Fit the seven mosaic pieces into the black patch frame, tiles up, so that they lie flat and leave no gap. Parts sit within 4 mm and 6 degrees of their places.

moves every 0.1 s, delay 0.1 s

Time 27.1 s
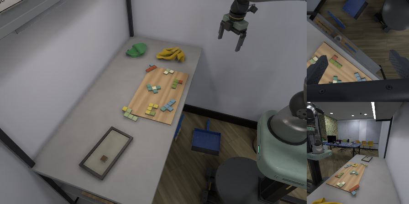C549 R593639467500600501549501413110e637555392

hold
B505500500
B517500500
B528500500
B530500500
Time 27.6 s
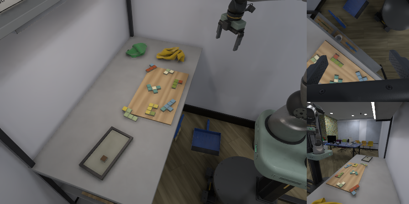C549 R587639470500600501549501413110e631555394

B519500500
hold
hold
hold
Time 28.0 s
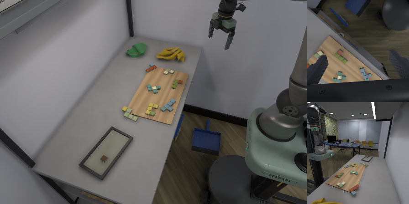C549 R582639471500600501549501413110e626555396

hold
hold
hold
R500502502501500499500
R500505506502501498500
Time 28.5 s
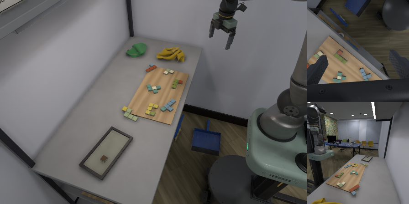C549 R583639471501600502549501413110e627555396

R500509511504502497500
R500513517506502495500
R499516522508503493500
R498519528511503492500e476507509
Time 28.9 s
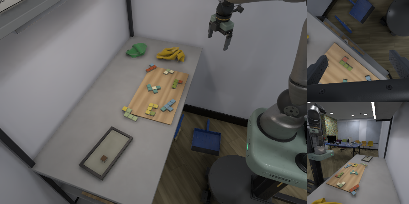C549 R582645479508599510546505411110e621556399

R497521531514502491500e471509509
R495521534516501490500e468511509
R492521538518500490500e464514508
R486519539520497491500e460517506
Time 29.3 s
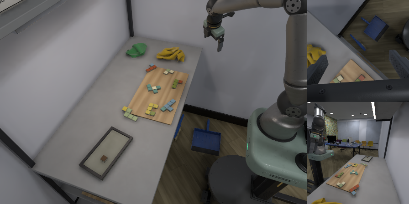C549 R580654494522592532546519413110e607561403

R479517539521494492500e457520502
R472516537522491493500
R464514533522487494500
R454512527521483495500
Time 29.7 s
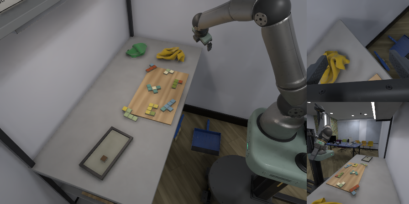C549 R568661510525574563560539430110e587572403

R446511519519480496500
R439513510517477496500e453537477
R434515499513475496500e457539472
R432519488509474496500e460542467
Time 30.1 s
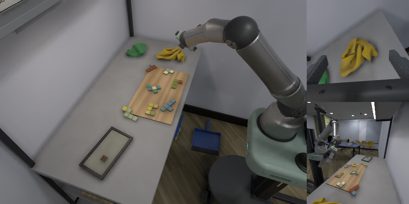C549 R542668514504555583580548464110e567587393

R433522478505474495500
R437526469501475493500
R444529462499476491500e473547458
R453530458497479490500e477550457
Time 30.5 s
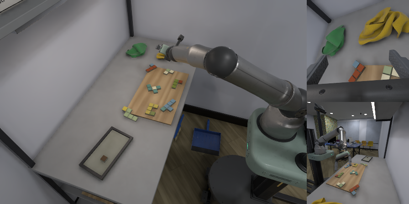C549 R515679501477554581592540499110e554605377

R463530456496482489500e484547458
R473529458496485488500e490542462
R480526460496489487500e495537465
R487523463496492487500e498535469
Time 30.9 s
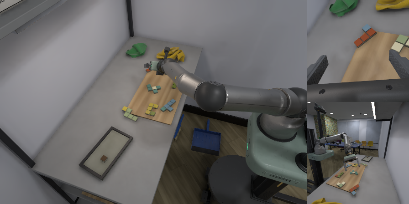C549 R502692482471564572596523519110e550624360

R494520467497494488500e501531471
R498516472499495489500e502525477
R499511477499497490500e503522480
R501508482499499492500e503519484
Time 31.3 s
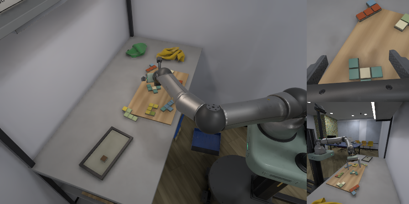C549 R501699469477570568596506526110e551637349

R502506487500499494500e502514490
R501504492500499496500
R500502496500500498500
hold
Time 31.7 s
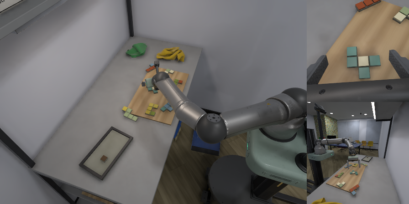C549 R501701465481571568596500526110e552641346

hold
R500500500
hold
R500500500500500500496
R500500501
R501501502500500500492
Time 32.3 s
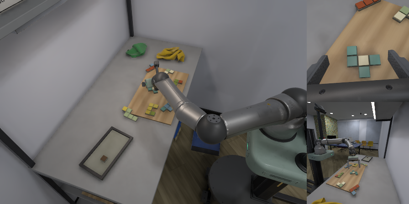C549 R501701465482571568597500526106e552641346

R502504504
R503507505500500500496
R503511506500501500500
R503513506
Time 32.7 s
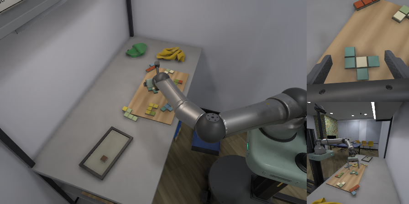C549 R503704467482571568597500526094e551642347

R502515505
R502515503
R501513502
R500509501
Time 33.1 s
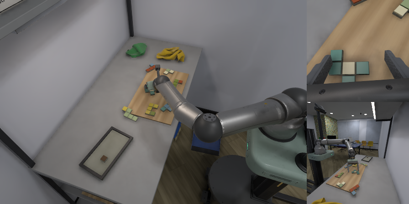C549 R503710469482571568597500525094e550645349

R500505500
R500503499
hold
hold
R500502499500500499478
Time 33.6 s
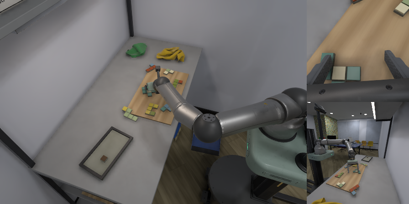C549 R503711469482571568597501525094e550645349

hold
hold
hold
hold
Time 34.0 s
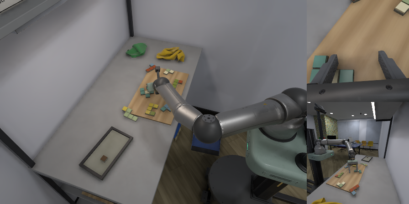C549 R503711469482571568597500525072e550646349

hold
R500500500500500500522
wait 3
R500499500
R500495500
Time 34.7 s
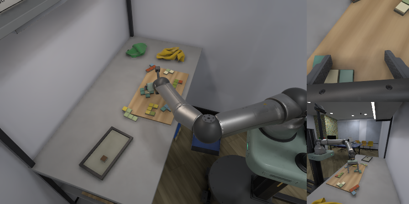C549 R503711469482571568597500525094e550646349

R500490500
R500485500
R500483499
R501484497
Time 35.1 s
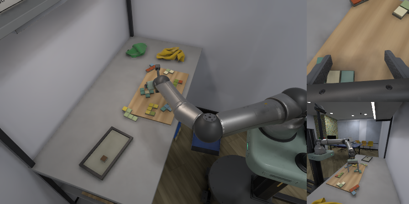C549 R503706469482571568597500525094e550642348

R501488495
R502494492
R503498491
R502499492
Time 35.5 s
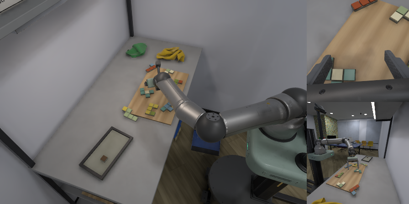C549 R504702466482571568597500525094e552640345

R501500494
R501500496
hold
hold
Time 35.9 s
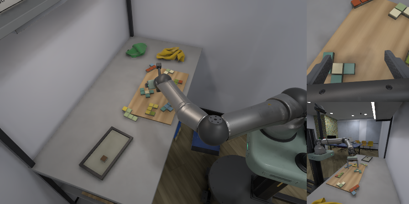C549 R504702463482571568597500525094e553640343

hold
R498500498
R495501496500501500500
R489500491500503500500
R483500487500504500500
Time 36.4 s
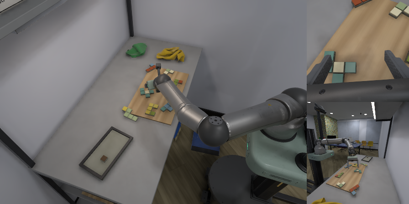C549 R503702462483571568597500524094e553643342

R480501484500505500500
R481500486500505500503
R487500490
R493500495500501500500
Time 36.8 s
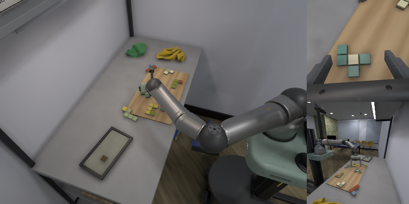C549 R495702456488571569599500517097e553649341

R497500498
hold
R500500500
hold
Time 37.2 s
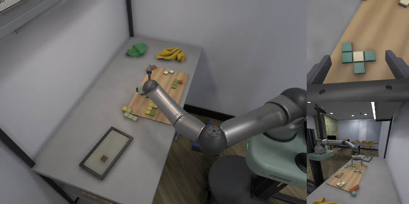C549 R494702455488571570599500517097e553650341

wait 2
R500500501
R500501502499500500497
R499503504
R499505507
R499508509
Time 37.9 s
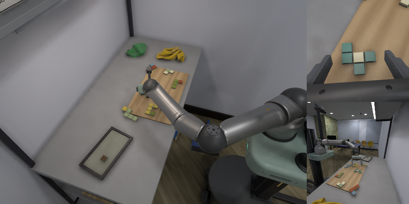C549 R493703456488572569599500517094e552650343

R498511509
R498513507
R500513506
R500512503
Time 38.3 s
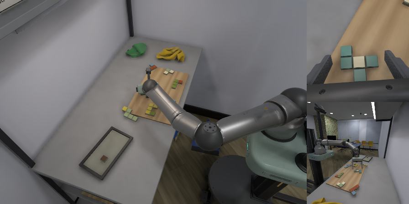C549 R493708460489572569599500517094e551653346

R499510500
R500506500
R500503500
R500501500
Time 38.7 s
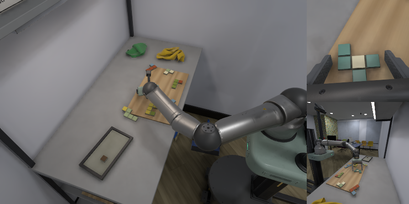C549 R493711460488572569599500516094e551654347

hold
R500500500500500500478
hold
hold
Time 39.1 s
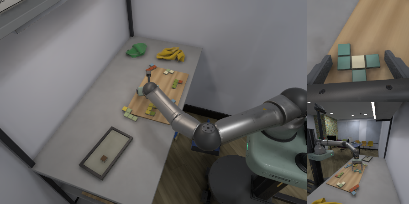C549 R493712460488572569599500517077e551654347

hold
hold
R500500500500500500492
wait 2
R500496500
R500491500
R500486500e500494499
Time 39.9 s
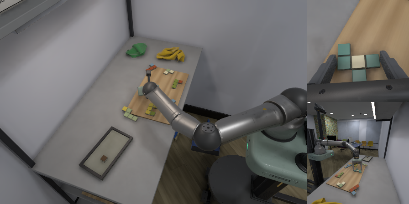C549 R493710460488572569599500517077e551653347

R499482498500499500500e500492498
R497480494500495500500e503486492
R494481489500491500500
R491485484500487500500
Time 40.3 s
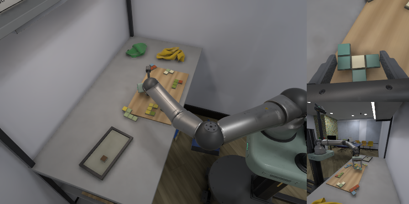C549 R491701458483572568597500524077e552647344

R490491481500484500500
R488494479500483500500
R488498478500482500500
R488500478500481500500
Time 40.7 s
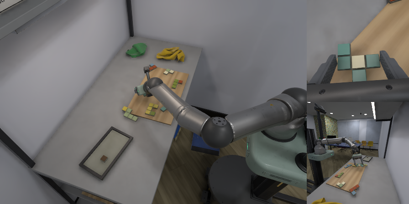C549 R486699448466572561588500548077e555634340

R488500478500482500500e506473499
R488500478500482500500e505481499
R488500478500481500500e504490497
R488499478500481500500
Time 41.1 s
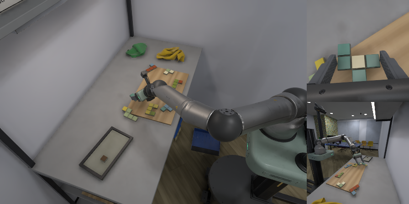C549 R481699438450572549571500571077e557625339

R488500477500482500500
R488500478500482500500
R488500479500481500500
R488500478500481500500
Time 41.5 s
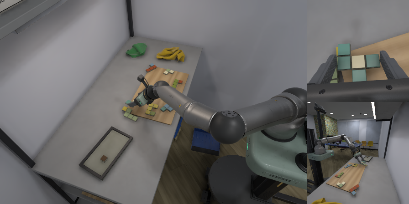C549 R476699428439572534548500588077e558626337

R489500477500482500500
R489500477500482500500e499505500
R489500477500482500500e498504502
R488500478500482500500e497503504
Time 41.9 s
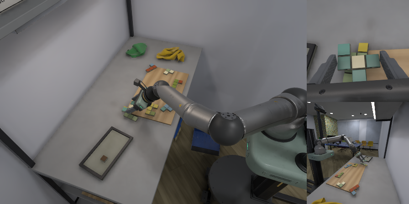C549 R472699419433572518525500597077e558628337

R489500478499481500500e496503506
R489500478499481500500
R489500478500482500500
R489500478500482500500
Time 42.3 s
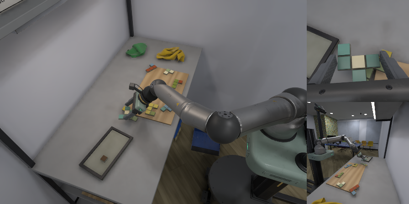C549 R466699408430572496493500600077e556629340

R489500478500482500500
R489500478499482500500
R490500477499482500500
R490500478500482500500
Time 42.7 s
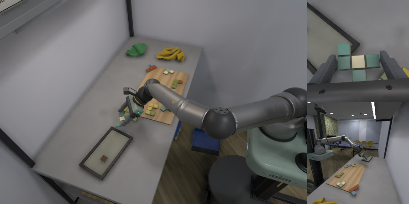C549 R462699398434572476466500594077e554630344

R489500477500481500500e494509511
R489500478500482500500
R490500478500482501500
R490501478499482501500
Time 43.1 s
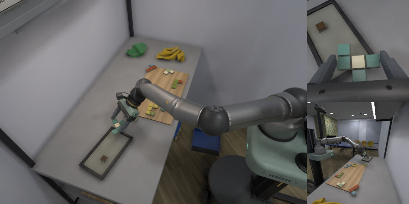C549 R457699388444572459441500581077e551633349

R490503478499482500500
R490505478500482500500
R490508479500482500500
R491509481500484500500
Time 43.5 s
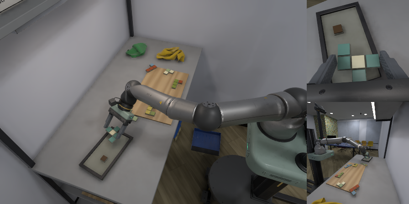C549 R453702378457572445421500561077e548638358

R493508485500487500500
R496506490500492500500
R498505496499496500500
R499502498
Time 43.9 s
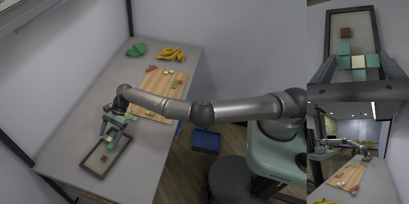C549 R451705373466572439413500549077e546642363

hold
hold
hold
R500503500
R500506500
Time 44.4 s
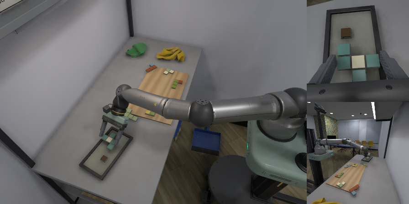C549 R450705373466571439413501549077e546643363

R500507500501500500500
R500506500
R500505500
R500505501
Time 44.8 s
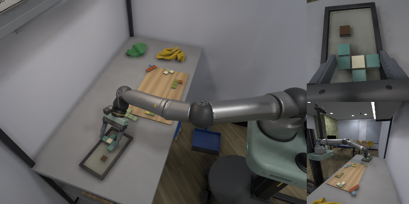C549 R450708373466572440413500549077e546644364

R500505500
R500505500
R500504500
R500503500
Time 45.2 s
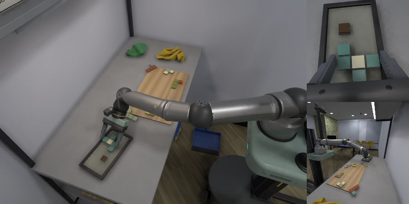C549 R450710373466572439413500549077e546645364

hold
hold
hold
R500500500500500500510
R500500500500500500506
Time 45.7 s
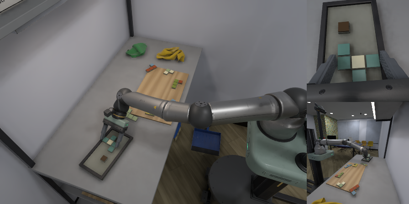C549 R450710373466572439413500549077e546645364

hold
hold
R500498501
R500493500
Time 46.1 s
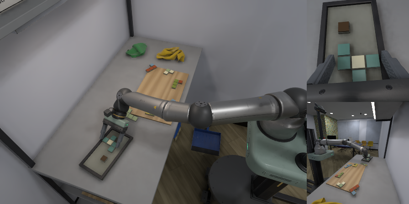C549 R450710373466572439413500549083e546645364

R501487502500501501500
R502482505500502500500
R505478513500505500503
R509477523500510500500e503482490
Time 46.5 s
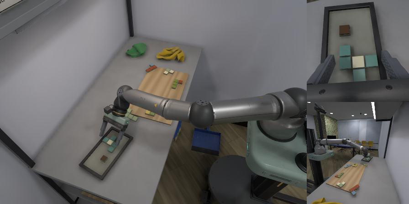C549 R451704375464572440414500552084e547640362

R512480533499514500506e504484490
R514485541499516500500
R516491544500518500506
R516497544500518500500
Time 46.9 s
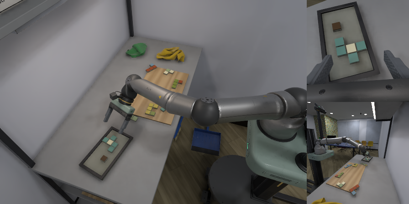C549 R456696388453571447425500567092e548634359

R516500544500518500503
R516501546500518500500e501496501
R516500545500518500500e500498503
R516500545500518500500e500497504
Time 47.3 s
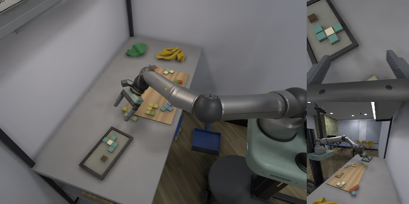C549 R463696411439571465450500587101e549630360

R516500545500518500500e500496505
R516500544500518500500e499499506
R517500544500518500500
R517500545501518500500
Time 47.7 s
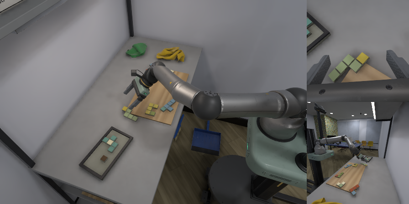C549 R470696431431571483476500597101e548629363

R517500546501518500500
R517501544500518500500
R517500545500519500500e498502511
R516500545500518501500e498504510
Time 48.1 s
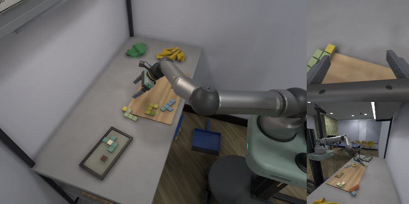C549 R478696451429570503504500600101e547629368

R517500545500518501500e498503513
R518500545500518500500e498504513
R517500544501518500500
R517500544501518500500
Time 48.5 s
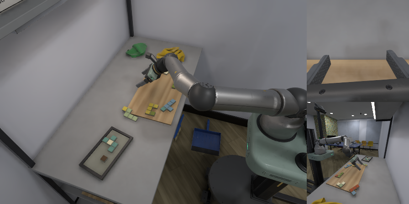C549 R485696471432570522531500595101e546631374

R518501545500519500500
R517502545500519500500
R517505544501518500500e499509518
R518508544501518500500e499512519
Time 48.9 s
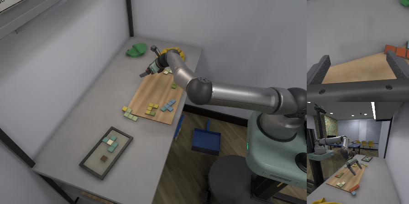C549 R492696491441570541557500582101e546633383

R517510541501517500500e499513522
R514509536500515501500
R510509525500511501500
R506506514501506500500
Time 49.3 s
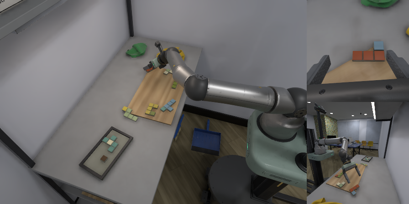C549 R499700509452569554575501566101e546637392

R503503506
R500501502500501500500
hold
hold
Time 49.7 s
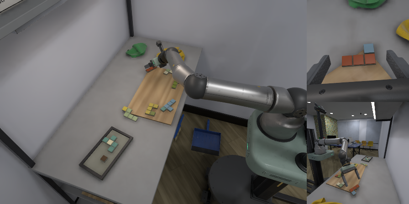C549 R500702511454569556577500563101e546637393

hold
R500500500500500500497
R499501501
R497503504500499500497
R496505506500499500497
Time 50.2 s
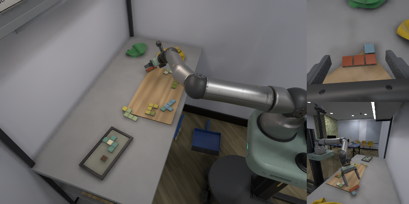C549 R499702512454569556577500564096e546638394

R495508507
R494511507
R495513506
R497513505
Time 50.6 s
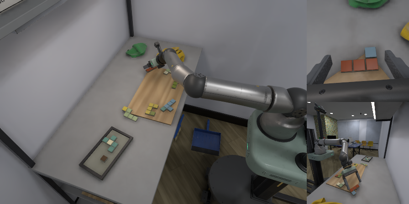C549 R497707515454569556577500564095e546641398

R498512502
R499509500
R500506500
hold
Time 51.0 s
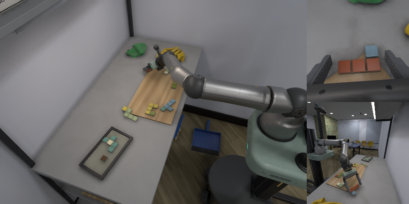C549 R496711515454569556577500564095e546644399

R500501500
R500500500500500500477
hold
hold
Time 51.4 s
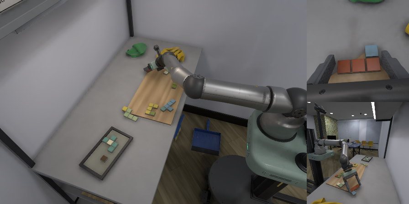C549 R497711515454569555577500564077e546644399

hold
hold
R500500500500500500493
hold
R500500500500500500504
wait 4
R500496500
R500491500
R500485499e500493495
R499480496500498500500e499492495
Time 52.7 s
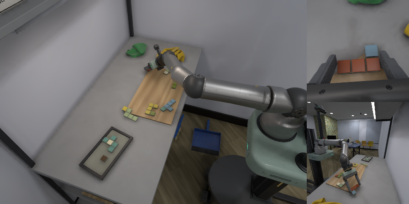C549 R497709515454569556577500564077e546642399

R495478488500495500500e499488490
R493479479500491500500
R489484468500487499500
R486488461500483500500
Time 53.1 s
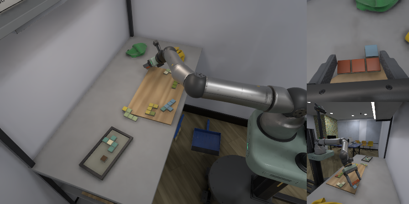C549 R494700508448569551570500571077e546636392

R485495457500482500500
R485499457500482500500
R485500456500481500500e499499482
R486500456499481500500
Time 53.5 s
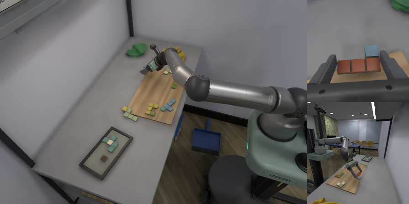C549 R488698489437569535548500588077e545633383

R485501456499481500500
R485500456500481500500
R486500456500481500500
R485500456500481500500e501498487
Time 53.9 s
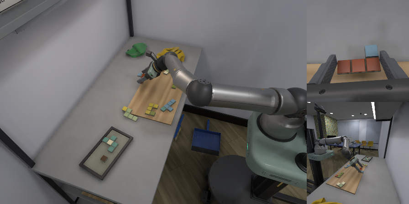C549 R482698469429569515520500598077e546631376

R485500457500482500500e501500486
R485500456499482500500e501500488
R486500456499481500500e501500490
R486500456500481500500e501499491
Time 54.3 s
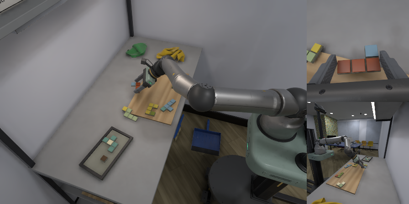C549 R476698450428569494492500600077e547631370

R486500456500481500500e501500491
R486500456500481500500e501502491
R486500456500481500500e501502492
R486500456499482500500e500502495
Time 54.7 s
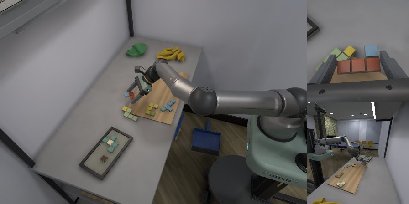C549 R470698430433569474464499593077e547631366

R487500456499482500500e500504494
R487501456500481500500
R486503456500481500500
R486505457500482500500
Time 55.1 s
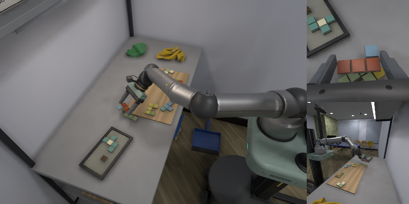C549 R464698410443569456439500579077e547633364

R487509457500482500500
R488513457500482500500
R488515463499484500500
R490513470499487500500
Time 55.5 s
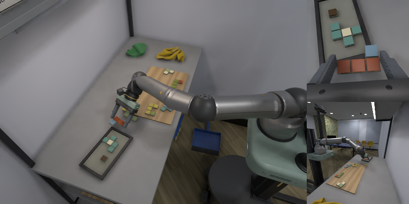C549 R458703391458569442419500559077e546639365

R495510481500492500500
R497507489500496500500
R499503496500498500500
R500501500
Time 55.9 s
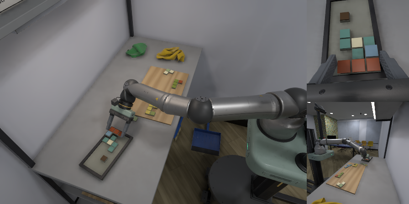C549 R456707383465569437413501549077e546642366

hold
hold
R499501500
R499502500
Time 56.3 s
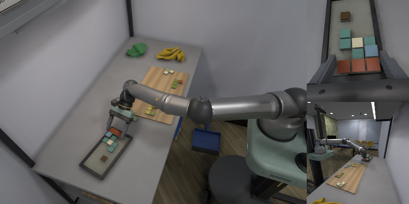C549 R456707383465569437413500549077e546642366

R500504501
R500505501
R500505500
R500504500
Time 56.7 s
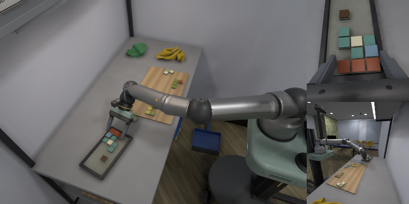C549 R456709383465569437413501549077e545643367

R500504500
R500503500
R500502500
hold
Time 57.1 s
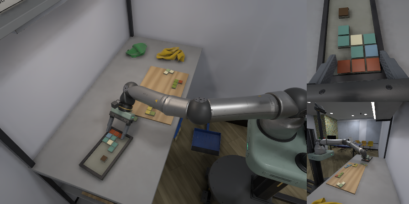C549 R456710383465569437413501549077e545644367

hold
hold
R500500500500500500510
R500500500500500500506
hold
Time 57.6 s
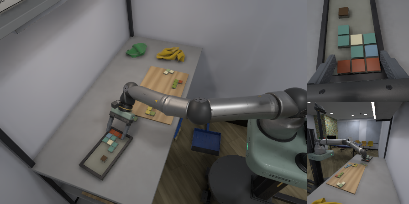C549 R456710383465569437413500549083e545644367

hold
R500498500e501502497
R500494500
R502488501500501500500
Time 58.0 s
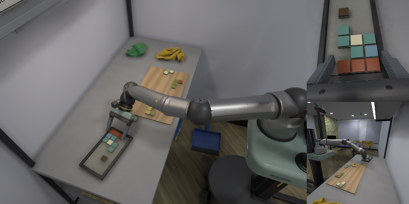C549 R456709383465569437413500549083e546644367

R504482504500502500500
R510479510500505500503
R519478520500509500500
R527480528500512500507
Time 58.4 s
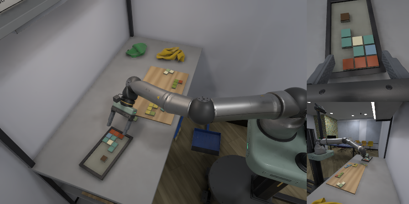C549 R461700388459569440417500556086e547636362

R532486534500515500500
R535492537501516499506e505486489
R535497538501516499500e504491492
R535500538501516499503e503492496
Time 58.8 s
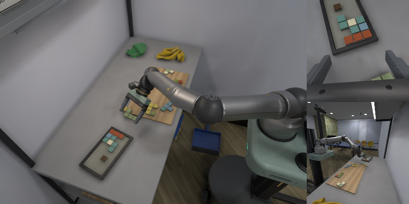C549 R475696404447570452433500574097e549629357

R536501538500517499500e502492499
R536500538500517499500e501493501
R535500538501516499500e500495504
R535501538501516499500e500495506
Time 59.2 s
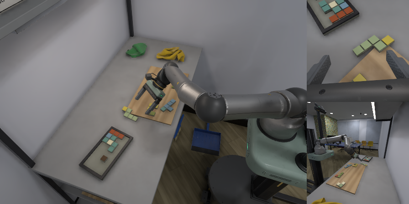C549 R491696421437570468455500589100e550626357

R535501537500516499500e499496508
R536500537500517499500e499496510
R536500538500517499500e498497512
R536500538500516499500e497499515
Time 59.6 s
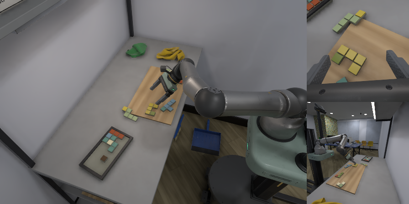C549 R507696438431571485479501598100e549624362

R535501538501516499500e497500515
R535502538501517500500e498499518
R536503538500517500500e497501520
R536504537500516499500e497503521
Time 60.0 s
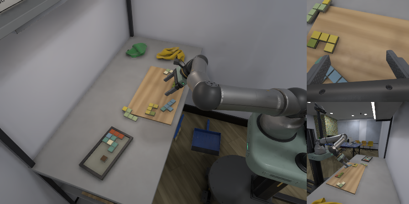C549 R523697456430571503504500600100e548624370

R536507537500516499500e497505523
R534509535500516499500e498506524
R529509531500514499500e498507521
R521508522500510499500
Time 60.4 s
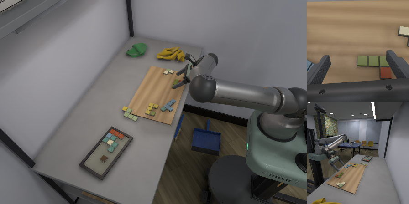C549 R537700471433572519527500596100e547627380

R512506513500505500500
R505503505500502500500
R502501502
hold
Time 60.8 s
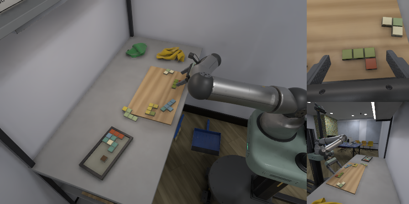C549 R541702475435572522532500595100e546628383

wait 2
R499500500
R498501500500500500496
R495503501
R493505502
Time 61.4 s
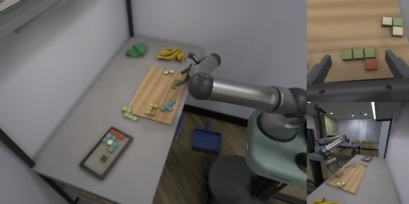C549 R539702475435572522532500595096e546628383

R492508503
R491511503
R492513503
R495513502501501500497
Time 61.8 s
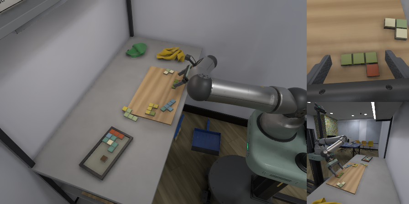C549 R536706476435572522532500595096e546630384

R498512501501501500497
R499510499
R500506500
hold
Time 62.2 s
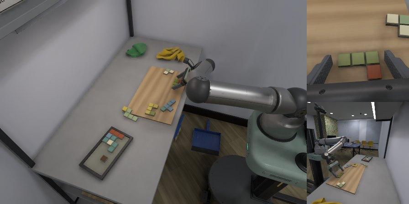C549 R535711476435572523533499594093e545634384

R500501500
R500500500500500500479
R500500500
hold
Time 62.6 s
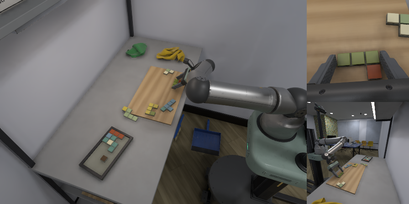C549 R535712476435572523533500594077e545634384

hold
R500500500500500500492
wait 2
R500495500
R500490500
R499484499500499500500e501493496
R497480497
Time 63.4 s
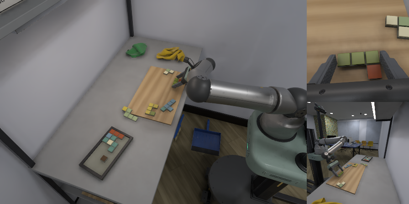C549 R535707476435572523532499595077e546631383

R492478489500497500500
R486478480500494500500
R478483470500491500500
R472488463500489500500e504492470
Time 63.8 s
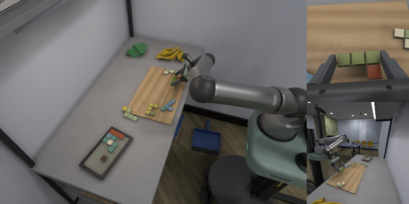C549 R529698468433572517524499597077e547625375

R470494460500488500500e504496470
R470498459500487500500e505496473
R470499459500487500500e505498473
R469500458499488500500e505501474
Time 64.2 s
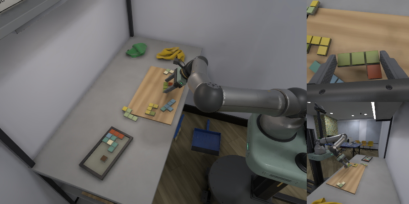C549 R516697449431572504505499600077e550623362

R469500458499488500500
R470500459500487500500
R470500459500487501500
R470500459500488501500e506502481
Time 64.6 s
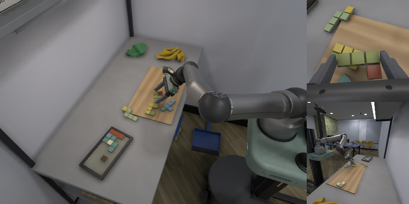C549 R502697431432572490486500599077e553623352

R470500459500488500500e506503480
R470500459500488500500e506502483
R471500459500488500500e505502486
R471499459500487500500e505501487
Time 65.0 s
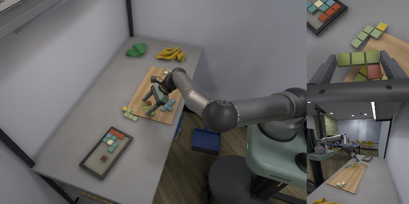C549 R489697412435572478468500595077e555624344

R470499459500487500500e504503489
R470500459500488500500e503505491
R470500458499488501500e502505493
R470500459499488501500
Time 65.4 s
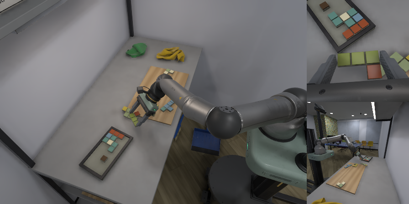C549 R476697393440572466450500587077e557626340

R471500460500488500500
R471500459500488500500
R470499459500488501500e497510501
R470500460500488501500e495512504
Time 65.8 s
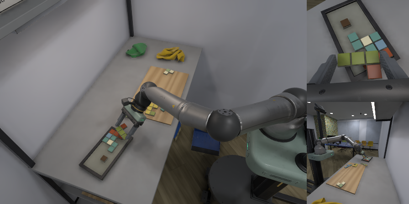C549 R463697375448572455435500576077e556629340

R471503459500487500500e494514507
R471506459500488500500
R470510460500488501500
R471513461499488501500
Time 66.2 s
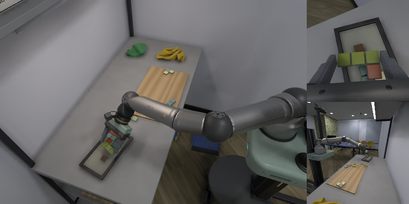C549 R450700356457573446421500562077e552636345

R474515465499490501500
R478515472500492501500
R487512482500494500500
R494508492
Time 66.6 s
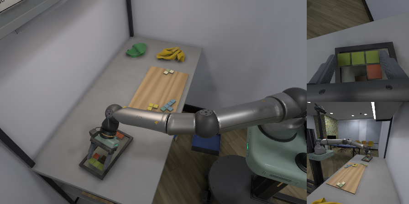C549 R441706343465573441414500550077e548646356

R497503497
hold
hold
hold
R500502501
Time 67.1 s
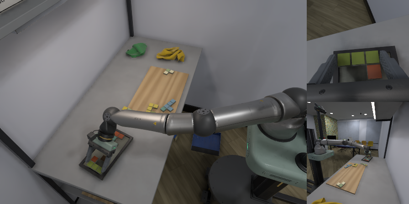C549 R441707342465572440414500550077e548647357

R500503501500499501500
R500504501
R501504500500500500500
R500505500
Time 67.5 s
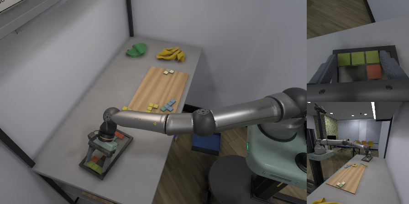C549 R441708343465572440413499549077e547648357

R500504500
R500504501
R500503500
hold
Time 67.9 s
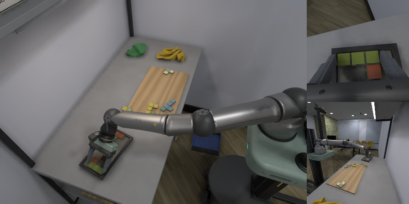C549 R441710343465572440413499550077e547649357

hold
hold
R500500500500500500510
R500500500500500500506
hold
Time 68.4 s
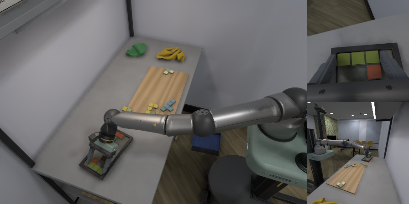C549 R441710343465572440413499550085e547649357

hold
R500498500
R500494500
R501488501500501500500
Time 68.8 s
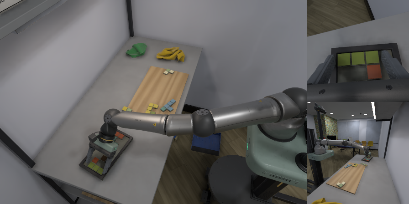C549 R441709343465572440413499550083e547648357

R503482503500502500500
R509479508500505500507
R516479517500510500500e511476468
R523481522501514499515
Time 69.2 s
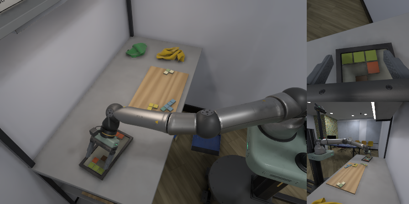C549 R445701347460572443418499557090e551640348

R527486527501517499500
R530492530501518499505
R530498531501518499500
R530500530500518499500e516488477
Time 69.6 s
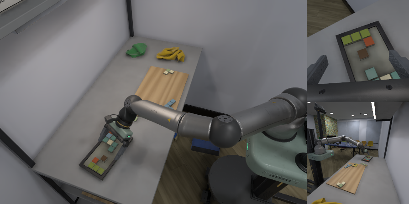C549 R457696360447573457436499577110e559629334

R530500530500519499500
R530501531501519499500
R530501531501518499500
R531501531501518499500e512493486
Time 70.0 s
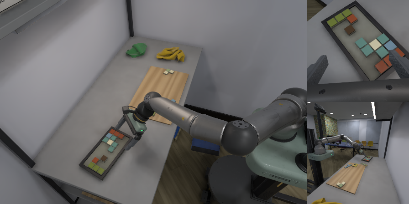C549 R470697373438573473460500592110e566624326

R530500531500519499500e512495486
R530501531500519499500
R530501531500518499500
R531500530500518499500
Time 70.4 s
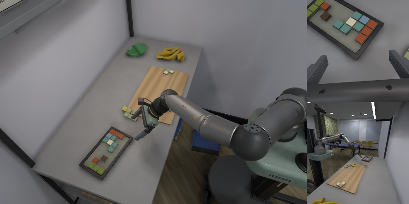C549 R484697387433574492487500599110e570622322

R531500531500519499500e508496492
R530500531501519499500e507498493
R530501530501518498500e506496495
R531501530500518499500e504496498
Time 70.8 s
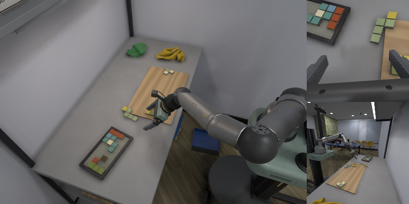C549 R497697401435575511516500599110e573620319

R531500531500519499500e503497499
R531501531500519499500e501497500
R531503530500518499500e499497502
R531505530500518499500e497499504
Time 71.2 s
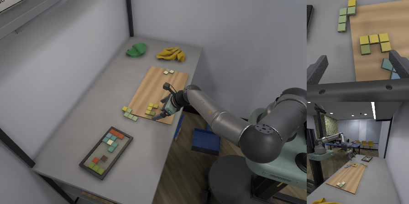C549 R511697415441576528543500590110e574618319

R531507530499519499500e495501506
R529508528499517499500
R526509525500515499500
R518508518500511500500
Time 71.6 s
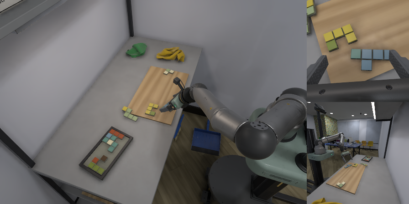C549 R524701428451577542565500576110e571619322

R511506510500506500500
R505503505500503499500
hold
hold
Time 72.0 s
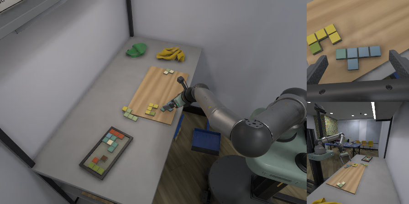C549 R527702431454577545570500572110e570619324

hold
R499501500
R498501501
R497502503
R495505505
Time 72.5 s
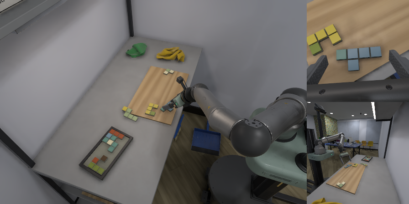C549 R526703431454577544570500572110e569620324

R494509507501500501500
R493511507
R494512505
R497513504
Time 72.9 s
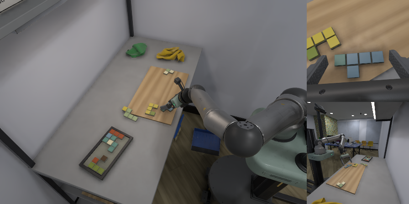C549 R523707434454576545570500572110e565625326

R498512501
R499510500
R500506500
R500503500
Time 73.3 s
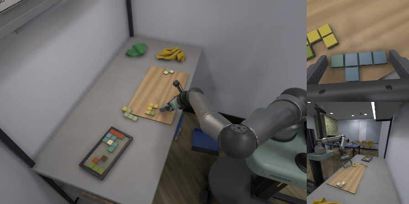C549 R522712434453576545570500572110e564629327

hold
hold
R501500500500500500488
hold
hold
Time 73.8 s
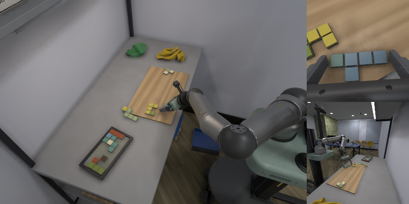C549 R523712434453576545570500572110e564629326

hold
hold
hold
hold
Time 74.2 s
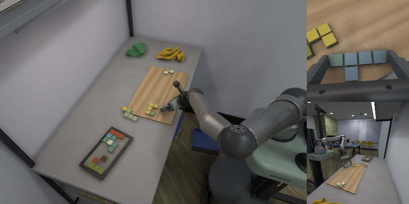C549 R523712434453576545570500572104e564629326

hold
R500500500500500500492
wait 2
R500496500
R500491500e502494500
R499487501500499500500e502490500
R498484501500498500500e502487503
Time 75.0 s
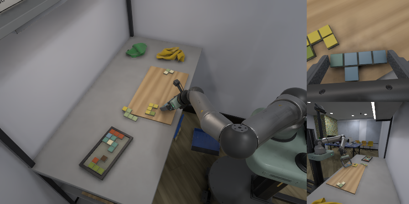C549 R522709434453576545569500572104e565627327

R497483503500495500500e500489505
R496485506500491500500e496493508
R493489509500487500500e490500514
R491495511500484500500e485506520
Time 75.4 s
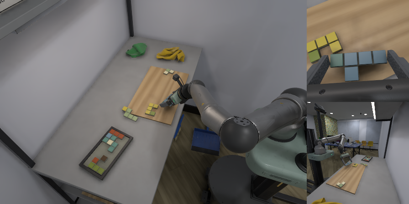C549 R521703436449576540562500579104e564624329

R491499511500483500500e483509524
R492500511500483500500
R491500511500483501500
R491500511500483501500
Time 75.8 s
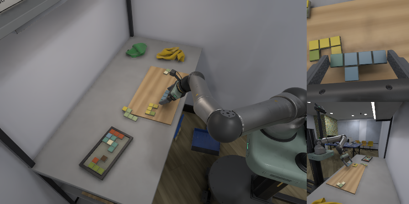C549 R516702441440576524536500593104e555627342

R491500511500482500500
R492500511500482500500
R492500511499483500500
R492499510499483500500e491506531
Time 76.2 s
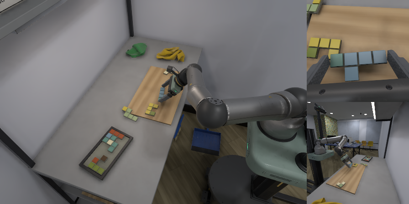C549 R512702446436576506510500600104e550629356

R492499511500483500500e492508531
R492500511500483500500e493507531
R492500511500483500500e494507532
R492500511500483501500
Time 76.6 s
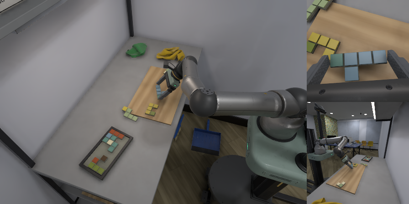C549 R509702451436576489483500599104e546633370

R492501511500483501500
R492503511500483500500
R493506510500484500500
R494510509500486500500
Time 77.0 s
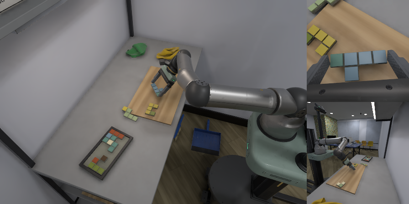C549 R505703456441576473458500591104e545636384

R495513506500490500500
R497515504500494500500
R499514501
R500512500
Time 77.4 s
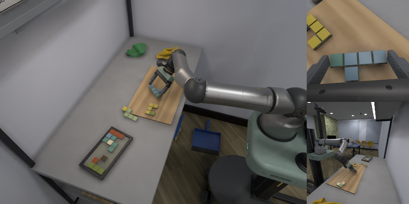C549 R504710458444576467449500586104e545641390

R500508500
R500504501
hold
hold
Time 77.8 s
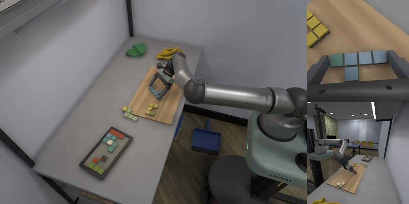C549 R504712458444576467449500586104e545642390

R500500500500500500510
hold
hold
hold
R500498500
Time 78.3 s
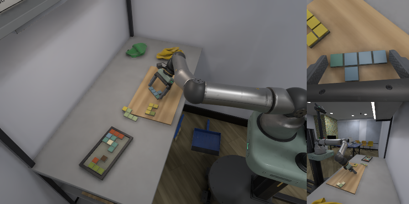C549 R504712458444576467449500586110e545642391

R500495500
R500490500500501500500e500497497
R500485500500502500500e500494495
R500482499500505500494e500490491
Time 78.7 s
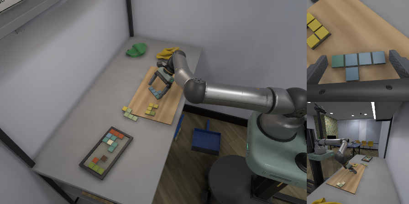C549 R504708458444576468450500587110e545640389

R501483499500510501500
R502488499500514501486
R501493499500517500500
R501497499500518500488
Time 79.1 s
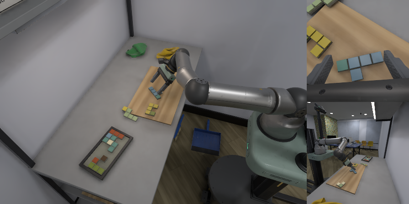C549 R504702457438576480469500595091e545635382

R502499499500519501500
R503500499500519500495
R502500499500519500500e502499475
R501500499500519501500
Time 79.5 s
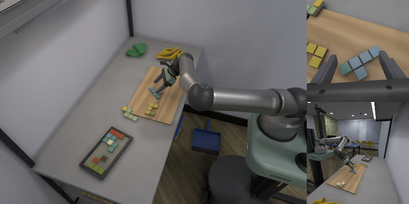C549 R505702457434575498497500600074e546632371

R502501499500519501500
R502500499500519500500
R502500499500519500500
R502500499500518500500
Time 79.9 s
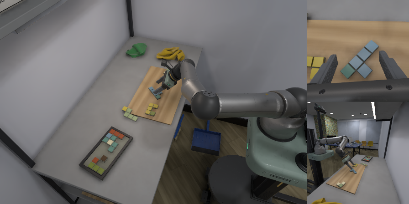C549 R506702456436575517527500596074e548630360

R503500499501518500500
R503500499501519500500e507501475
R503500499500519501500
R502500499500519501500
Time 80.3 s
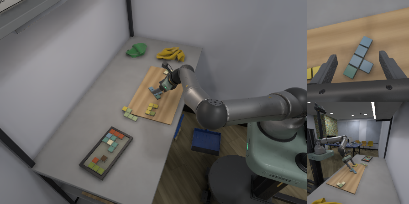C549 R507702456443574535553501585074e551629350

R502500499501519500500
R503500498501519500500
R503500498501519500500
R503500499500517500500e506487494
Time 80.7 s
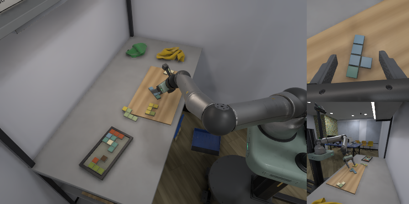C549 R509702456455573551575500566074e555625344

R502500499500515500500
R502500499500512500500
R501499499501507500500
hold
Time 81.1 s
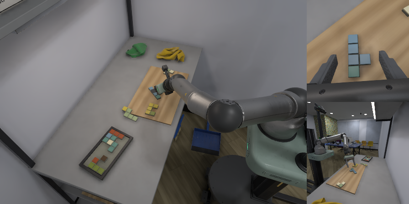C549 R509702455465573559586500551074e557620344

hold
hold
R499501501499500500497
R499501502
R498502504
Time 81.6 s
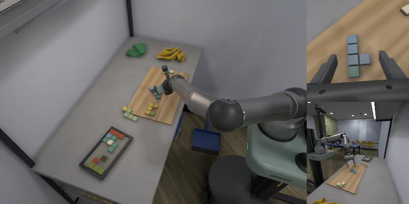C549 R509702455465573558586500551072e557619344

R496505505500500500497
R495509507
R496511508
R497513507
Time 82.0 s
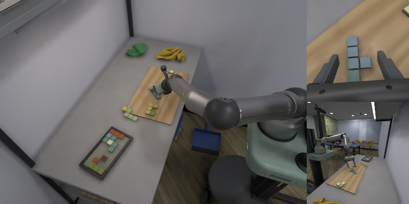C549 R508705458465573558586500551068e554623347

R497513505
R499512503500500499500e496512503
R500510501e498509499
R499506499e499507499
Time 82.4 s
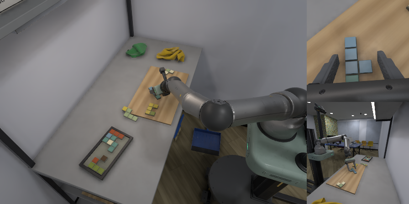C549 R507710460466574558586500551068e553628349

R499503500e499503501
R500501500e500501499
hold
hold
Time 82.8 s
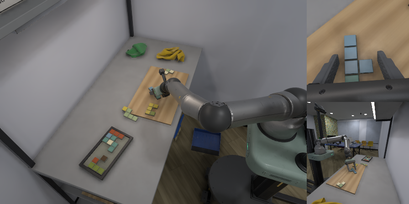C549 R507712460466574558586500551068e552629348

R500499500500500500477
hold
R500500500
hold
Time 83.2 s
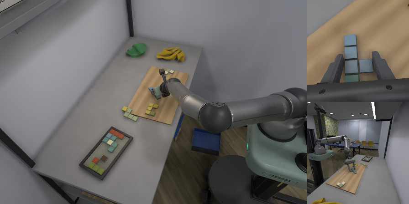C549 R507711460466574558586500551050e552628348

R500500500500500500493
hold
R500500500500500500504
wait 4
R500496500
R500492500
R500486499
R499482498500498500500
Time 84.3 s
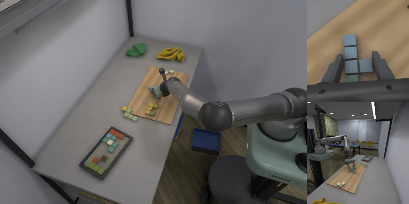C549 R507709460466574558586500551050e553625348

R496480493500495500500
R493481487500491500500
R489485481500487500500
R486490476500483500500e505503485
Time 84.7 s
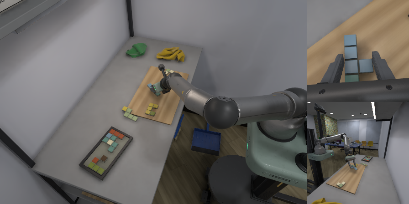C549 R504701455460574554580500560050e556620345

R484495474500482500500e504507485
R484499474500482501500e503507489
R485500473500481500500e503506490
R485500473500481500500e502505493
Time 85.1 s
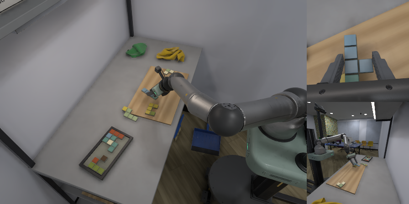C549 R498699445448574543564500577050e557622341

R485500473499481500500e501504495
R485500473500481500500e501503496
R485500473500481500500e500502499
R485500473500481500500
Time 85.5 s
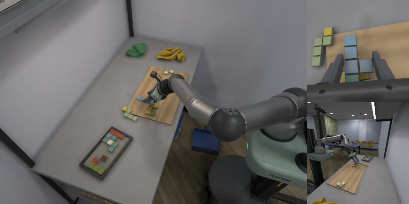C549 R491699431437574524535499594050e558624338

R485500473499481500500
R485500472499481500500
R486500473500482500500
R486500473500482501500e498504502
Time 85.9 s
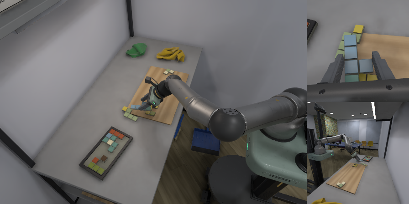C549 R485699419433574505507500600050e558624338

R486500473500481501500e497505503
R485500473500481500500e497502505
R486500473500481500500e497502505
R486500473499481500500e496504506
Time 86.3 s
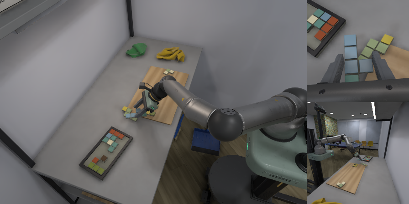C549 R478699407434574486478499598050e557626340

R486500473499482500500
R486500473500482500500
R486499473500481500500
R486500473500481500500
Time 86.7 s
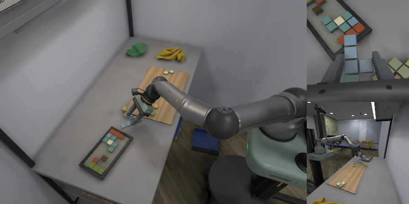C549 R472699395441574467451499587050e555627343

R487502473500481500500
R487505473500481500500
R486508474499482500500e493515511
R487511474499482500500
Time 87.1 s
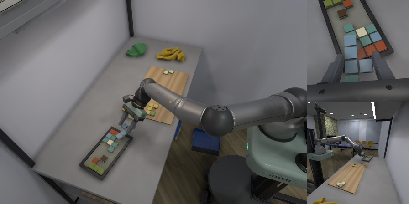C549 R466700383453574452428499569050e552632348

R488512477500484501500
R491512481500487501500
R494510488500492500500
R497506494500496500500
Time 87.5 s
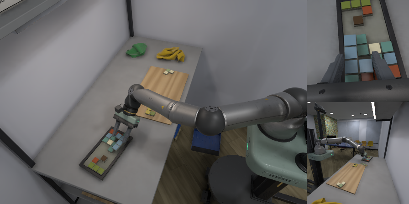C549 R462706373465574442414499551050e550638352

R499502498
hold
hold
R500501500
R500502500
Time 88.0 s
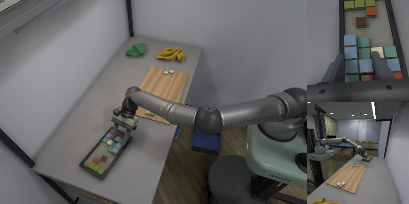C549 R461707372466574442413499550050e549638352

R500504500499499500500
R500505500
R500504501
R500503500
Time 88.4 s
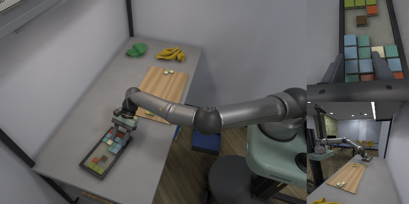C549 R461709372467573441413500549050e549640353

hold
hold
hold
R500500500500500499510
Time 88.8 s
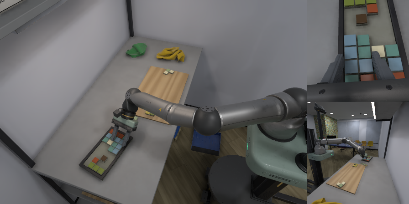C549 R461709372467573441413500549050e549640353

R500500500500500499506
hold
hold
R500498500
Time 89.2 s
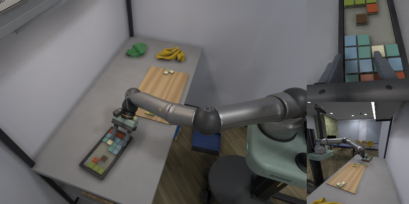C549 R461709372467573441413501549056e549640354

R500494500
R501489502
R502485505501500500500
R504484512502500500507
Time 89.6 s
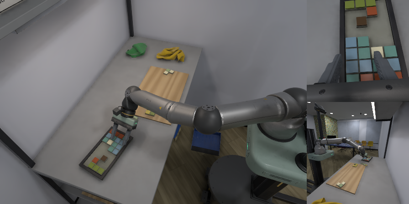C549 R462705373467574441413500549056e549637353

R507484523502500500500
R510487534502500499515e497496513
R512493541503499499500
R513498544504499499515
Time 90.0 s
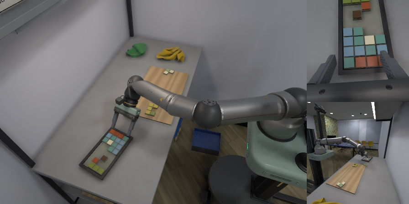C549 R466700387468576444413499549078e548635358

R514501544504499499500
R513503544504499499507
R513505544504499498500
R512506541504500498500e496509523
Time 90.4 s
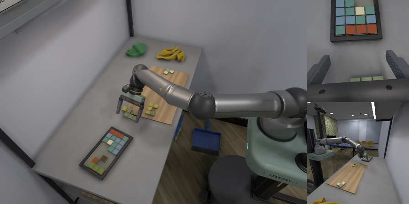C549 R471701407470580448412497547100e546636369

R511506536503500499500
R508505526502500500500
R505503516502500500500
R502502506
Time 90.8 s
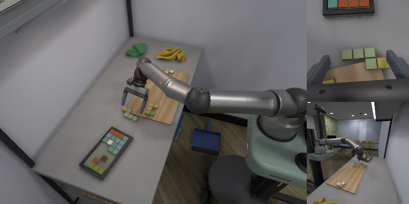C549 R475703419471582451412496547100e545638376

R500501502
hold
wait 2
R500500499
R499501498500500500496
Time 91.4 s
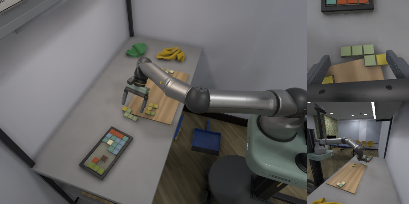C549 R475703419471583452412496547100e545638376

R498502496
R497505494
R496508492
R495511491
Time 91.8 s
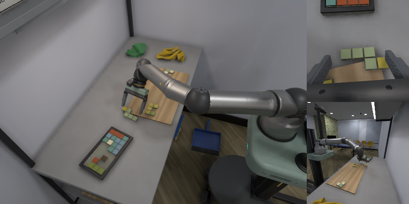C549 R474705417471583452412496547096e545639375

R496513493
R498513496
R499512498
R499509499
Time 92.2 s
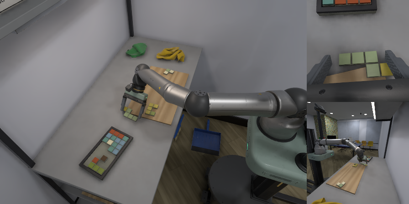C549 R472711414471583452412496547096e545642374

R500506500
hold
R500501500
R500500500500500499476
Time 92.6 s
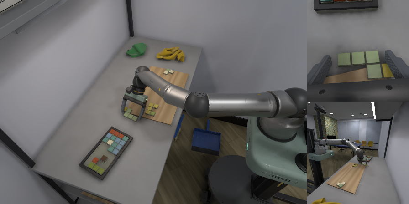C549 R472712414471583452412496547096e545643374

hold
hold
hold
hold
R500500500500500500493
R500500500500500500504
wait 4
R500497500
R500492500
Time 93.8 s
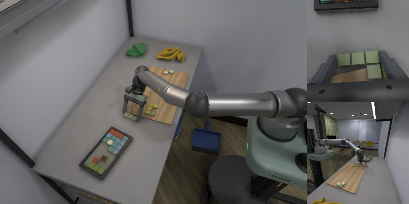C549 R472712414471583452412497547077e545643374

R500486500
R499482498500501501500
R495480493499504501500
R491481488499508500500e502490486
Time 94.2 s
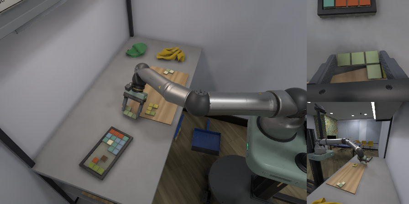C549 R472706414470582452413496549077e545638372

R488485483498513500500e504490478
R485490479498516501500e505491473
R484494477498518502500e506493470
R483498477498518502500
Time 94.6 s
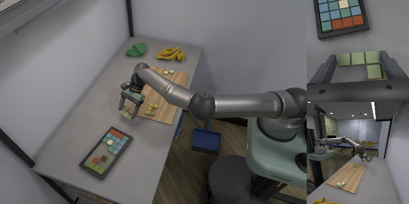C549 R466700406460581457425498566077e547634361

R483500477498518502500
R484500477499518502500
R484499477499518502500
R484499477499518502500
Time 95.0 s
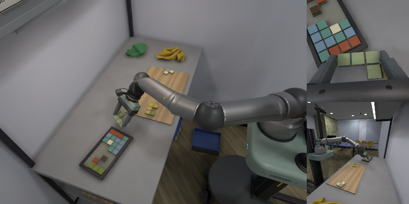C549 R459700395447579468446498584077e551633349

R484500477499518502500
R484500476499519502500e511505472
R484499477499519502500e511508473
R484499477499518503500e511506476
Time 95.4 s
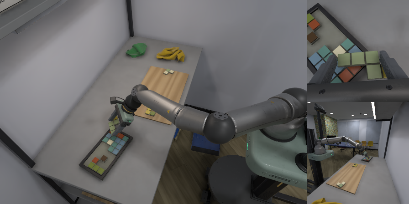C549 R452700385438576483472499596077e557634337

R484500477499518503500
R484500477500518502500
R484500476500518502500
R485500477500518503500
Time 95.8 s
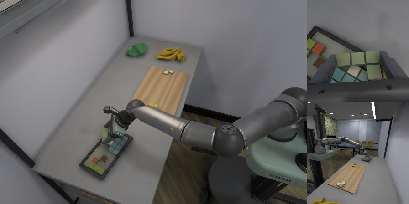C549 R445700375433574500499499600077e561637329

R485502477500518503500
R485504476500518503500
R485507477500518503500
R485509477500518503500
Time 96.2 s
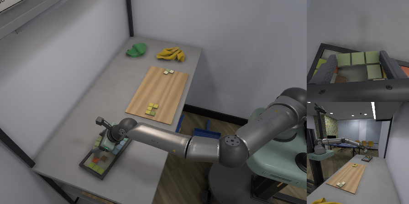C549 R438701364433571519527500596077e563647325

R486511480500516502500
R489512483500514502500
R493509490500509502500
R497506495500504501500
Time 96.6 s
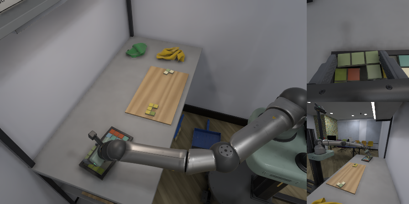C549 R433706356437569535548500588076e560658330

R499503499
hold
hold
hold
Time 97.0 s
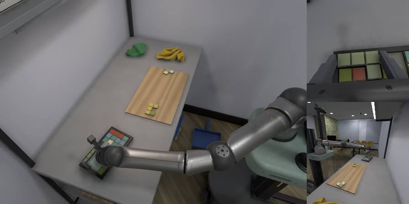C549 R432707355437569536549500587076e560659331

hold
R500500500500501500500
R500502500499501500500
R500504500
R500504500
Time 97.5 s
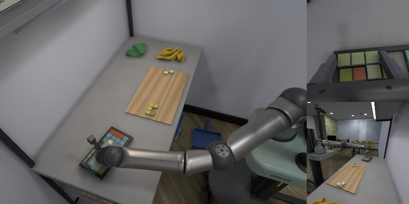C549 R432708355437569536550501586076e560659331

R500505500
R500505500
R500504500
R500503500
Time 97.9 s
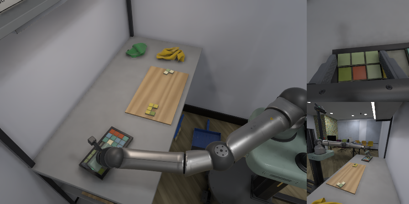C549 R432710355437569536550501586076e559661331

hold
hold
hold
R500500500500500500510
R500500500500500500506
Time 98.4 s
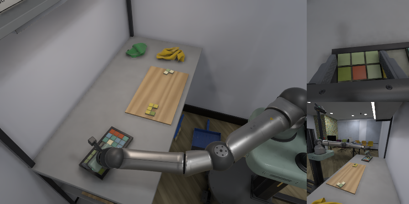C549 R432710355437569536550501586079e559661331

hold
hold
R500498500
R500494500
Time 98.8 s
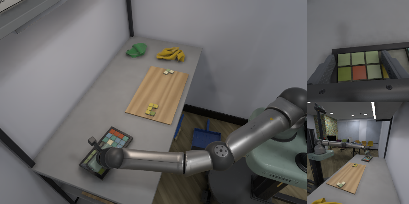C549 R432710355437569536550501586082e559661331

R502489501500501500500
R504484504500502500500
R508480509500505500495
R516480517500510499500
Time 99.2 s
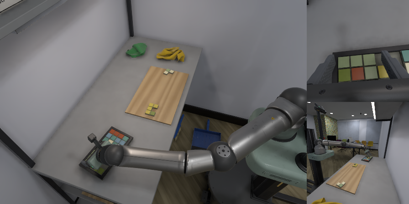C549 R434703357439569538554501584077e561657329

R522482524500514499488
R527486528500516500500
R529492531500518500487
R530498532500519499500e504508495
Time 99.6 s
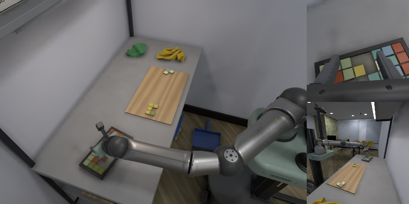C549 R445697369449570551572501570052e564656323

R530500533500519499495
R530500532500519499500
R530500532500519499500
R529501532500518499500
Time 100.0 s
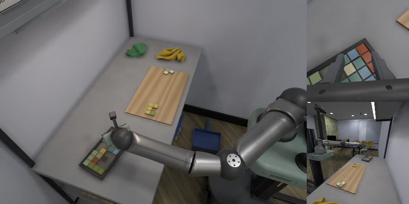C549 R459697384467570563589501546047e565658323

R530501532499518500500
R530500532499519500500
R530500531500519499500
R530500531500518499500
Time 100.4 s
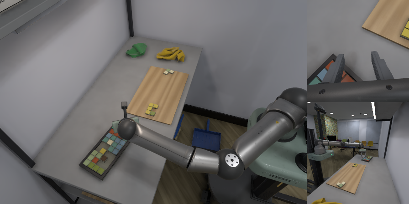C549 R472697398486571569598501520047e564660324

R530501531499518499500
R530503531499519499500
R529505531500519500500
R530506531500518500500
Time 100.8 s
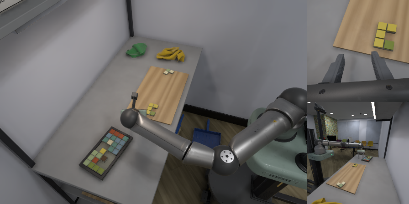C549 R485698412505572569600501492047e561661329

R528507529499517499500e492506515
R524507525499515500500e492507515
R517506518500511500500
R510504510500506500500
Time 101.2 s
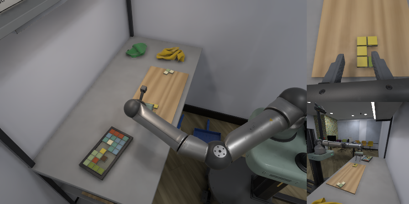C549 R495701423521572566595500470047e558663334

R504503504
R502502501500501500500
hold
R500500500
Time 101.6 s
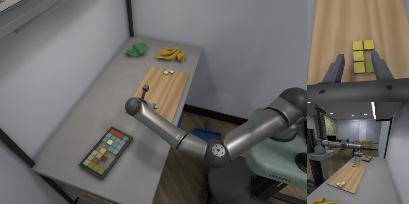C549 R496702424522573565595500468047e558664335

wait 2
R500500501
R501501503500500500496
R502503506
R503507508500500499496
R503510509
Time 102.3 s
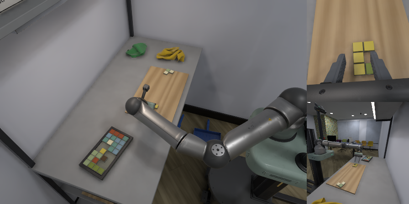C549 R497703425522573565595500467043e558664335

R502512508
R502513506
R501513503
R501511502
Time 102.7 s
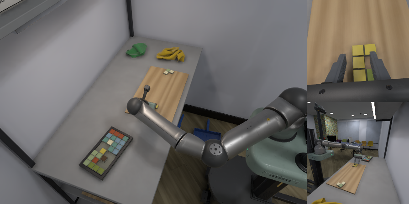C549 R498708429523572565595499467041e557667337

R500508501
R500504500
hold
R500500500500500500477
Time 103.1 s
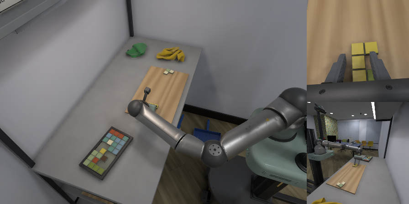C549 R498711429523572565595500467041e558668337

hold
hold
hold
hold
R500500500500500500493
R500500500500500500504
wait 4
R500496500
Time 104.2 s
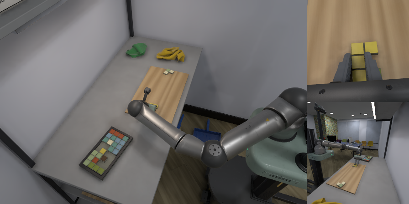C549 R498711429523572565595499467023e557668337

R500491500
R500486499500499500500
R499483498500498500500
R497481495500495500500
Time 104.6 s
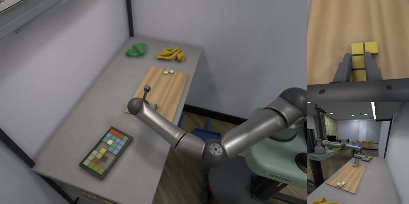C549 R498706429522572565595499469023e557665336

R495482492500491500500
R492485488500487500500
R490490485500483500500
R489495484500482500500
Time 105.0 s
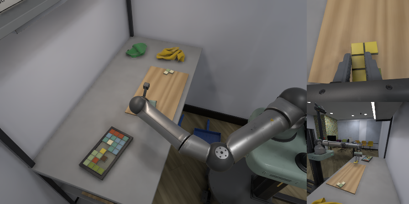C549 R494699424509573568599499488023e561661329

R489499483500482500500e514500480
R489500483501481500500
R489500483501481500500
R489500483500482500500
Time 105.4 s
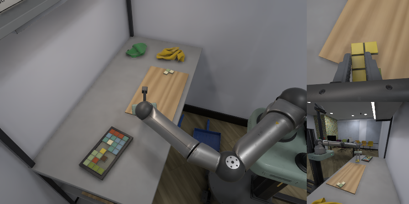C549 R490699416489572568599499517023e567660320

R488500483500482500500
R489499483500481500500
R489500483500481500500
R489500483500481500500e508487490
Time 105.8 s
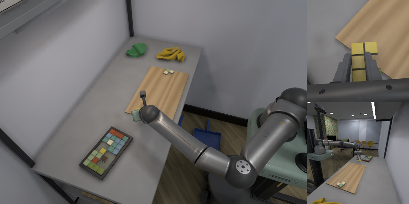C549 R485699409470572562590499544023e572655314

R489500483500482500500e508487491
R489499482500482501500e505484492
R490500482500481500500e505483494
R489500482500481500500e503484497
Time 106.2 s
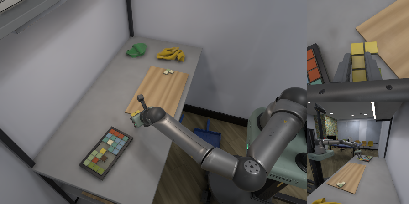C549 R480699401454572551574499568023e575649311

R489500482500481500500e501487499
R490499483500481500500e501489500
R489500483500481500500e500492501
R489500482500482500500e498499502
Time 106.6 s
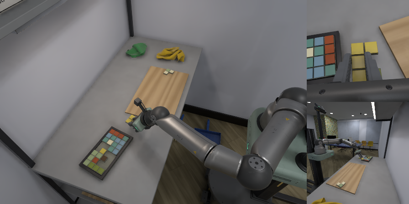C549 R475699393441572536551499586023e576644311

R490498482500482500500e498499502
R490500483500481500500e496501503
R490501483500481500500e495503505
R490500482500481500500e494501506
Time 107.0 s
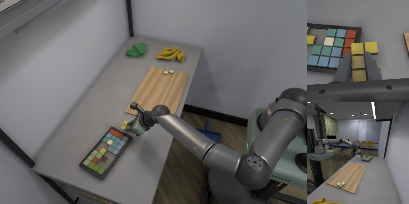C549 R471699385433572518525499597023e574644312

R490501481499481500500e493503507
R489498482499481500500e492501508
R490500483500481500500e491502509
R490500482500481500500e491500510
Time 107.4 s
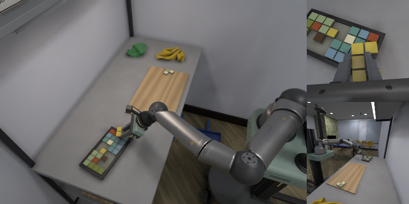C549 R466699377431572498496499600023e571645315

R490500483500481500500e490502511
R490500482500482500500
R491499482500482500500
R491502482500481500500
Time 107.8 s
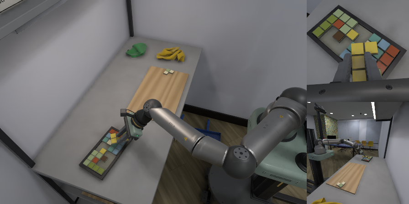C549 R462699369435573479468499595023e567646320

R490500483499481500500
R491499483499481500500
R491500482500481500500
R491502482500482500500
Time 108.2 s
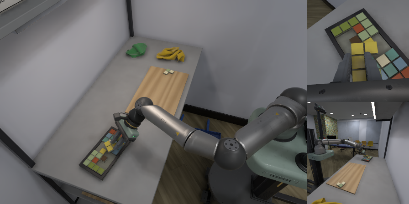C549 R458699361444573460442499581023e561646328

R491505483500482500500e488507519
R491508483500481500500e487510521
R491510483499482500500e487511524
R492511486499484500500e489509523
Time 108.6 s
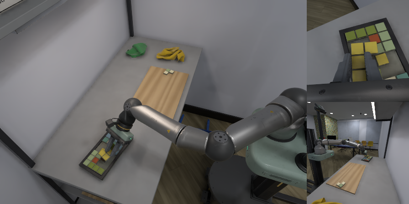C549 R454702354456573448423499564023e557648334

R494511488500487501500
R496509492500492501500
R498507496500496500500
hold
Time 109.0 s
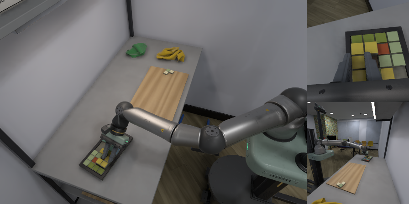C549 R452707349465573441413499550023e553652343

hold
hold
R500501499499500500500
R500502499
R500503500
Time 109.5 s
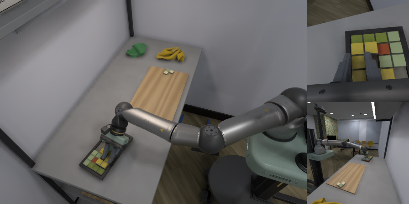C549 R452707349465572440413500550023e552652343

R500504500
R500505500
R500504500
hold
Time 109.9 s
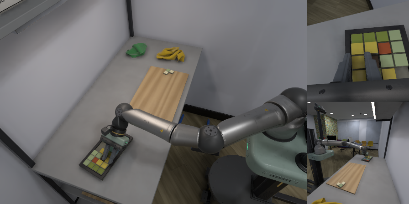C549 R452709349465572440413500550023e552653344

hold
hold
R500500500500499500510
R500500500500499500507
R500500501500500500500
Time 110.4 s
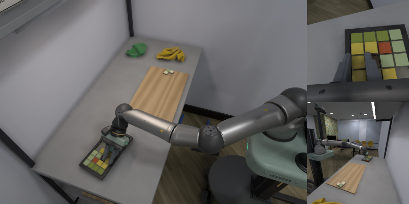C549 R452709349466572440413500549033e552653344

hold
R500498500
R500494500
R501488502500501500500
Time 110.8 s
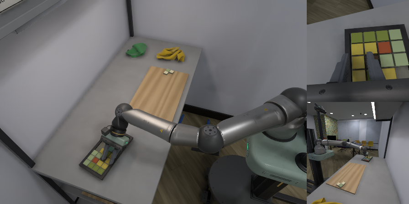C549 R452709349466572440413500549030e552653344

R503482505500502500500
R507478513500504500506
R513477525500507500500
R518480535500510500519
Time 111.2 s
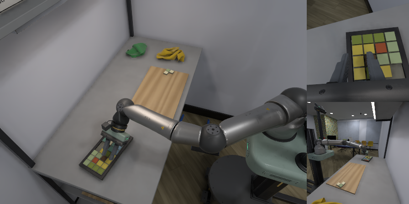C549 R454700354462572442416500554036e554647340

R521486541500513500500e504491491
R523492545499514500515e503495494
R524497546500514500500e502498496
R523500546500514500507e500498500
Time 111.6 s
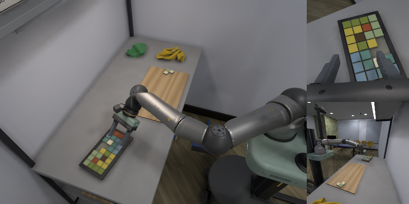C549 R462695370453571448426500567067e555644338

R523501546500514499500e498498504
R524501547500514499500e497499506
R524500546500514500500e497500506
R524500546500514500500e496499509
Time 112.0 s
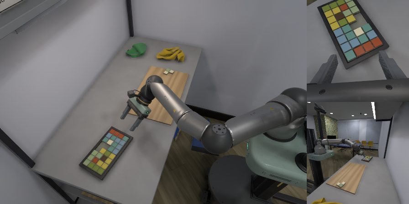C549 R474695393442571461444500583074e554643339

R523500547500514500500e495499511
R523500546500514500500e494499514
R524501546500513500500e494499514
R524501546500514500500e494501515
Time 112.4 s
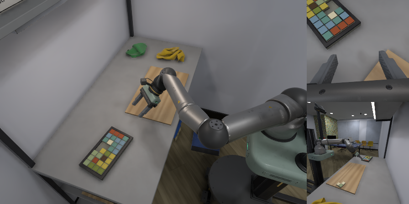C549 R484695414434571474464500593074e552643345

R524500546500514500500e494499516
R524500546500514500500e493501520
R524500547500514500500
R524501547500514500500
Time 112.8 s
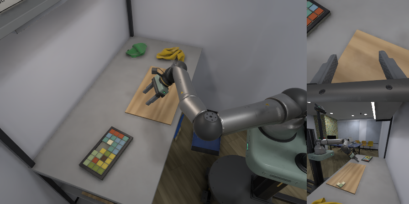C549 R495695435430571489484500599074e549643354

R524500546500514500500
R524500546501514500500e495501523
R524500546501514500500e495505524
R524500546500514500500e496502527
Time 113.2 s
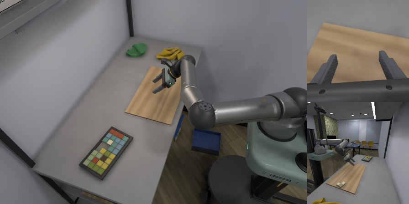C549 R505695456429571504506500600074e546643365

R524500546500514500500e497499529
R524501545500514500500e497503528
R524502546500514500500e498504529
R525507547500514500500e499505529
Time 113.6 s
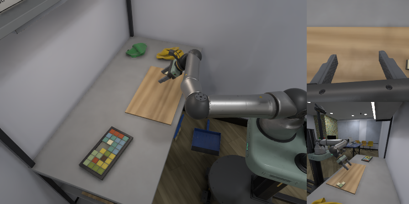C549 R516695476432571519527500596074e544644378

R525510546501514500500e500508528
R523509542501513500500e501506526
R520511537500512500500e502507525
R514509527500509500500
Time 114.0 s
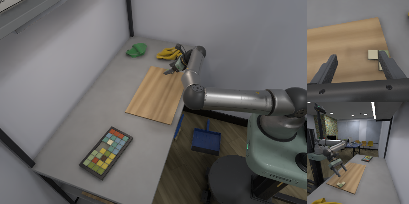C549 R526699496437571533546500589074e545647390

R508506515501505500500
R504504506
hold
hold
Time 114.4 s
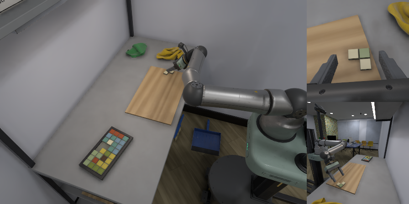C549 R529702502439570537552500586074e545648393

hold
hold
R499500501
R498501501500500500496
R496503502
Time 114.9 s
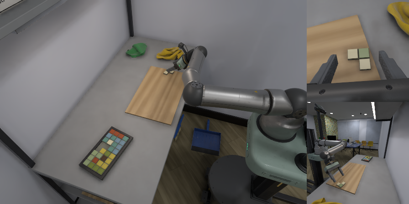C549 R529702502439570537552500586074e545648393

R494505504
R493508505499500500500
R492511505
R493513504
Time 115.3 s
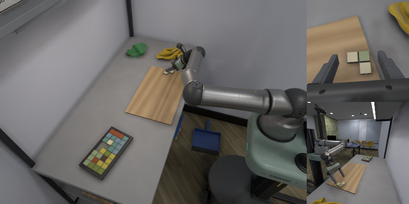C549 R526705504439571536552500586070e545650395

R496513503500500500497
R498511502500500500497
R499509501
R500506500
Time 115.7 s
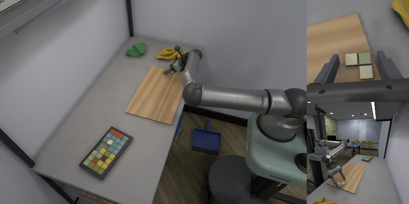C549 R524710505439571536552500586067e545652396

R500503499
hold
R500501500
R500500500500500500479
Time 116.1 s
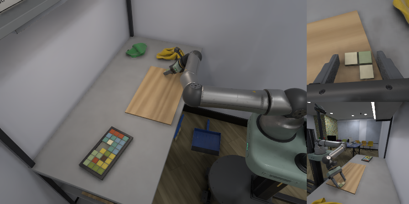C549 R524711505439571536552500586067e545653396

R500500500
hold
R500500500500500500493
R500500500
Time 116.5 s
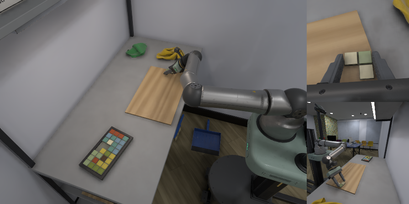C549 R524711505439571536552500586050e545653396

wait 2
R500495500
R500490500e500499499
R499484499e499494495
R498481497e499490495
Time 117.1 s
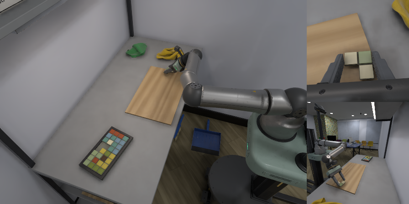C549 R524707505439571536552500586050e545651395

R493478489
R487478480
R481483469
R476488462
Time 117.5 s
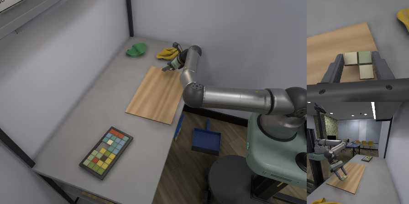C549 R519698496439571536552500586050e544645385

R474494459e500497455
R474498459
R473500459
R473500458e506499461
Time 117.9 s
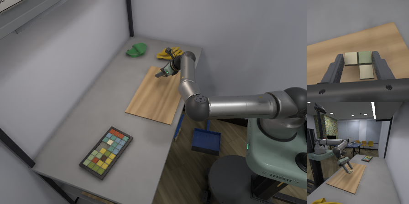C549 R507697478439571537552500586050e546643366

R473500458500499500500e508499460
R474500458e509500463
R474500458
R473500458
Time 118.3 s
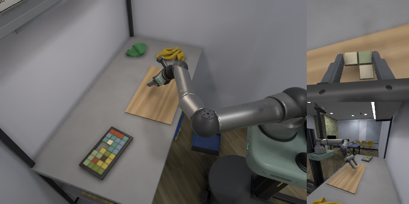C549 R496697459439571536551500586050e550643350

R473501458
R473500458e513499471
R473500458e513502473
R474499458500499500500
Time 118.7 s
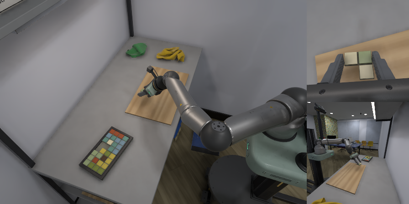C549 R484697440439571536551500586050e556642336

R474499458
R473501458e512499480
R473500458
R474499458
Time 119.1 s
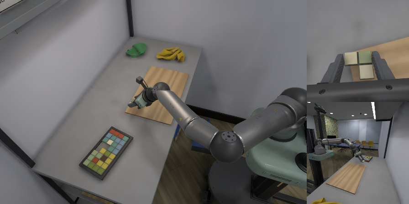C549 R472697421439571536550500586050e561641328

R474499458e509499487
R473500458e508502489
R473501458500499501500e506505491
R474500458e504507493
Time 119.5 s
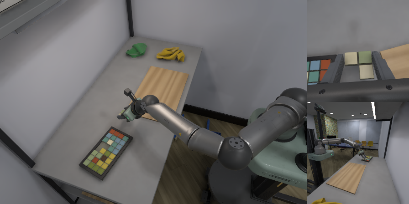C549 R461697402438570535550500587050e565641323

R474502458e504509494
R473507458e500515498
R473511459e499519499
R474513460500499500500e499520502
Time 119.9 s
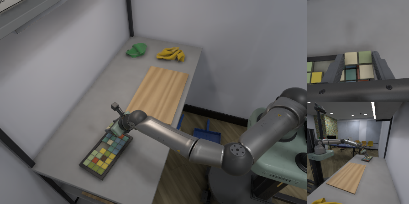C549 R449700383438570535550500587050e566647321

R477515464
R481514470
R488511481
R494508490
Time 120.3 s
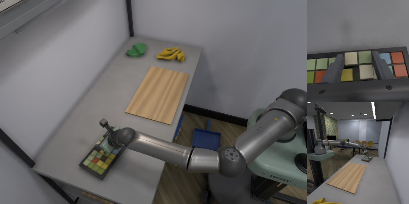C549 R441706370438570535549500587050e564655324

R498504496
hold
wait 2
R500501501
R500502501
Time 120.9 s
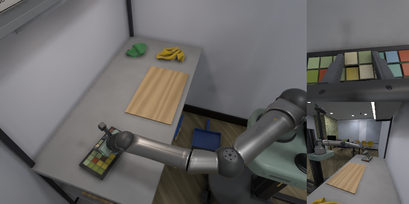C549 R441707369438570535549500587050e564656324

R500504500
R500504500
R500504500
R500504500
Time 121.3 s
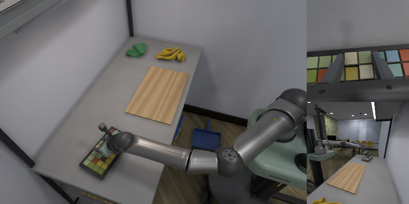C549 R441708369438570535549500587050e564657324

hold
hold
hold
R500500500499500499510
R500500500499500499506
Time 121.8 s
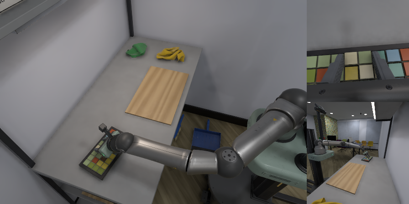C549 R441709369438570535549500587050e564657324

R500500500500500500500
hold
R500495500
R500485500
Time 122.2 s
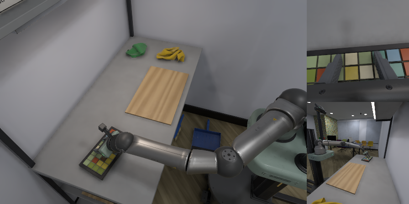C549 R441709369438571534549501587056e564656324

R501472500
R503459500
R507452501500498500509
R514450500500497500500
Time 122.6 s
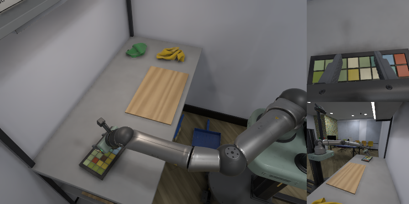C549 R442695369438571534549501587059e565646322

R519456501500496500518
R523468501500495500500e517472485
R525481501500494499519e518479485
R525492501501494499500e517481487
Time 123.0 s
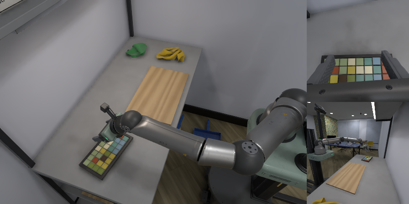C549 R451678370436571529542501591098e573633316

R524499502500495500508e516482489
R525501501500495500500e516485489
R525500501500494500500
R525501501500494500500
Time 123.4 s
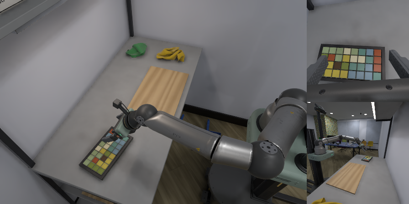C549 R462677370433571524534501594110e580625311

R523500501500495500500
R520500500500495499500
R515500501500497499500
R509500501500498500500
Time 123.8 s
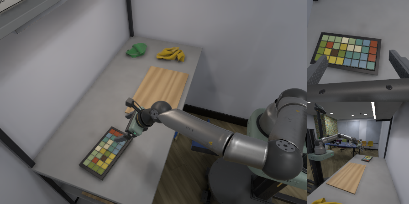C549 R471677371432571518526501597110e585620309

hold
R501501500
hold
hold
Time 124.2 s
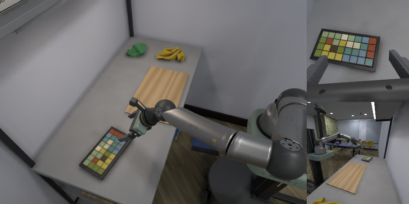C549 R473677371431571517525501597110e586620309

hold
hold
hold
hold
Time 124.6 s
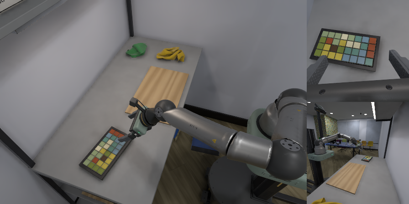C549 R473677371431571517525501597110e586620309

hold
hold
hold
hold
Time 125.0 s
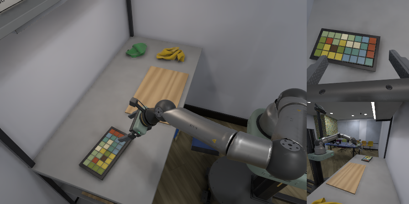C549 R473677371431571517525501597110e586620309

done
